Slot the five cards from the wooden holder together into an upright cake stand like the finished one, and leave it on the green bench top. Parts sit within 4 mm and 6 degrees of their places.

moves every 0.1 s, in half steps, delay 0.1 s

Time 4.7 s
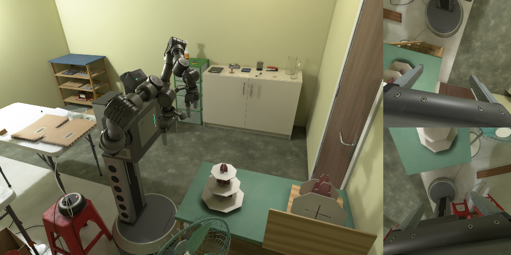C531 R467663498500600500468500405110e431598446 L494663567500600500532500595110e472582631

hold
R500496500 L500496500
R500486500e500486500 L500486500e500486500
R500472500e500472500 L500472500e500472500
R500458500e500458500 L500458500e500458500
R500448500e497452503 L497448501e497454501
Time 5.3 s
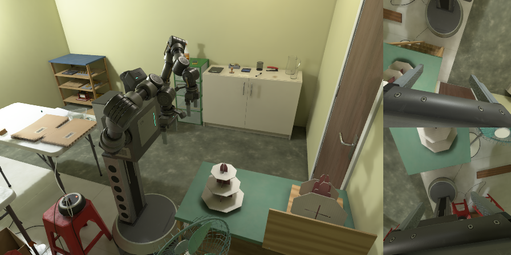C531 R467660498500600500468500405110e431595446 L494660567500600500532500595110e472579631

R500442500e487442506 L500444500e496452500
R497450501e497450501 L500450500e498452499
R497452501e497450501 L500452500e498452499
R500454500e500454500 L500454500e500454500
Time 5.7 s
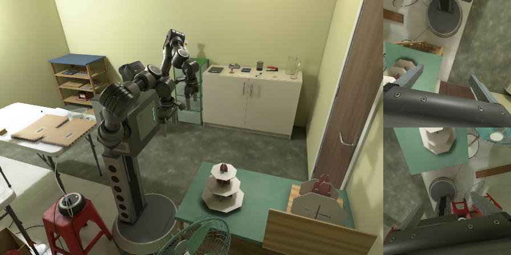C531 R467649498500600500468500405110e430585447 L494650567500600500532500595110e471569631

R503454499e500454500 L500454500e500454500
R500454500e497452501 L500452500e500454500
R500454500e500456500 L500454500e500454500
R497454501e503456499 L500454500e500454500
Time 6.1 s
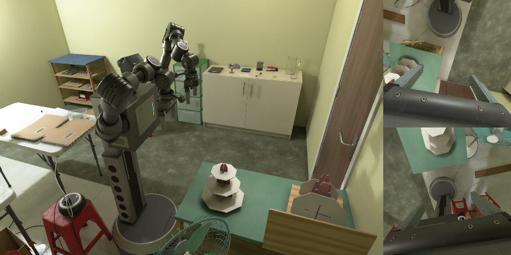C531 R467640498500600500468500405110e430576447 L494641567500600500532500595110e471560631

R500454500e500456500 L499456502e500456500
R500454500e500454500 L500454500e500454500
R500458500e508460497 L500458500e502456501
R500468500e511466494 L500466500e507458499
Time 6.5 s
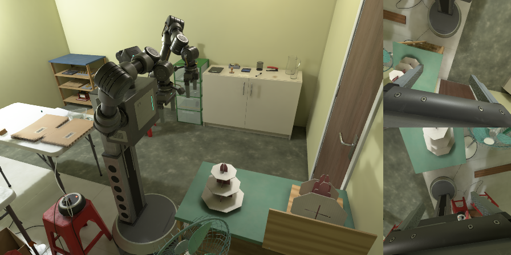C531 R467631498500600500468500405110e430566447 L494631567500600500532500595110e471551631

R500482500e507476494 L500480500e507472499
Re503490497
hold
hold
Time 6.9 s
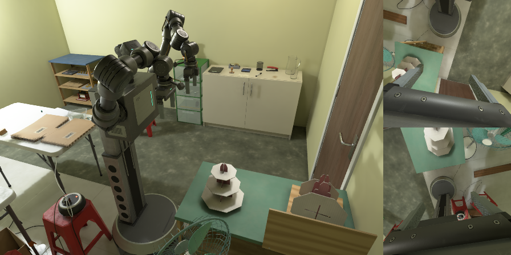C531 R467626498500600500468500405110e431562446 L494627567500600500532500595110e472545631

hold
hold
R500498500
L500500500 B500500504
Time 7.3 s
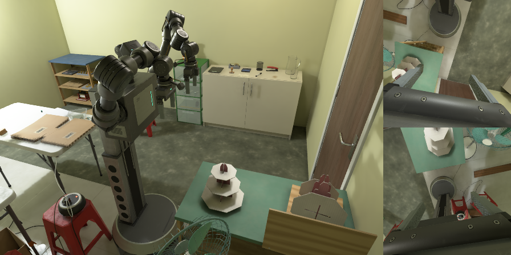C531 R467626498500600500468500405110e431562446 L494627567500600500532500595110e472545631

B500500510
B500500518
B500500526
B500500533
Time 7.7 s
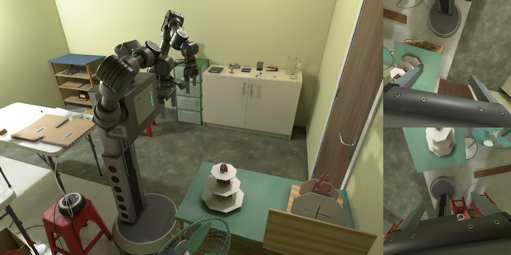C531 R469626499500600500470500404110e434562447 L494627569500600500529500596110e470545633

Re495494502 B500500540
R501500503 L499500502 B500500546
L499500502 B500500553
B500500558
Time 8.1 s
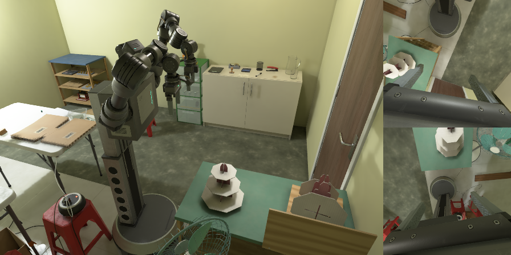C531 R476626508500600500481500402110e447561452 L493627580500600500518500598110e462545641

B500500563
B500500568
R499498502e493494501 B500500574
Re491494501 B500500578
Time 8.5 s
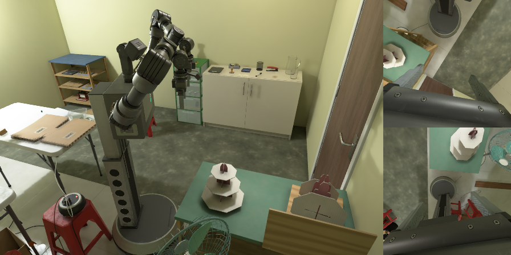C531 R485626523500600500499500400110e466561462 L489627597500600500500500600110e448545651

B500500581
B500500583
L497498501 B500500585
R500500500 B500500587
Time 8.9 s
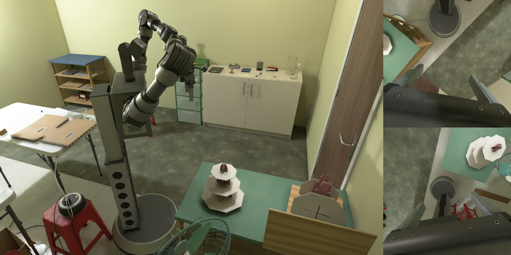C531 R492626544500600500522500403110e487560481 L479627617500600500477500597110e426545660

B500500589
L499500502 B500500587
B500500587
B500500587
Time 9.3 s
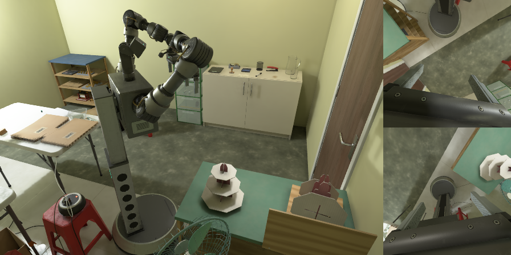C531 R494626569500600500546500411110e505560506 L463627636500600500454500589110e401545665

B500500585
B500500583
B500500577
B500500575
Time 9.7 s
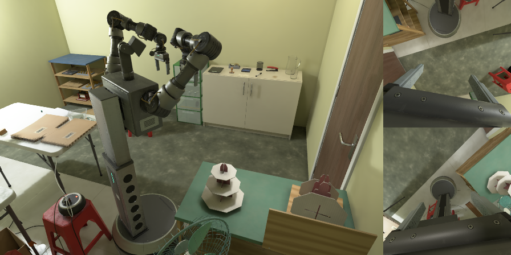C531 R490626593500600500567500425110e516560535 L443627650500600500433500574110e376545662

B500500571
B500500567
B500500560
L501500498 B500500555
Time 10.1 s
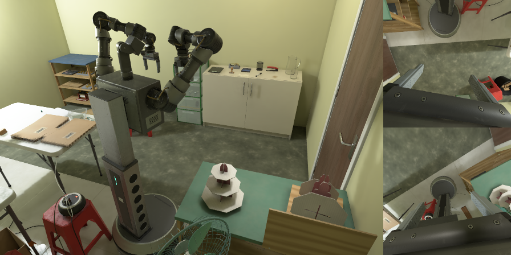C531 R482626611500600500581500441110e520560560 L425627658500600500419500559110e356545656

B500500548
B500500542
B500500535
R501500498e505506504 B500500528
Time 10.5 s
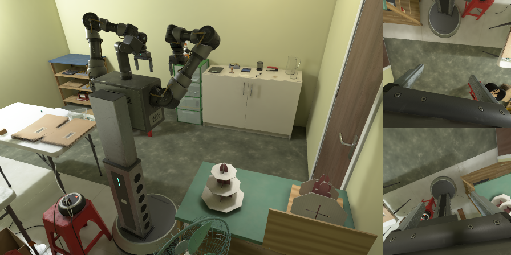C531 R474626623500600500588500453110e519560578 L411627661500600500411500546110e344545649

Re504506506 L503500499 B500500521
R503500499 B500500513
R503500499
B502500499
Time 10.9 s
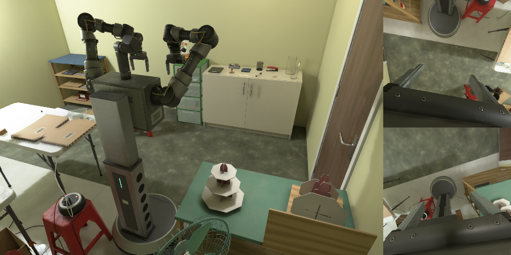C531 R471626628500600500591500459110e519561586 L404627661500600500409500541110e338545645

B507500493
B513500487
B518500482
R504502506 B523500477
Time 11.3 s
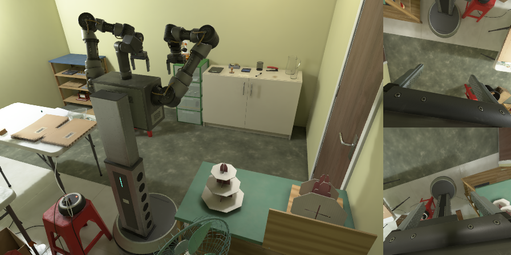C531 R472626628500600500591500458110e520561587 L407627663500600500409500542110e341545649

L505500504 B529499471
R503500499 B534499465
B538499462
B543498458
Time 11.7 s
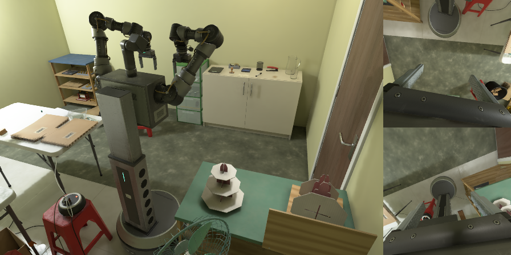C531 R482626633500600500587500451110e527561587 L420627673500600500413500549110e353545663

B548498452
B553498449
L504502501 B557497446
B560497441
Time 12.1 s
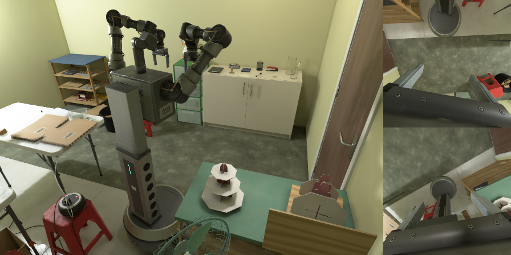C531 R500626638500600500580500440110e537561587 L443627686500600500420500560110e375545685

B563496438
R503500497 B566496436
B569496433
B571496433
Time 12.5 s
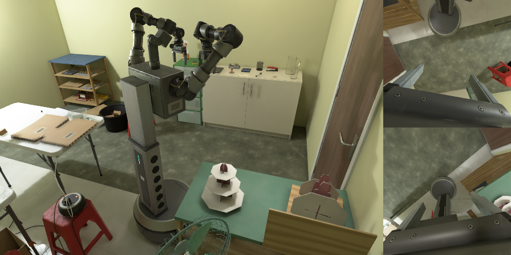C531 R524626641500600500567500426110e552561584 L477627699500600500432500574110e411545711

B573495429
L503500499 B575495426
B576494426
B577494426
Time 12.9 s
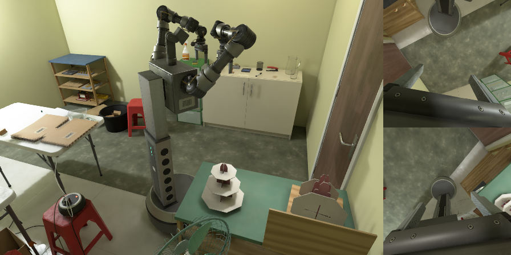C531 R552626640500600500551500414110e568561578 L518627706500600500449500586110e455545731

B578494425
B577495428
B577494427
B576494426
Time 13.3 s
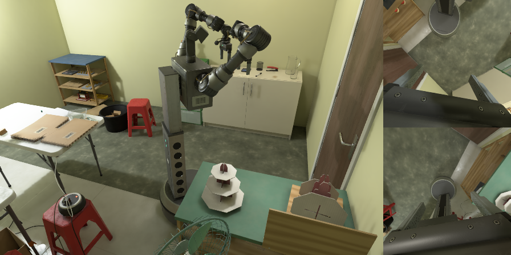C531 R582626632500600500531500405110e583561569 L563627704500600500469500595110e507545742

B576494427
B574495430
B572495431
B570495432
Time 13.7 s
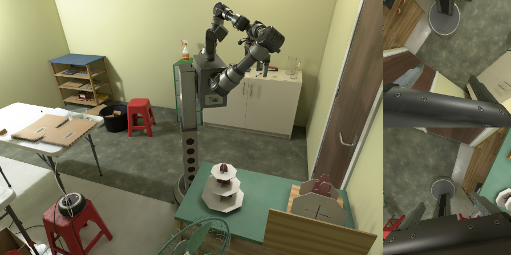C531 R608626618500600500510500400110e595561556 L605627692500600500490500600110e558545742

B566495436
B563495440
B561496442
B556496448
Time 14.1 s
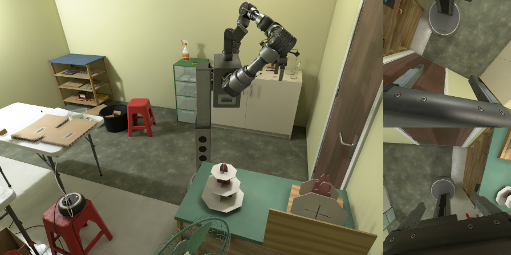C531 R628626601500600500489500401110e604561542 L640627674500600500510500599110e604545732

B553497451
B549497456
B544498462
B539498465
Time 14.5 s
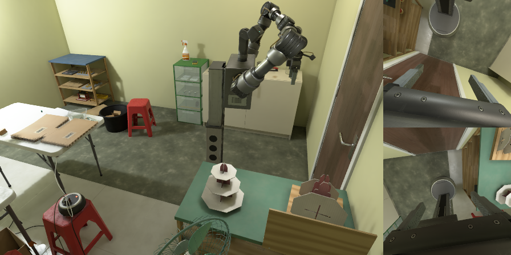C531 R642626584500600500474500403110e609561531 L665627655500600500526500597110e638545718

B535498470
B530499475
B524499482
B519499486
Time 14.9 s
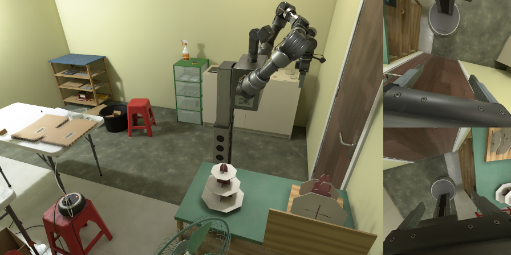C531 R649626572500600500464500407110e611561522 L680627640500600500536500593110e660545705

R498498506 L498498506 B514499489
L496498505 B508499494
B503499497
B501499493
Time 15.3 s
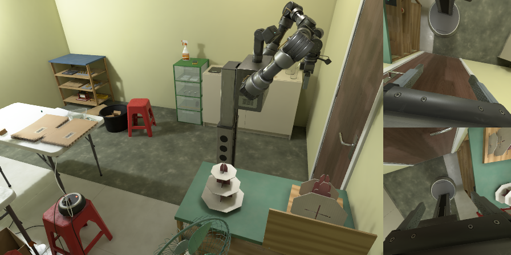C531 R653626568500600500461500408110e613561519 L686627635500600500539500592110e668545701

B503499485
B505499476
B508499469
B510499462
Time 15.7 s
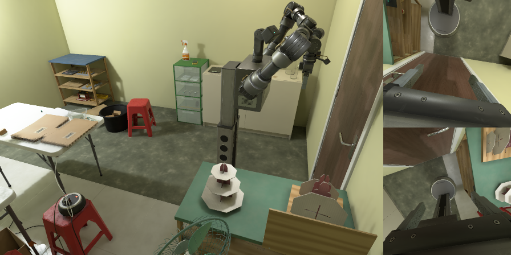C531 R651626566500600500458500409110e609561518 L686627631500600500542500591110e671545697

L501500496 B511499456
R498500499 B513499449
B515499442
B516498436
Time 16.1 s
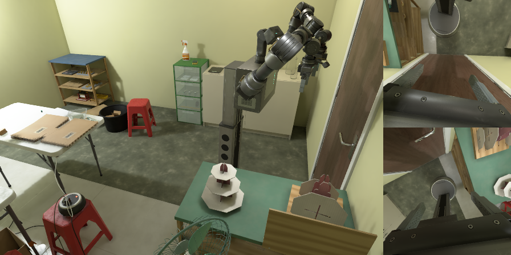C531 R645626555500600500446500416110e597561514 L688627616500600500554500584110e682545683

L500500496 B517498431
B518498426
R499500497 B519498424
B520498421
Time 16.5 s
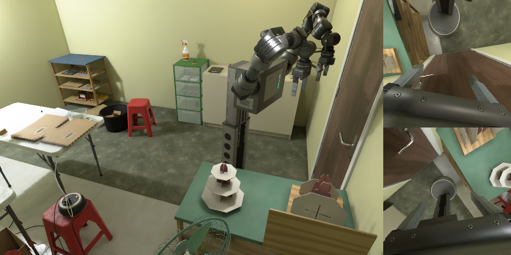C531 R633626542500600500430500429110e577561511 L688627592500600500570500571110e696545659

B520498420
B521498418
B520498418
L498500499 B520498420
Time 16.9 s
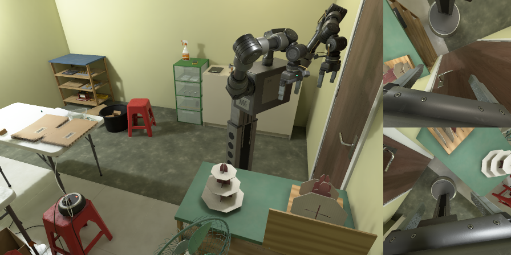C531 R615626530500600500414500448110e554561514 L680627565500600500585500552110e705545628

B520498421
B519498424
B518498427
B517498432
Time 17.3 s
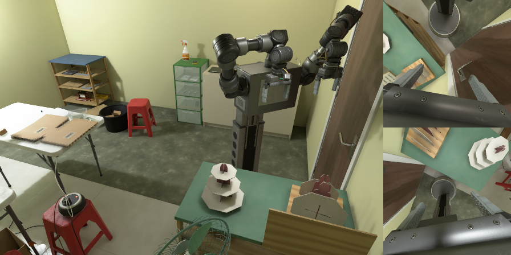C531 R595626522500600500405500470110e532561521 L667627540500600500595500530110e706545596

B515498438
L501500503 B514498443
B512498449
B511498456
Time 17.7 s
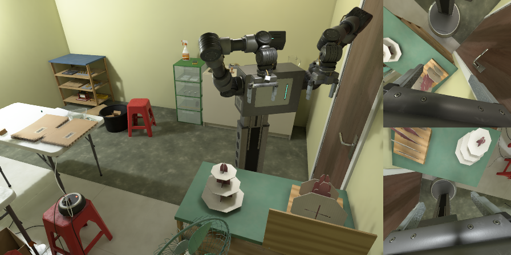C531 R578626519500600500401500489110e516561531 L652627523500600500599500511110e701545571

B508498465
B507498471
B505499478
R504500501 B503499486
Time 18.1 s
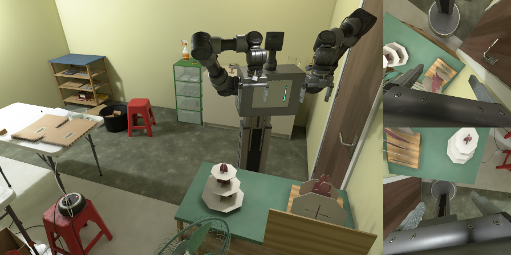C531 R568626519500600500400500501110e508561538 L642627515500600500600500500110e697545556

L504500501
hold
hold
hold
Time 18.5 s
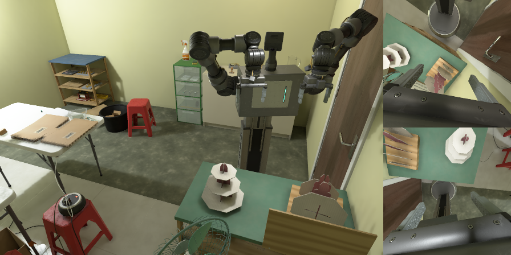C531 R567626519500600500400500503110e507561539 L641627514500600500600500498110e696545554

hold
hold
hold
hold
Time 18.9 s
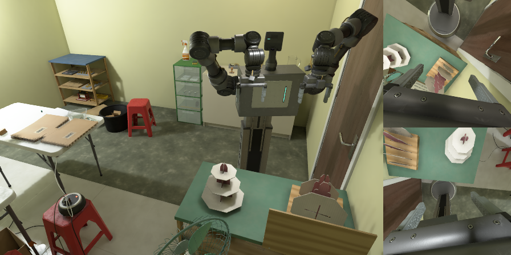C531 R566626520500600500400500503110e507561540 L640627514500600500600500497110e696545554

R502498501
hold
hold
R500504500501508498460e497496507 L499502497500494500460 B500500500
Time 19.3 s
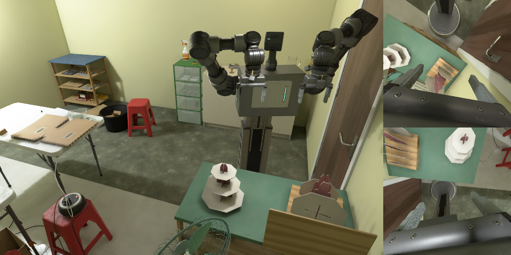C531 R567626520500600500400500503110e507561540 L640627514500600500600500497110e696545553

R502506501501520496460e496492516 L500504494500486500460e505508483
R503512499502540494460e492488525 L500508489500472500460e511518461
R504516500505556493460e489488528 L500512485500460500460e514526450
R507520499506568491460e482502512 L500516478500448500460e506524453
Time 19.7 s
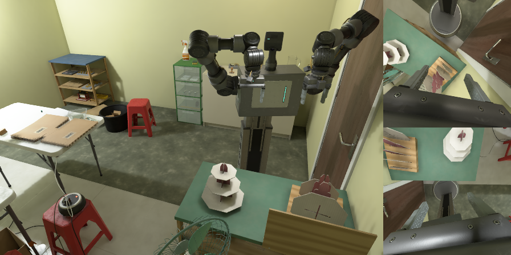C531 R567627520502600501401502517088e506560542 L640628513500600500600500507079e697547550

R507522499506574490460e476518495 L500518474500440500468e500518463
R508524497506578490500e472528484 L498520473500434500500e495514470
R507524499506578490500e474528485 L498520473500434500500
R510524497506576490500e478526485 L497520475500436500500
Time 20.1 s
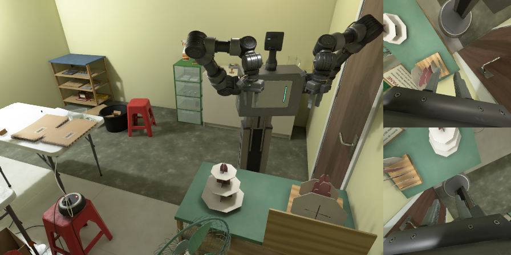C531 R568632519509600502421506562033e502562543 L640631508500600500589500545033e697551542

R512522496506576490500 L499520476500436500500
R515522495508578490500 L501520477500434500500
R516524493510578491500 L500520474500434500500
R518526492512578492500 L499520471500436500500
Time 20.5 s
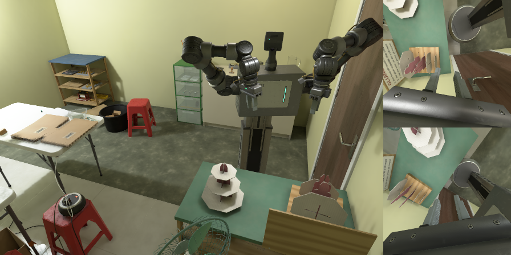C531 R571636519516599500464506593033e498567540 L640635503500600500561500579033e696554536

R519524490515576491500 L499520471500436500500
R522524489515576491500 L500522472500436500500
R526524489515576491500 L500520472500436500500
R530526489517578490500 L499522470500436500500e492516477
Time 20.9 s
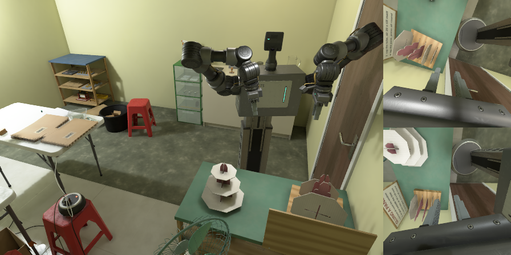C531 R574641517522598499516497599033e497571535 L640639497500600501520499598033e695558530

R531526487519576490500 L499522470500436500500
R530526484519576490500 L499522470500434500500
R533526481519576490500 L499522470500434500500
R536528480520576489500 L500522468500436500500
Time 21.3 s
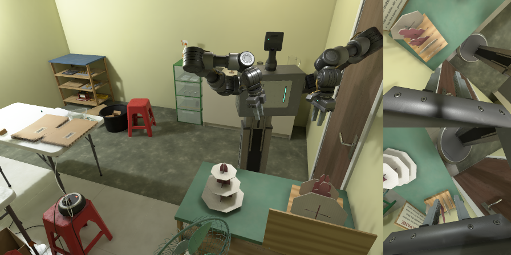C531 R580647514527596498563484576033e499576529 L640644491499600501476499597033e694562525

R538530476522576489500e518520471 L498524467500436500500
R539530473522574489500e523520470 L499524465500436500500
R542532470522574487500e526522467 L499524465500436500500
R544534466522574487500 L499524465500436500500e487516480
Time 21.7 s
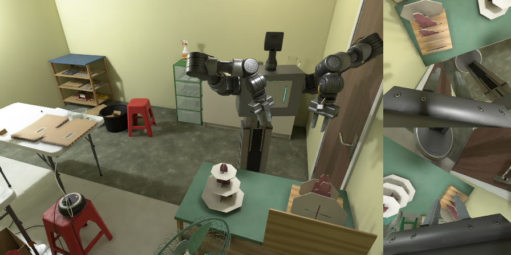C531 R588653509532595496590470532033e503580523 L639648485499600501436499577033e692567520

R547536463523576486500 L500526463498434499500e482516480
R547538459525574486500 L499528459500434500500e483522478
R550538456525574486500 L498528456500436500500e483530472
R552540452525574486500 L499530454500436500500
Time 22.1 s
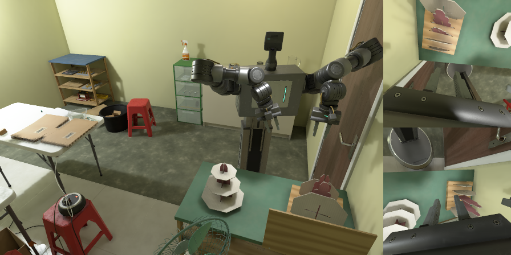C531 R597660502538592494590461479033e509586515 L639654477499600500409499541033e689571515

R551542447524572484500 L500530452500434500500
R552546446526570483500 L501532449500434500500
R552548441526568483500 L498532447501436498500
R550550436525568480500 L498534445501436498500
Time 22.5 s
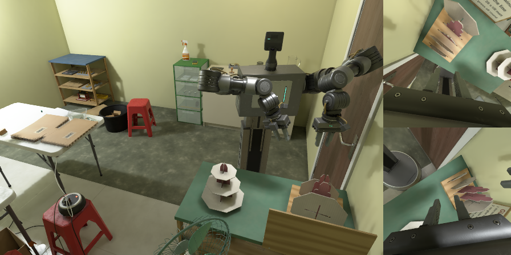C531 R607668492543590490564462433033e517595507 L639660468499600501400499497033e686578509

R549550431524566477500 L497534443500436500500
R551554426526566474500e528570473 L499538437500434500500
R553556422526566474500e529572475 L499540433500436500500
R553558418524564473500 L499542428501436498500
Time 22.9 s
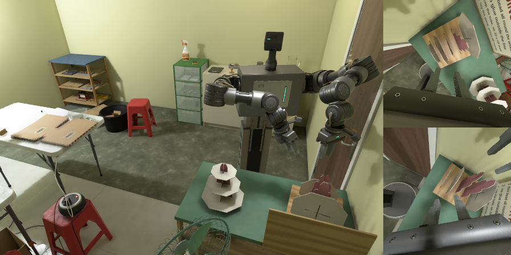C531 R618679478550585484520471407033e523609501 L639667456499600501411499454033e680587503

R550556414525562471500 L498542426501438498500
R546554417523558470500 L497540432501442498500
R541550424521554474500 L499534439501450498500e420556489
R533538444515540480500 L498524456500464500500
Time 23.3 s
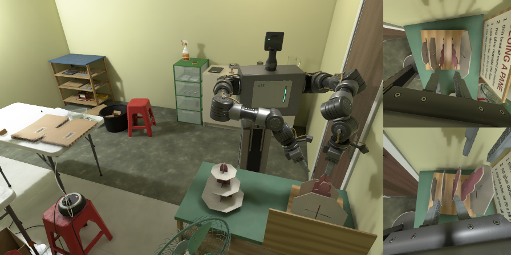C531 R628690462557579476475488404033e530625497 L639675442499600502439501421033e666599498

R523522464510526487500 L500512472498478499500
R511508483 L501504487
R504502495501504498500
hold
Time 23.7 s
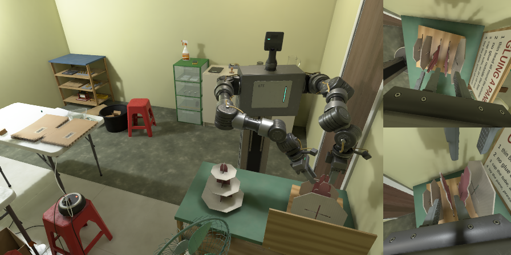C531 R633696453559575470455500411033e535634496 L639679435499600502455501411033e656606497

hold
hold
hold
R502504501 L500508500
R504512500 L500518500
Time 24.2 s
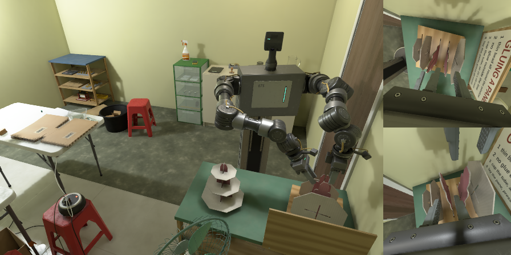C531 R633696453559575470455500411033e535634496 L638679435499600502454501411033e656606497

R509526495 L503536499
R512538492 L503550499502500501500
R515550491 L503566499
R516556492500502500500e523532501 L503570499
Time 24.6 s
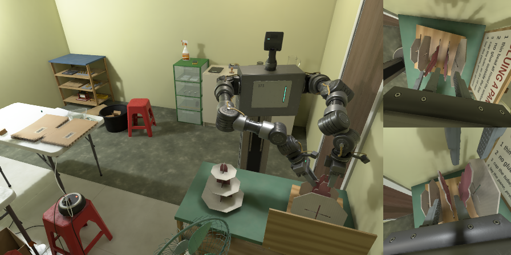C531 R634701452559575470455500411033e537637496 L639685435499600502454501411033e657610496

R514556493 L500572500
R513550494 L499566502
R508538497 L499550502
R505524498 L499530502
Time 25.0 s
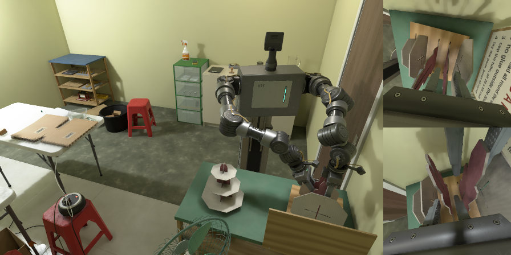C531 R637711451558575470454500411033e541643496 L639699435499600503454502411033e658618494

L499514502
R500502500
hold
R500500500500500500467 L500500500500500500467
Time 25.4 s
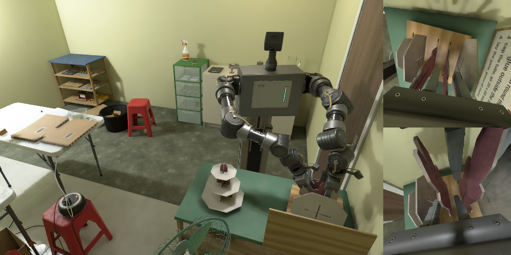C531 R638715450558575470454500411033e542646496 L639703435499600502454502411033e659621493

hold
L500500500
hold
hold
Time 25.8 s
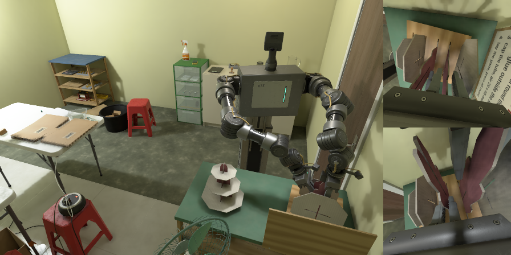C531 R638715450558575470454500411003e542646496 L639703435499600502454502411018e659621493

hold
hold
hold
R500494500 L500486500
R500488500 L500470500
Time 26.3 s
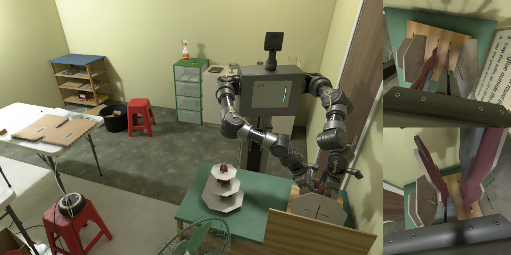C531 R638715450559575470454500411002e542646496 L639703435499600502454502411003e659621493

R500476500 L500442500
R499466502 L502422501498502499500
R497456503 L509404499497504497500
R492450503 L523398496491508494500
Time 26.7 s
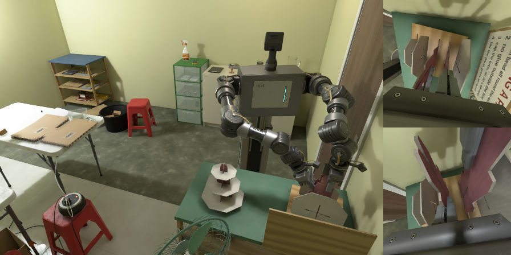C531 R638710451559575470454500411002e542644496 L639691435500600501454501411003e658614494

R483452506497498501500e482460497 L538396492487514490500
R471460512497496503500 L550396488483520489500
R453470520498494506500 L551400490482524486500
R438478525497492507500 L544406498484526487500
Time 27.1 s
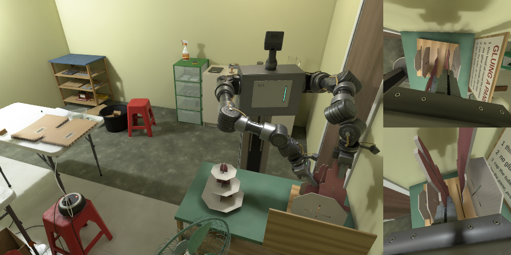C531 R634701452558576470456498410002e538636496 L647671433506600492444496417003e663599498

R429482527495492507500 L529414508487530484500
R425488530495492507500 L517422516490532483500
R426490535497490507500 L503432525492534482500
R427492537498488506500e430478519 L490436535495534485500
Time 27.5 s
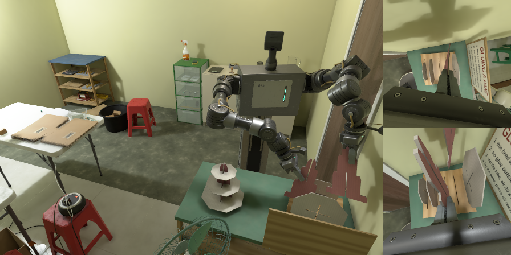C531 R619698458556577470461493408002e525633498 L653654434513597481428496431003e670585504

R429496543498486506500 L477444547499536487500
R432498546500486506500 L464450557503534488500
R436502552500486504500 L447460567506534490500e484450541
R441508556501484503500 L433466576509534493500e475452542
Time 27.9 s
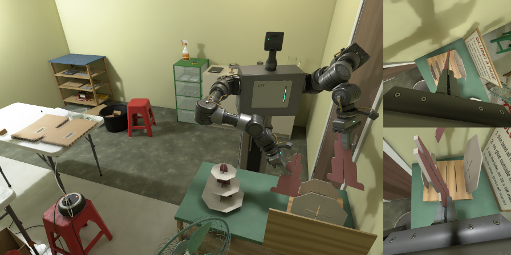C531 R606697466555579474469491405002e511629502 L647643444517596477413503450003e670574511

R447516561503480499500 L424474581513532494500
R456520566504478500500 L421478584514530497500
R465526570505478498500 L418484586514526502500e470468537
R475530574506478496500 L417488587515522506500e472470536
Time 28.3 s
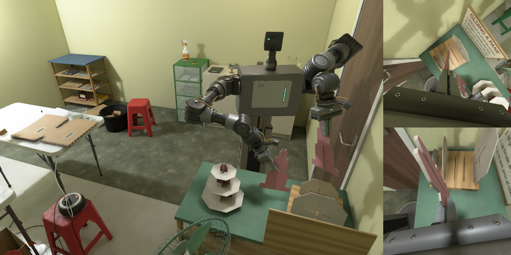C531 R595700478558580483482492402002e499631507 L632638460516597481405510471003e665566519

R483532575507476492500 L415492587517518507500e474480526
R488534573507476492500 L414494586518514509500e477490514
R492536563507480492500 L412498585517514511500
R495540556507482494500 L412500585519512512500
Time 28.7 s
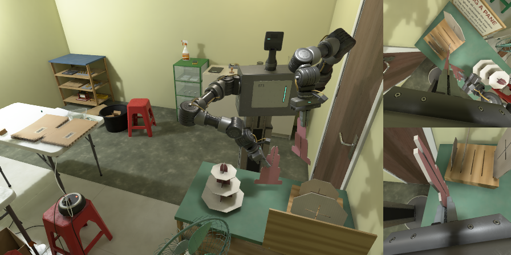C531 R592707493563577496498497400002e491636512 L615637477509599489402507483003e660561525

R499538540504486495500 L415500582517512511500
R500532526501492496500 L423504574515510510500
R499528513501496498500 L440512558511508509500
R500524506 L461520538509506506500
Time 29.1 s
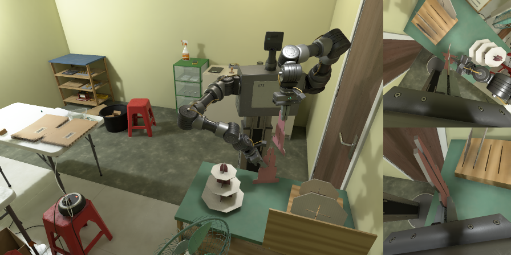C531 R591714500566575503506499400002e488643515 L599637493502600499400502492003e655561526

R502516501 L482520519505504504500
R503510499 L496516505
L500508500
hold
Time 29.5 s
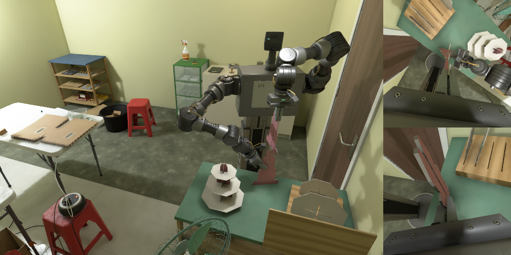C531 R592717501566575504506500400002e489646515 L596641496500600502400500494003e654564523

hold
hold
hold
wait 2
L502502501
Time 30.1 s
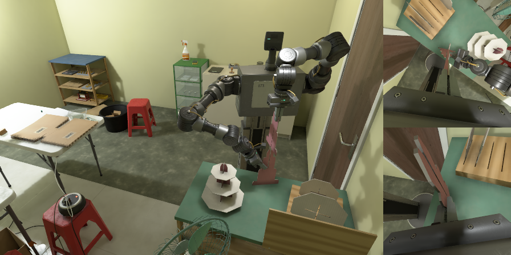C531 R592717501566575504506500400002e489646515 L595641496500600502400500494003e654564523

L503504499
L501512498
L501522498
L500536500
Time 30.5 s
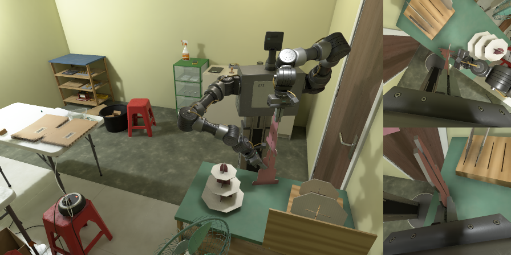C531 R592717501566575504506499400002e489646515 L596642496500600502400500494003e655565522

L500546500
L500556500
L501568498
L503578499
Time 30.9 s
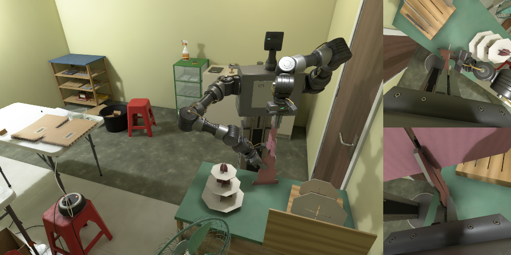C531 R592717501566575504506499400002e489646515 L596652496500600502400500494003e655569518

L502582501e496542468
L500582500e492542471
L500582500e488546471
L500584500e489550470
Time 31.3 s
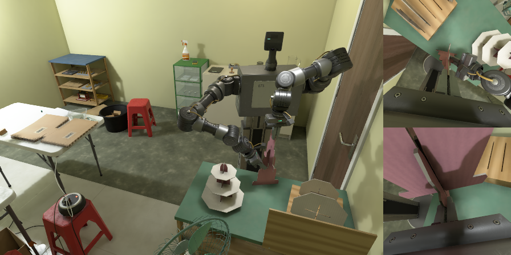C531 R592717501566575504506500400002e489646515 L596669496500600502400500494003e655578511

L502584501e490550472
L502584501
L502582501
L500582500
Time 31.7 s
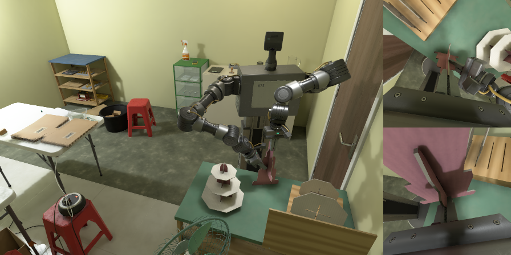C531 R592717501566575504506500400002e489646515 L596685496499600502400499494003e653588505

L500582500
L501572498
L502560501
L502538501
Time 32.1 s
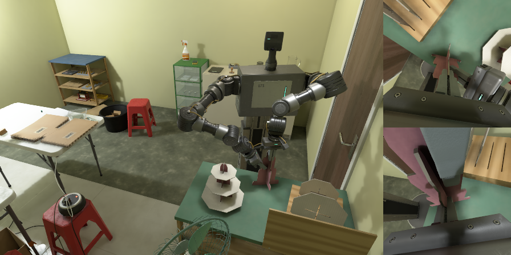C531 R592717501566575504506500400002e489646515 L596701496500600502400500494003e650599501

L502522501
hold
hold
hold
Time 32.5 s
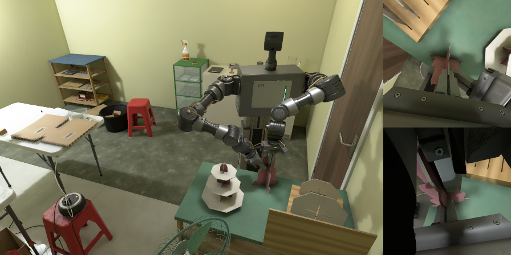C531 R592717501566575504506499400002e489646515 L596705496500600502400500494003e649603499

R500502500500500500528 L501500498500500500527
hold
hold
R500500500
hold
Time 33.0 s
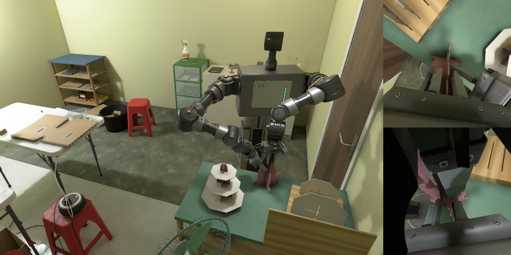C531 R592717501566575504506500400030e489646515 L596705496500600502400500494030e649603499

hold
R496494500 L499496502
R492488499 L500488500
R479474498e484474508 L500472500
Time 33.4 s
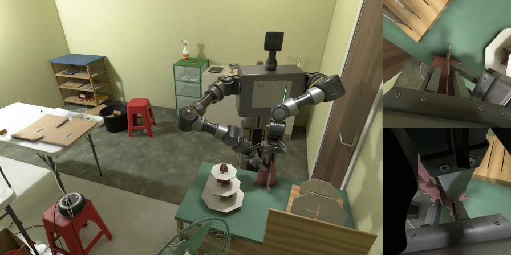C531 R591716501566575504506499400030e488646515 L596705496500600502400500494030e649603499

R466460499 L500452500
R454446492501502503500 L500434500e510448517
R454440481502506505500 L500424500
R465442458503512508500 L505422504498502499500
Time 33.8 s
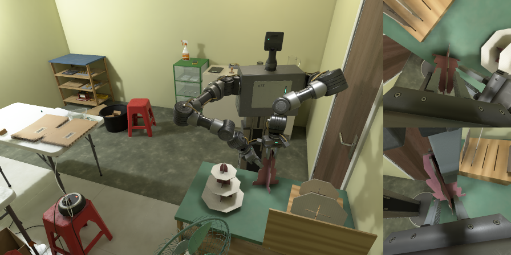C531 R584708499565576503505500400030e483639519 L596694496500600502400500494030e651597501

R481450434504518512500 L511426511495504502500
R499456411505524515503 L520436519490508504540
R516462403506526517500e559450455 L527450530483512506540
R530468400504526517500e572452449 L525460534476514506540
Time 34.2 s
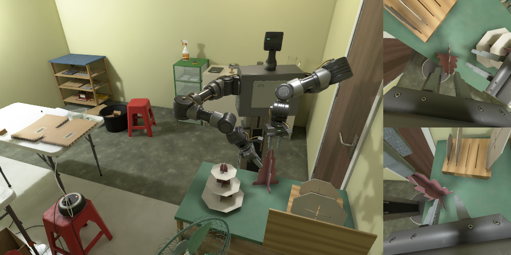C531 R580698486559581497492503400033e484630517 L598681499498600497400498498041e655586505

R540472402502524516500e584458447 L517468533474516507540
R549478405501522513500e589470450 L508474527472518506540
R557480407500520511500e597474453 L500478522472518506534
R565488410501520509500e602482457 L495482517470518505500
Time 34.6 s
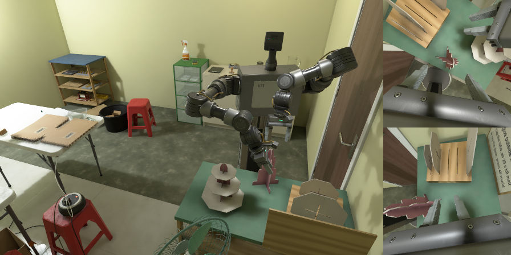C531 R589693466550586491476503403033e500622507 L601674505492597479401494510098e660577510

R568490411499520508500e611486461 L491480516469518507500
R571490414499518508500e612488468 L490482515472520506500
R575492416499516508500e625488473 L488482514472520506500
R574494422498514506500 L486482514472518506500
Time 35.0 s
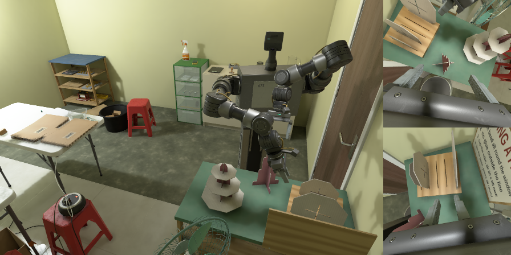C531 R602691449543589485463502407033e522618499 L599671508484591461403494525110e656571516

R570496427498514506500 L487484512474516505500
R557496439499512504500 L489486511479514504500
R541496458499508504500 L493492508486510503500
R522500477 L496496505493506501500
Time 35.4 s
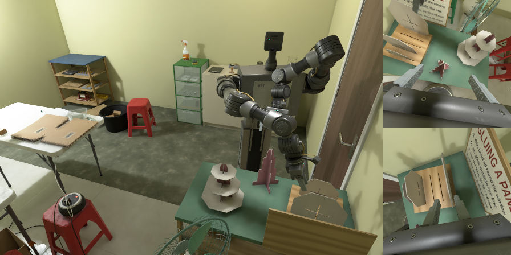C531 R615689435539590482456501410033e547618496 L597667510476582448407495536110e649567521

R511500489497502501500 L497498501
hold
hold
hold
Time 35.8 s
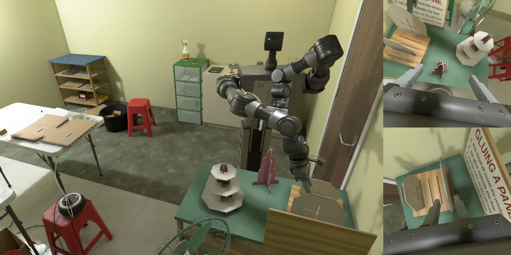C531 R617689433538590480454500411033e553618497 L597667510475581447407496537110e648567522

R500500500
hold
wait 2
R503506499
R505512498
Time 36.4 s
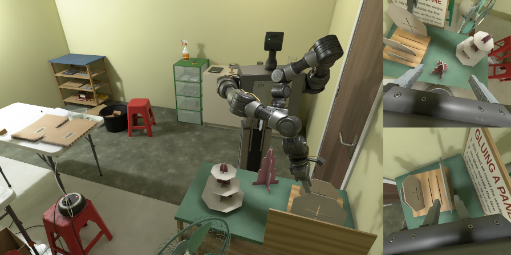C531 R617689433538590480454499411033e553618497 L597667510475581447407496537110e648567522

R513526494
R518538492 L500500500
R522546489502500501500
R522546489
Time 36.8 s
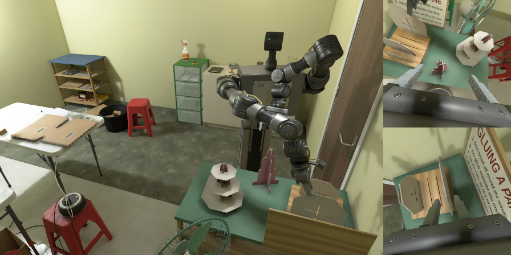C531 R619694432538590480454500411033e557622497 L597667510475581447407496537110e648567522

R516536492
R510524496
hold
hold
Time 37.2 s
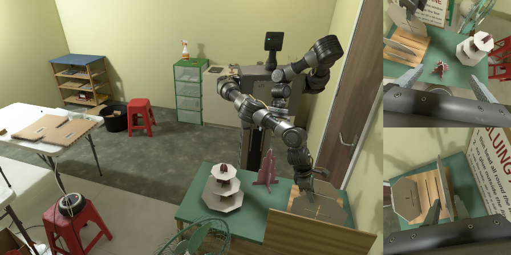C531 R622701430538591481454500411033e564627497 L597667510475581447407496537110e648567522

R500500500
R502500501500500500467
R502500501
hold
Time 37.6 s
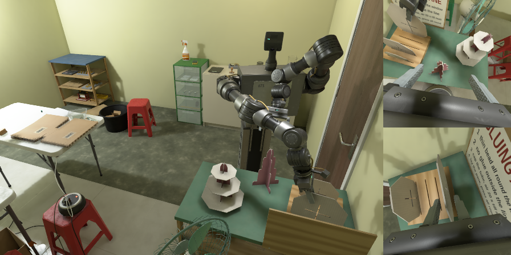C531 R622702430538591481454500411033e564628498 L596667510475581447407496537110e648567522

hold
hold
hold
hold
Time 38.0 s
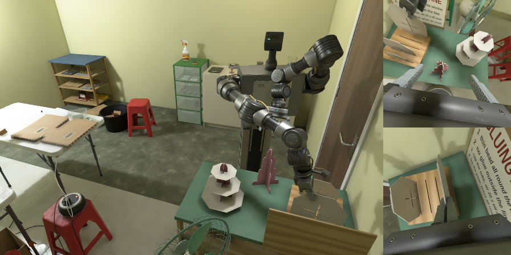C531 R622702430538591481454500411003e565628498 L596667510475581447407496537110e648567522

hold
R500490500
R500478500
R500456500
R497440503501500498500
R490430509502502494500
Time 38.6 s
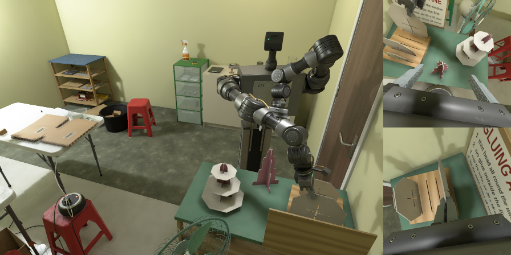C531 R622698430538591481454500411003e564625498 L596667510475581447407496537110e648567522

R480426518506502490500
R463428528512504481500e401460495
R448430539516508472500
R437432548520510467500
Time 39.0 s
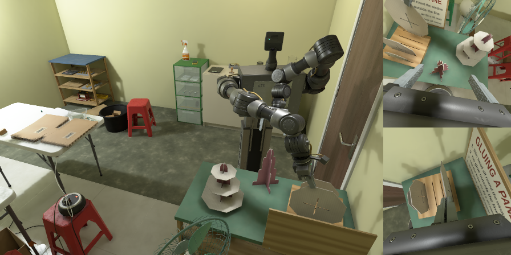C531 R619684433543589483453506412002e553617497 L597667510475581447407496537110e648567522

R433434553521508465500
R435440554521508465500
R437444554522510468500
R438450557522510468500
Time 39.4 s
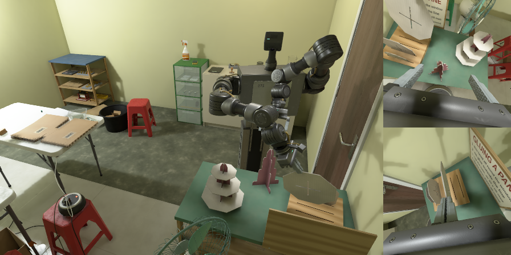C531 R606671443561578490451528417002e524617499 L596667510475581447407496537110e648567522

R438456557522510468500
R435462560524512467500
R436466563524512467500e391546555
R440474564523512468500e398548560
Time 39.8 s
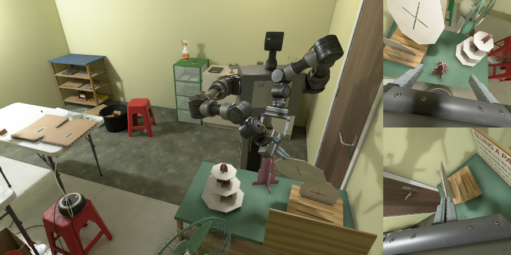C531 R594661454576565495453550427002e501625506 L597667510475581447407496537110e648567522

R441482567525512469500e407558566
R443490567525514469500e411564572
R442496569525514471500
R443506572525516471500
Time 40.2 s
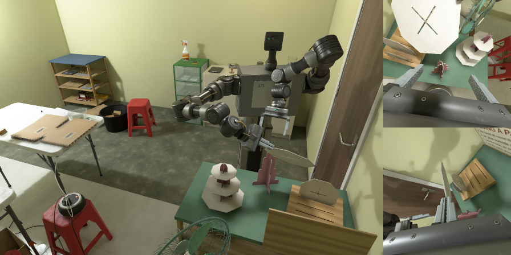C531 R582657467588548497460570441002e482635519 L597667510475581447407496537110e648567522

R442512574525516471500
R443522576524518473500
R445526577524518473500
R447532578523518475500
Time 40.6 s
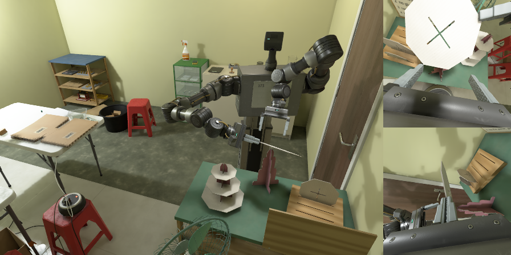C531 R570659481595532492468585458002e466646539 L596667510475581447407496537110e648567522

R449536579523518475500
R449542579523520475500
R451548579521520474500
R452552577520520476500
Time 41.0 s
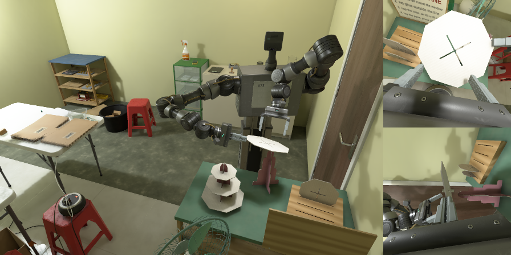C531 R560667497597517483479595476002e456650564 L596667510475581447407496537110e648567522

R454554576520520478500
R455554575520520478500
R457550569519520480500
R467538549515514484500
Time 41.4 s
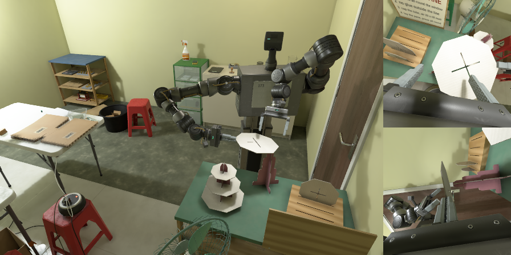C531 R550677512595505471492599492002e451643582 L596667510475581447407496537110e648567522

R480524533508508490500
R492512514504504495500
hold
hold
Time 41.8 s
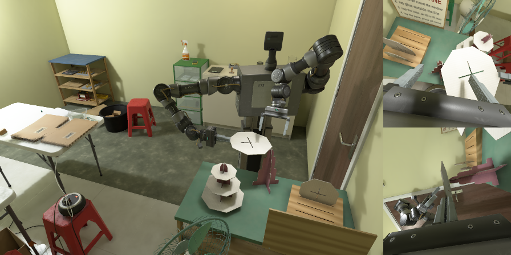C531 R545683520593500464500600500002e450640587 L596667510475581447407496537110e648567522

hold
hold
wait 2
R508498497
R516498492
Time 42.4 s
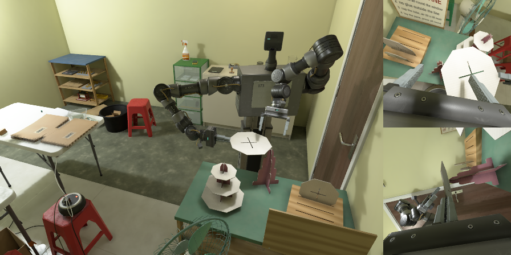C531 R545683520593500463500600500002e450640587 L596667510475581447407496537110e648567522

R531500482
R544500472
R560500464
R570500459498502499500e518566449
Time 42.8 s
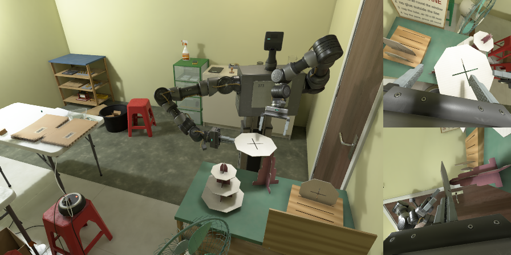C531 R552683516593500463500600500002e451645584 L596667510475581447407496537110e648567522

R570502461e522564446
R564502465e523556449
R550502473
R536502480
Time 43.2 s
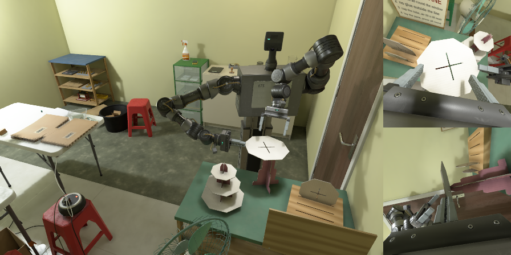C531 R565683508593500463500600500002e455657574 L596667510475581447407496537110e648567522

R522502489
R512502496
hold
hold
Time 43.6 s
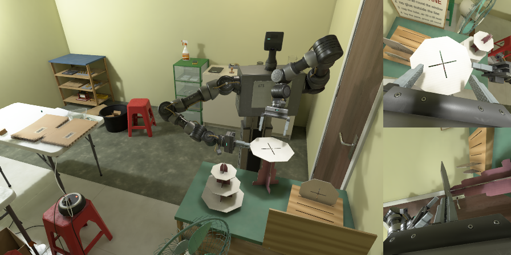C531 R569684506593500463500600500002e457662570 L596667510475581447407496537110e648567522

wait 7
R503506499
R503514499
R502512501
hold
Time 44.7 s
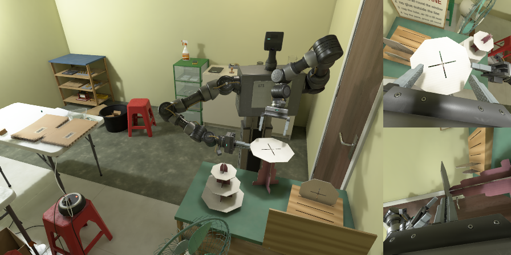C531 R569685506593500463500600500002e458663570 L596667510475581447407496537110e648567522

R502500501
hold
hold
R500508500
R500522500
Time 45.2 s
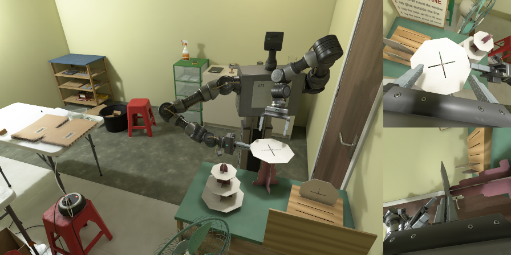C531 R570686506593500463500600500002e458664570 L596667510475581447407496537110e648567522

R500542500
R500560500
R500574500
R500580500
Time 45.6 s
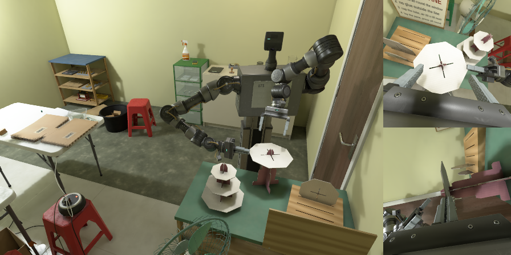C531 R569696506593500463500600499002e459667570 L596667510475581447407496537110e648567522

R500580500
R500580500
R502580501
R502578501502500501500e521534491
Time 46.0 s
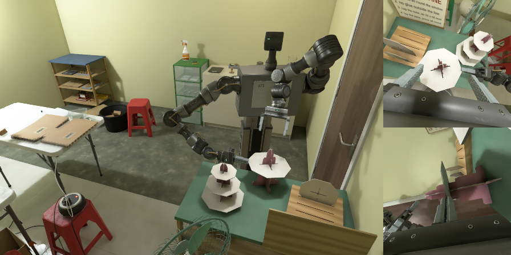C531 R569712506593500463500600499002e463676569 L596667510475581447407496537110e648567522

R500568500504500506500
R501556498504500510500
R503546499505500515500
R502540501507500516500
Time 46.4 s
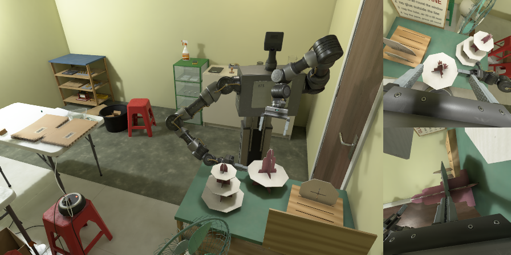C531 R570725506593505463496600502002e467681568 L596667510475581447407496537110e648567522

R500534500506500513500
R500530500503500508500
R502522501
R502514501
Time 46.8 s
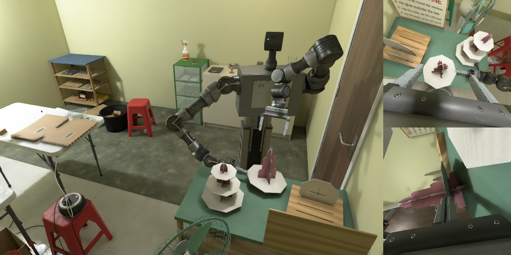C531 R570732506592513463488599505002e468682567 L596667510475581447407496537110e648567522

hold
hold
R500500500
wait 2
R500500500500500500540
R500500500500500500540
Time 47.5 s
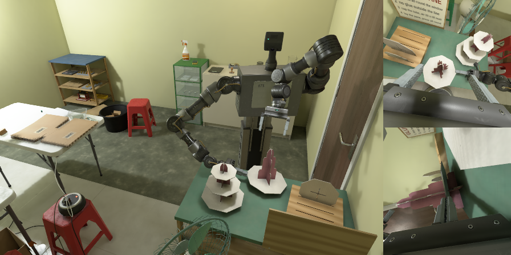C531 R570733506592513463488599505002e468683567 L596667510475581447407496537110e648567522

R500500500500500500540
R500498500500500500540
R500498500500500500529
hold
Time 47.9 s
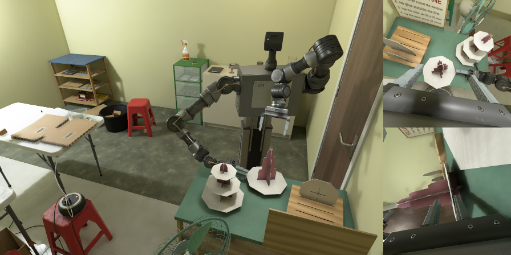C531 R570733506592513463488599505040e468683567 L596667510475581447407496537110e648567522

hold
hold
R497500503
R486500507
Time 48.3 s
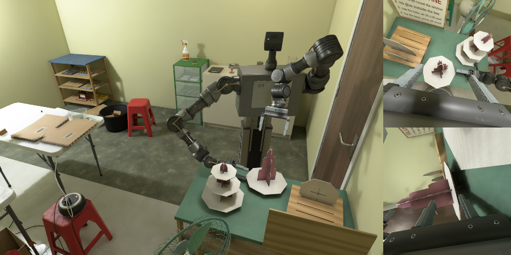C531 R570733506592513463488599505055e468683567 L596667510475581447407496537110e648567522

R469498513499500502500
R451496519
R452482517498496506500
R468460509496492511500
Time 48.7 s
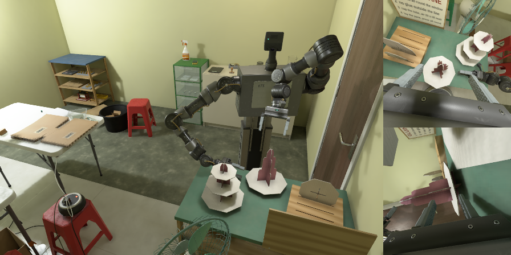C531 R563732509592514463486599505055e465679569 L596667510475581447407496537110e648567522

R494434493493486519500
R520416482490482524500
R535404473487480527478
R540402471486478529500e496448445
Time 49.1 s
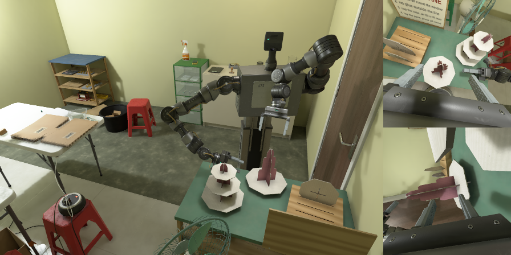C531 R563719507593525471473596497055e460669568 L596667510475581447407496537110e648567522

R540404471486478529500e502450436
R540408471488478530500
R542418472486478529500
R542428470486478529500
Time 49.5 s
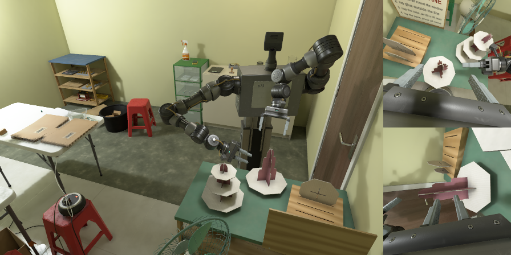C531 R570700501589541482456588483033e461659556 L596667510475581447407496537110e648567522

R548438467486478529500
R549448468486476529500
R550458466484476528500
R550468466484476528500
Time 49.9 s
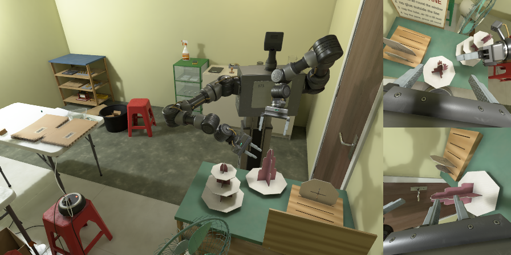C531 R580688495582556490444576467033e468652538 L596667510475581447407496537110e648567523

R555476466482476527500
R559486466482476529500
R562498463482476529500
R567508462481476527500e598452423
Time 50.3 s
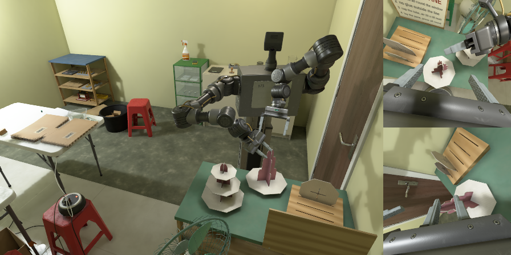C531 R590685488571571496438559449033e483643519 L596667510475581447407496537110e648567523

R571520462480476524500e600464435
R574528461478476523500
R576534462477478525500
R581534459475478524500
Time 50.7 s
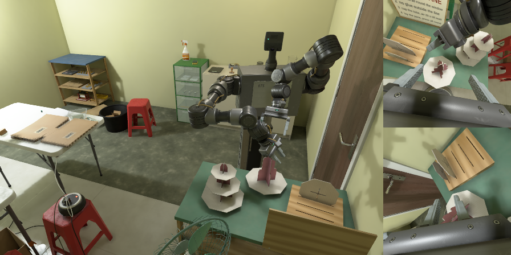C531 R605689480559581496440540431033e503636505 L596667510475581447407496537110e648567522

R587534460475478524500
R593532458474480522500
R593530458475480520500
R590528459473482519500e627480489
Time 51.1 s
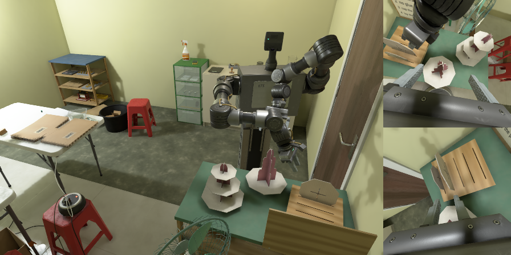C531 R622696472546588489446518417033e528632497 L597667510475581447407496537110e648567522

R574522465476484516500e607480496 Le497494507
R553516476483490510500
R529510488491496505500
hold
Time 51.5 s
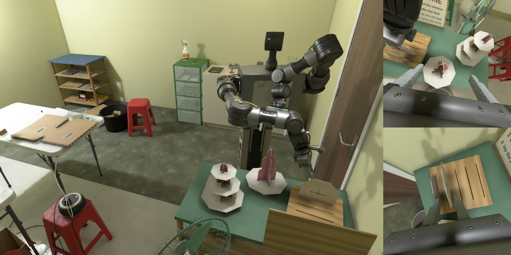C531 R636700466538590481454501411033e550629496 L597667510475581447407496537110e648566523

hold
R498500499500500500500
hold
hold
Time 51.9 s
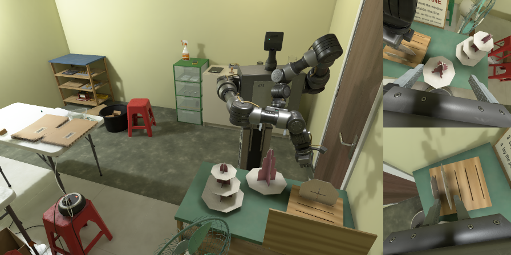C531 R636700465538590481454500411033e552629496 L596667510475581447407496537110e648566523

hold
R503506499
R505512498
R511526494
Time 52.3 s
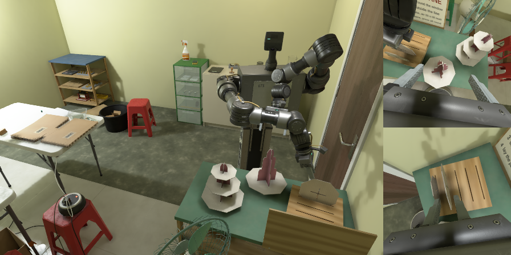C531 R637701465538591481454500411033e552629496 L596667510475581447407496537110e648566523

R516536492
R519544490
R519544490
R514534493
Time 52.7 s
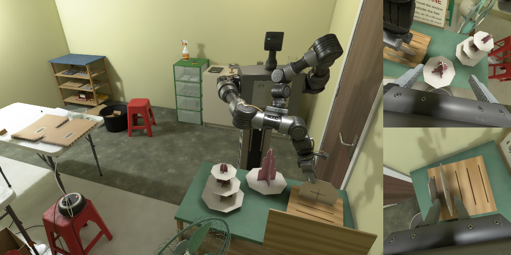C531 R640708464538591481454500411033e556633496 L597667510475581447407496537110e648566523

R509522495
hold
hold
hold
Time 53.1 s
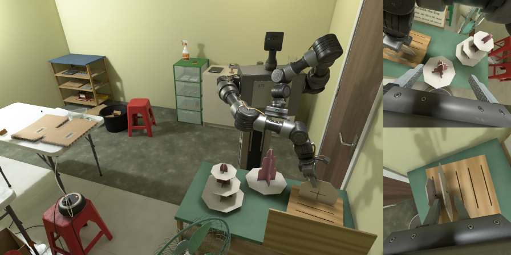C531 R641712463538591481454500411033e559637496 L596667510475581447407496537110e648566523

R500500500500500500467
hold
hold
hold
hold
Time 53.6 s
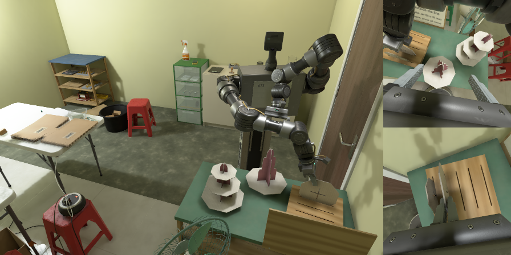C531 R641712463538591481454500411003e559637497 L597667510475581447407496537110e648566523

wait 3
R500490500
R500478500
R500458500
R497442501
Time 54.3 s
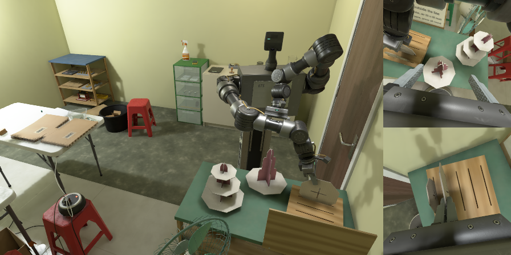C531 R641710463538591481454501411002e558636496 L597667510475581447407496537110e648566523

R490430503501502496500e477452497
R478426502506504491500
R458428502511506483500
R443430503517508474500
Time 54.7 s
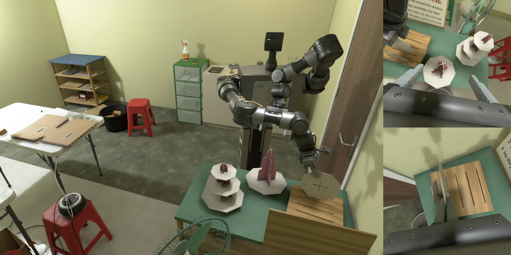C531 R639698463540590482453503412002e554628496 L597667510475581447407496537110e648566523

R428432503521510470500
R425434504521512470500
R426438507521512470500
R430442508522512468500
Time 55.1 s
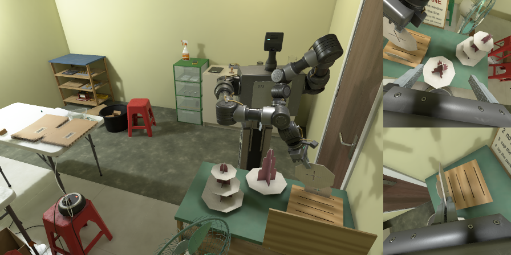C531 R626684463555583489449522417002e533628496 L596667510475581447407496537110e648566523

R428444512522512468500
R427448516522512468500
R427454520521512470500e400528539
R428458523521514470500e403534547
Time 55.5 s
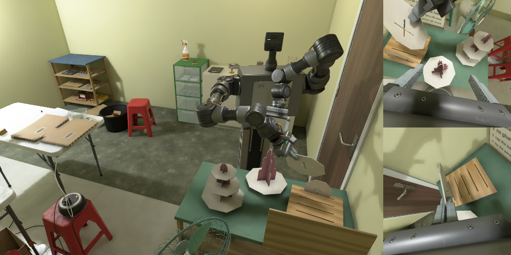C531 R612672466571570494450545426002e511633502 L597667510475581447407496537110e648566524

R431462526519514469500e406536552
R432468531520514467500
R434476536522514468500
R435480538521514470500
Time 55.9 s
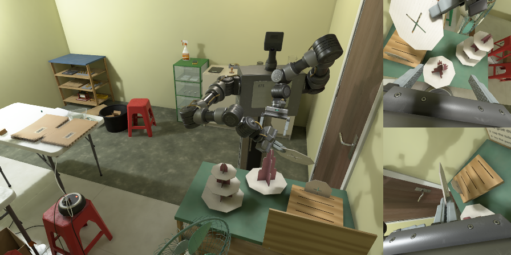C531 R598665471584554495455564438002e492640512 L597667510475581447407496537110e648566523

R435490543521514470500
R436496547521516470500
R437504554520516471500
R440510558520516471500
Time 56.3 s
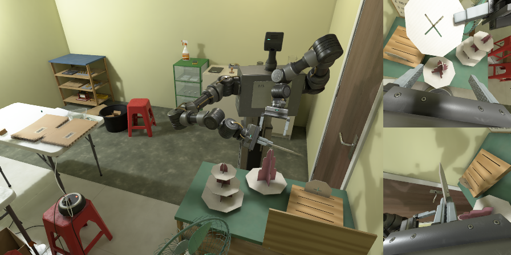C531 R585662479593537492464581454002e476651528 L596667510475581447407496537110e648566523

R443520561522518472500
R444526564522518472500
R445532566521518474500
R446540571523520475500
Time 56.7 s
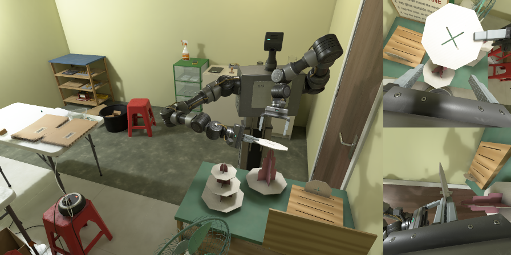C531 R573665491597520485476592470002e463658550 L596667510475581447407496537110e648566523

R449546572523520475500
R450550575523520475500
R452550571522520479500
R456550566521518480500
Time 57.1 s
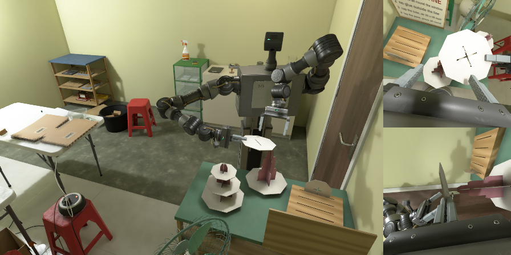C531 R562674505596507473489599487002e455655573 L596667510475581447407496537110e648566523

R470536548515514484500
R481524531511510489500
R492512514
hold
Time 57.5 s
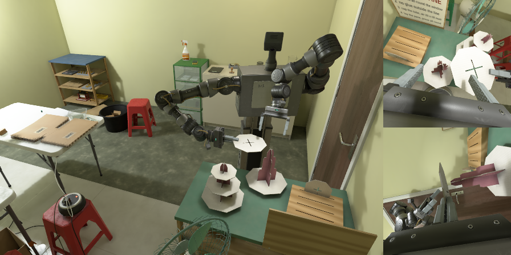C531 R555682516593500464499600499002e452650583 L596667510475581447407496537110e648566523

hold
hold
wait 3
R508500497
R517500494
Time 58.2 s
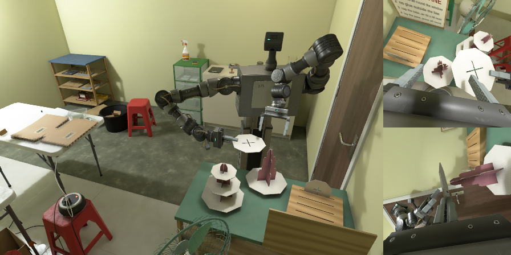C531 R555682516593500463500600500002e452649584 L596667510475581447407496537110e648566523

R535500488
R551502482e515546467
R569504474
R579504469
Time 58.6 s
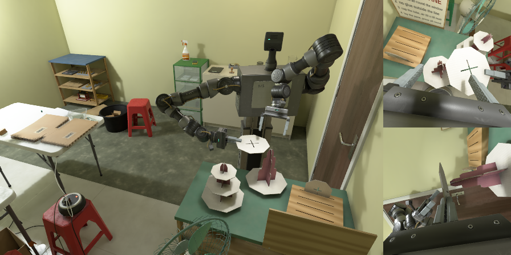C531 R561683514593500463500600500002e453655580 L596667510475581447407496537110e648566523

R579506469
R571506473
R556506479
R540506486
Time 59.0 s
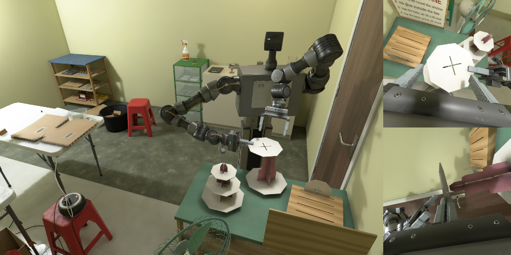C531 R576684508593500463500600500002e460670570 L596667510475581447407496537110e648566523

R523504492
R513502494
R505500498
hold
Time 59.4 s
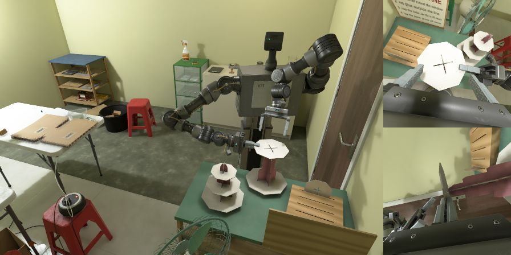C531 R582685506593500463500600500002e464675565 L596667510475581447407496537110e648566523

hold
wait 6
R502510501
R502520501
R502518501
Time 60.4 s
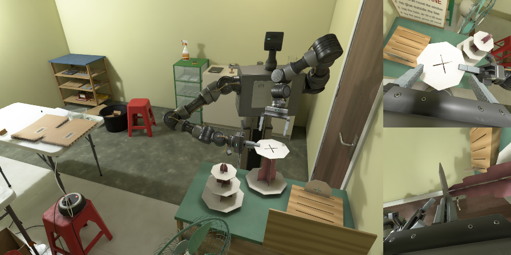C531 R582685506593500463500600500002e465676565 L596667510475581447407496537110e648566523

hold
hold
hold
R500508500
R500520500
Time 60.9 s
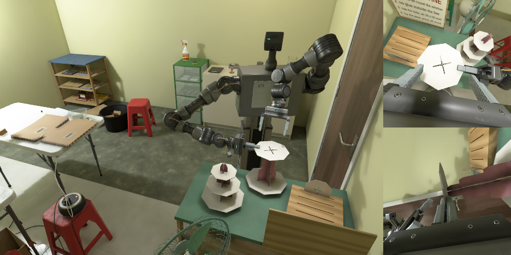C531 R582687506593500463500600500002e465677566 L596667510475581447407496537110e648566523

R500542500
R500558500
R500572500
R500576500
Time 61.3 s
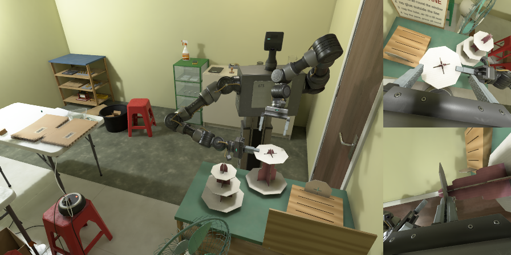C531 R582695506593500463500600500002e467680567 L596667510475581447407496537110e648566523

R500578500e518528503
R500574500
R500564500
R502554501
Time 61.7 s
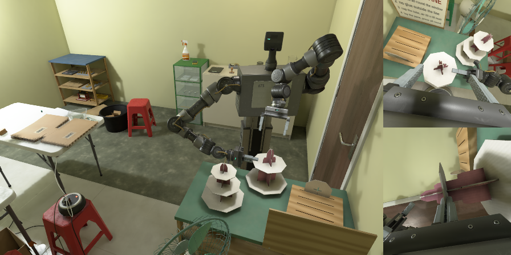C531 R582710506593500463500600500002e470686568 L596667510475581447407496537110e648566523

R502534501
R502520501
R500508500
hold
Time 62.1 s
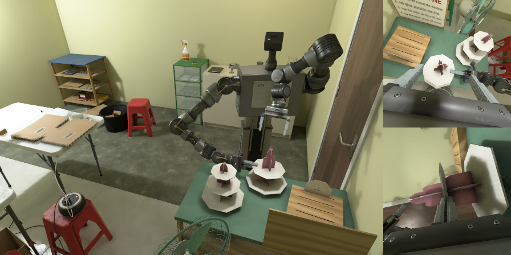C531 R582718506593500463500600500002e473689569 L596667510475581447407496537110e648566523

hold
R500500500500500500521
hold
hold
hold
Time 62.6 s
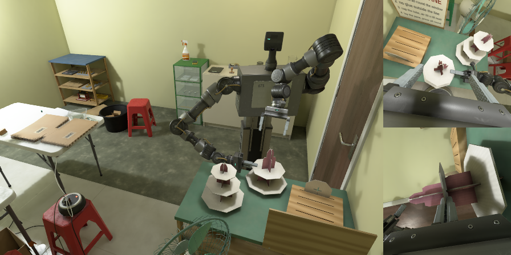C531 R582718506593500463500600500006e473690569 L596667510475581447407496537110e648566523

hold
hold
hold
R490500504
R477498508
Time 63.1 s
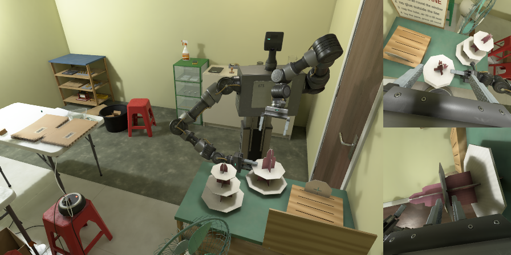C531 R582718506593500463500600500023e473690569 L596667510475581447407496537110e648566523

R457494515499500502500
R444486516499498504500
R443466507497494512500
R456444491495490522500
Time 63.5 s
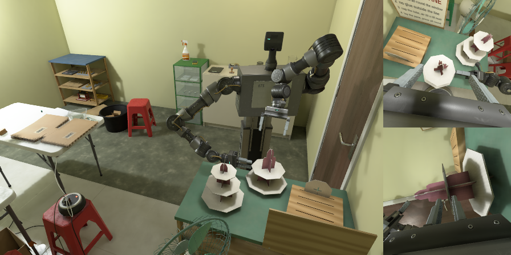C531 R573717508593502464498600500023e468684572 L596667510475581447407496537110e648566523

R472420474494486530500
R480408464495484535509
R482400458494484536500
R482400458491484537500
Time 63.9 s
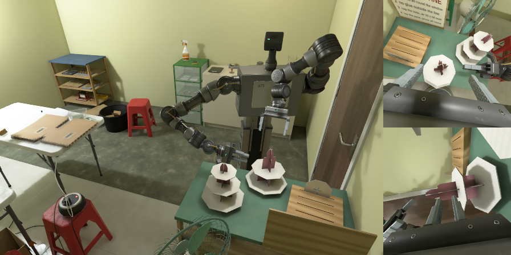C531 R567701503594520472478597495031e460669568 L596667510475581447407496537110e648566523

R489404457491482537500e498430435
R499410454492482536500
R512418449490480535500
R524426445488478534500
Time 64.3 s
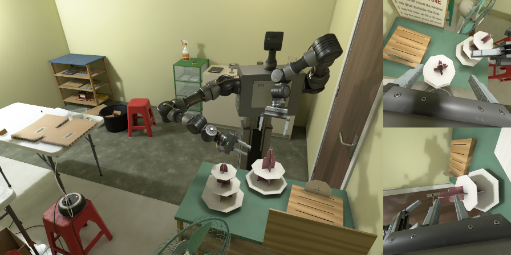C531 R566682494589541481456589486032e460655556 L596667510475581447407496537110e648566523

R542436444489476532500
R554446440487476532500
R569460442486476529500
R574472446484476528500
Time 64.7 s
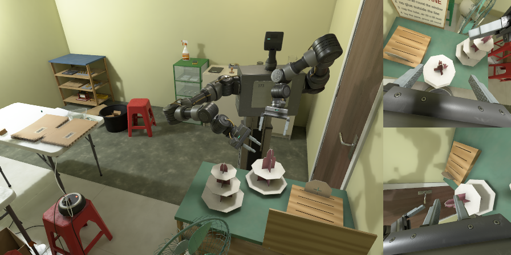C531 R574670483580559491442575470032e471646533 L596667510475581447407496537110e648566523

R581490453483478526500
R586502457482478523500
R594522465481478520500e601464426
R598534471479478520500
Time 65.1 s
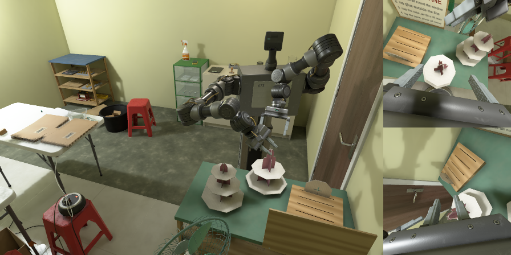C531 R590669473571571496436561452032e490636513 L596667510475581447407496537110e648566523

R598546477479480520500
R598552481479480520500
R597560490477480519500
R594566497477480519500
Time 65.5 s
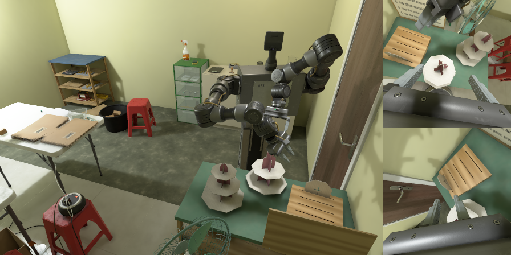C531 R610678469561579495438544435032e511632501 L596667510475581447407496537110e648566523

R587572505477480519500
R584576512477480521500
R579580517477480521500
R577580523477480521500
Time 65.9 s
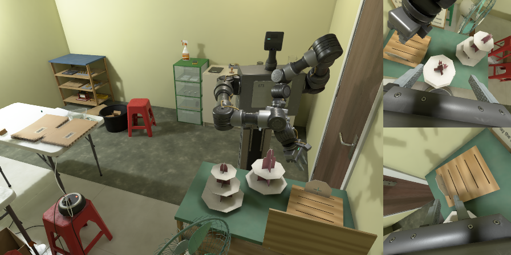C531 R627692470551586490444525421032e532634496 L596667510475581447407496537110e648566523

R572580525477480521500e598512498
R566574522477482519500
R550554516483488515500
R532536511490492509500
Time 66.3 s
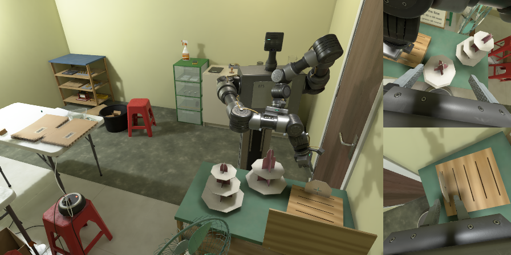C531 R641708474540590483453504412032e552637496 L597667510475581447407496537110e648566523

R513516505494496504500
hold
hold
R499500502
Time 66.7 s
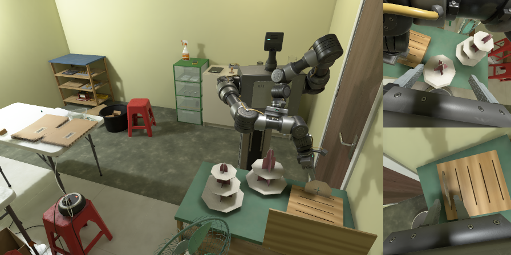C531 R644711475538590481455500411032e558639497 L596667510475581447407496537110e648566524

hold
hold
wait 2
R503504499
R505512498
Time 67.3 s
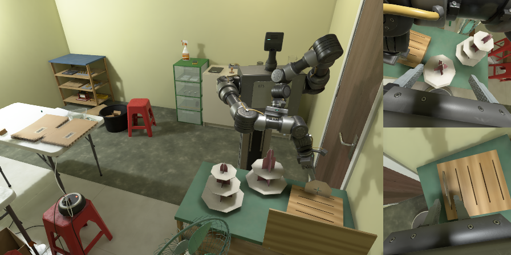C531 R644711475538590481455500411032e558639497 L596667510475581447407496537110e648566523

R512524496
R515534495
R518540492
R516540492500502500500
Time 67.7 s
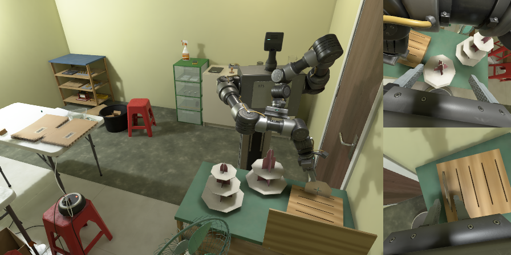C531 R646715475538590481455500411032e560642497 L597667510475581447407496537110e648566524

R514532493
R510522497
hold
R500502500
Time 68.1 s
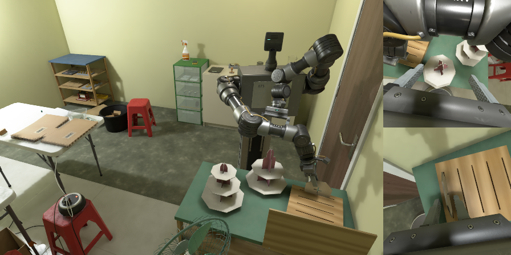C531 R649722473538590481454500411032e564646498 L597667510475581447407496537110e648566524

hold
R500500500500500500467
hold
hold
hold
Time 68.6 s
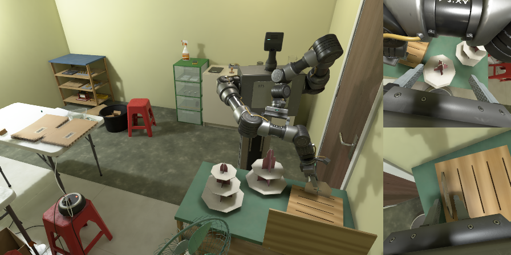C531 R649722473538590480454500411031e564646498 L596667510475581447407496537110e648566523

hold
hold
hold
hold
R500490500
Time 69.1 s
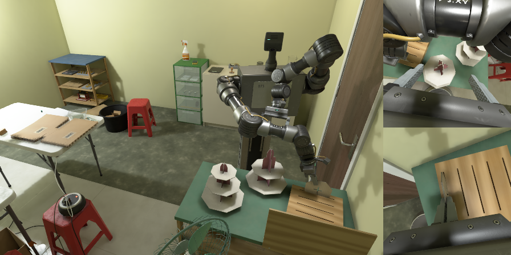C531 R649722473538590480454500411002e564646498 L596667510475581447407496537110e648566523

R500478500
R500458500
R497442501
R491432501503502497500
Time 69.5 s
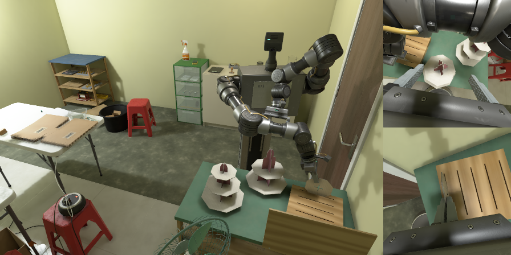C531 R649716473538590480454500411002e564644498 L597667510475581447407496537110e648566523

R480432501507504492500e463464491
R466440499513508484500e435478489
R451444498518510477500
R441452498522512472500
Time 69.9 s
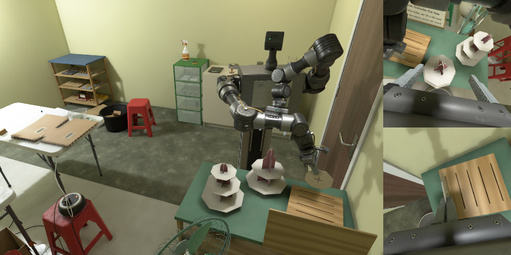C531 R644704473544589484451508413002e557637496 L597667510475581447407496537110e648566523

R439450497523512470500
R438452499523512470500
R438450499525512471500
R439450501525514471500
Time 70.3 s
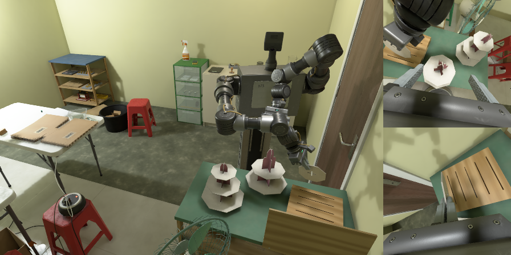C531 R632694473559580493448531421002e535640496 L596667510475581447407496537110e648566523

R436450502523514470500
R435452506521516470500
R434452508521516470500e403524536
R435452511521516470500
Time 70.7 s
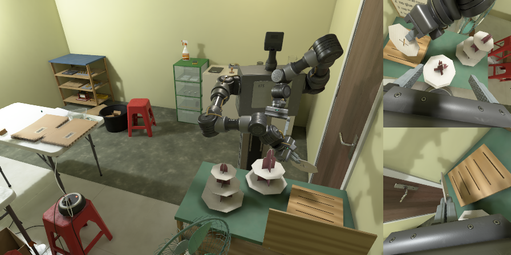C531 R619684473574567497449553433002e516646501 L596667510475581447407496537110e648566523

R435452512521516470500
R433454516521516470500
R432456520520516471500
R432462524520518471500
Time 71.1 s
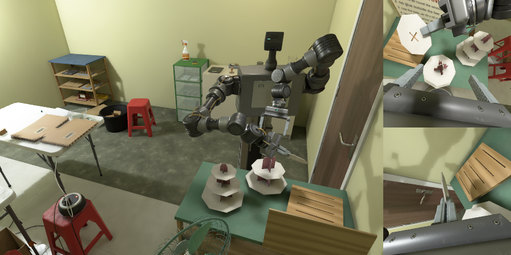C531 R606674476586551496455572447002e498651510 L597667510475581447407496537110e648566523

R432468531518518471500
R433476538518518471500
R433484544518518471500
R435494549518520471500
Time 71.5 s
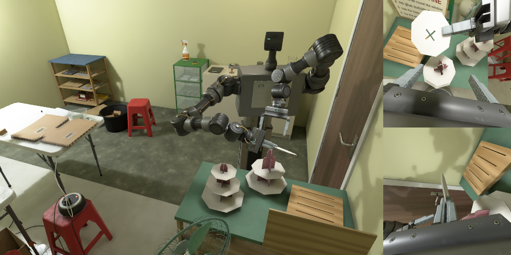C531 R592668482593535490464586463002e481658525 L596667510475581447407496537110e648566523

R436502556518522471500
R439514561518520471500e432518619
R440524564520520471500
R443536567519520473500
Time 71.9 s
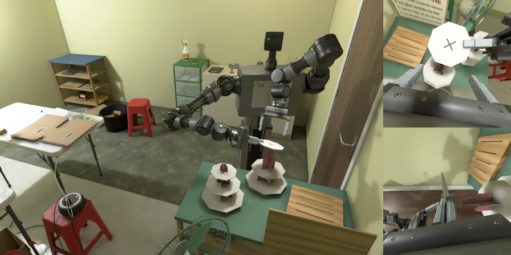C531 R579670494596518480478595479002e467664547 L596667510475581447407496537110e648566523

R446544571519520473500
R448548570519520475500
R453546563518518477500
R466536547514514482500
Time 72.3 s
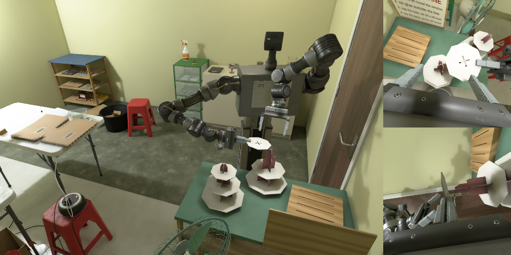C531 R568678507595505468493600494002e457663571 L596667510475581447407496537110e648566523

R480524529509508489500
R492512514504504495500
hold
hold
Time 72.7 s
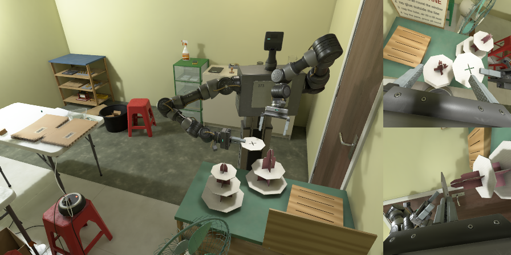C531 R564682513593500463500600500002e455660580 L596667510475581447407496537110e648566523

hold
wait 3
R509500495
R521502491
R541502484
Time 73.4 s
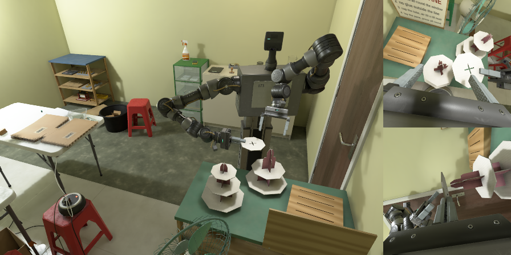C531 R565682513593500463500600500002e455661580 L596667510475581447407496537110e648566523

R558504478
R573504473
R577508471
R566508475
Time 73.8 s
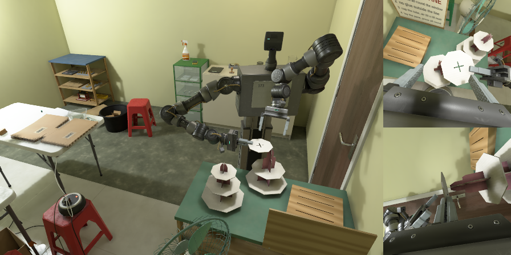C531 R575683509593500463500600500002e461672573 L596667510475581447407496537110e648566523

R549506481
R530504489
R516504493
R505502498
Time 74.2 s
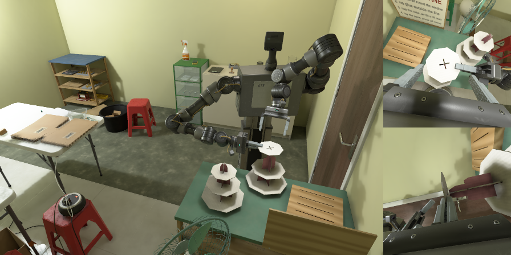C531 R586684504593500463500600500002e468682565 L597667510475581447407496537110e648566523

hold
hold
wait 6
R500510500
R500520500
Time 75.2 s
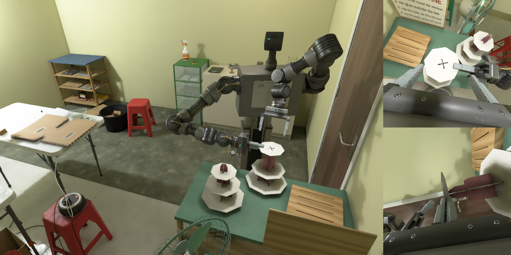C531 R587685504593500463500600500002e469682564 L596667510475581447407496537110e648566523

R502518501
hold
hold
hold
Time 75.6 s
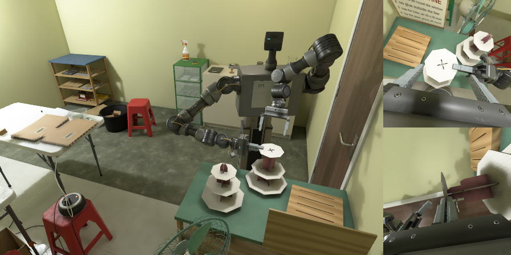C531 R587688504593500463500600500002e470684565 L596667510475581447407496537110e648566523

R500506500
R500516500
R500530500e502508505
R500538500e506512507
R500540500e506514507
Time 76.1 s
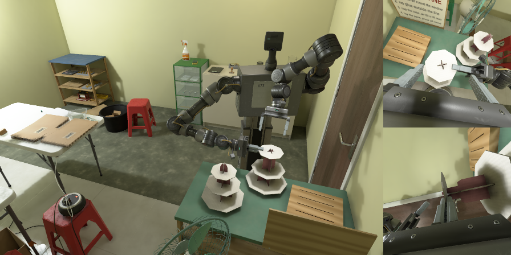C531 R587691504593500463500600500002e470685566 L596667510475581447407496537110e648566523

R500536500e506512507
R500526500e505508504
R502514501e503504503
R502506501e501502503
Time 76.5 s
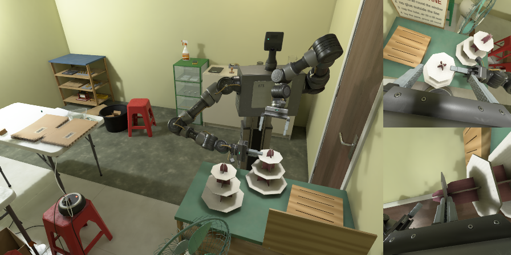C531 R587697504593500463500600500002e471687567 L596667510475581447407496537110e648566523

Re500502500
hold
hold
hold
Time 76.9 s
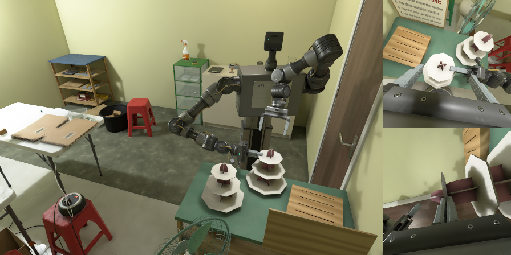C531 R587698504593500463500600500002e472688567 L596667510475581447407496537110e648566523

R500500500500500500521
hold
hold
hold
hold
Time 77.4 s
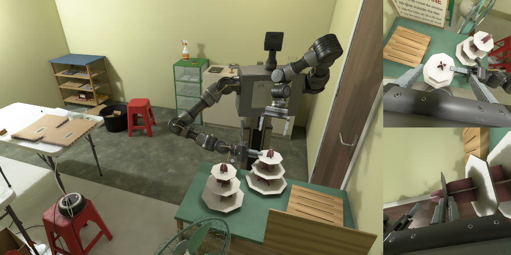C531 R587698504593500463500600500016e472688567 L596667510475581447407496537110e648566523

hold
R495500502 L500498500
R490500504 L501494496
R476498512 L501486492
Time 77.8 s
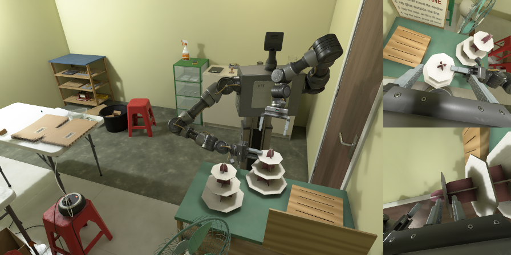C531 R586698504593500463500600500023e471687567 L596667510475581447407496537110e648566523

R458498518 L499476487
R443494524500500500540 L499468482
R432488529500500500540 L500462478
R428482529500500500540 L501460477
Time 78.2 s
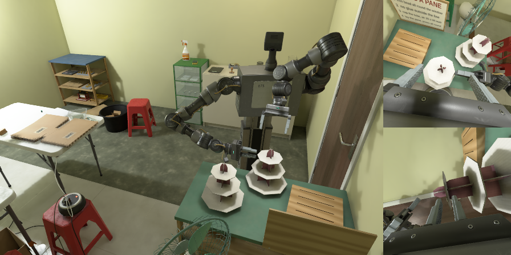C531 R577698508593500463500600500031e466682572 L596662507475581447407496537110e652565523

R430480528500500500540 L500464478
R445482523498500499540 L500472483
R461486517498500499540 L500480489
R479492509500500500528 L500488494
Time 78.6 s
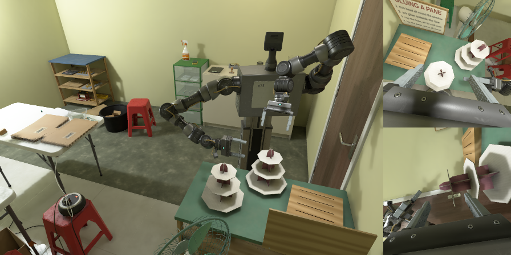C531 R565694513593500462500600500089e458669580 L596656503475581448407496537110e659563523

hold
hold
hold
R500500500 L500500500
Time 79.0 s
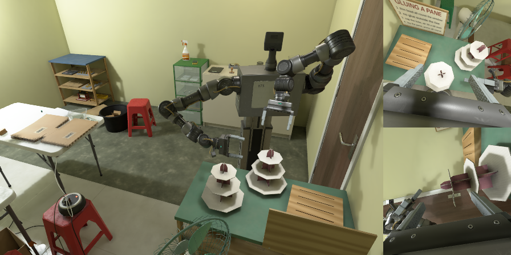C531 R563693514593500462500600500110e456665581 L596655503475581447407496537110e660562524

hold
hold
hold
hold
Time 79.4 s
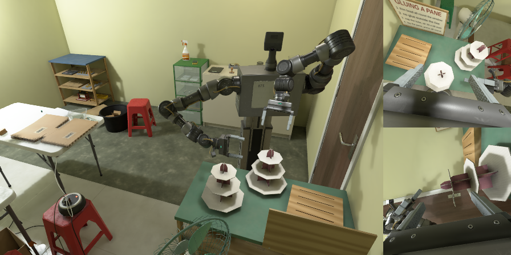C531 R563693514593500462500600500110e456665581 L596655503475581447407496537110e660562524

hold
hold
hold
hold
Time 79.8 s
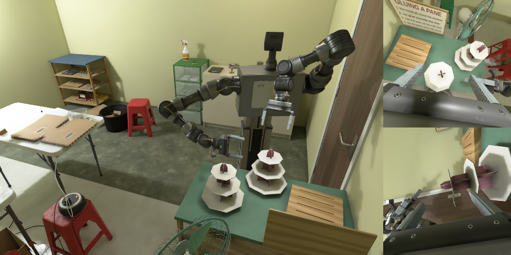C531 R563693514593500462500600500110e456665581 L596655503475581447407496537110e660562524

done
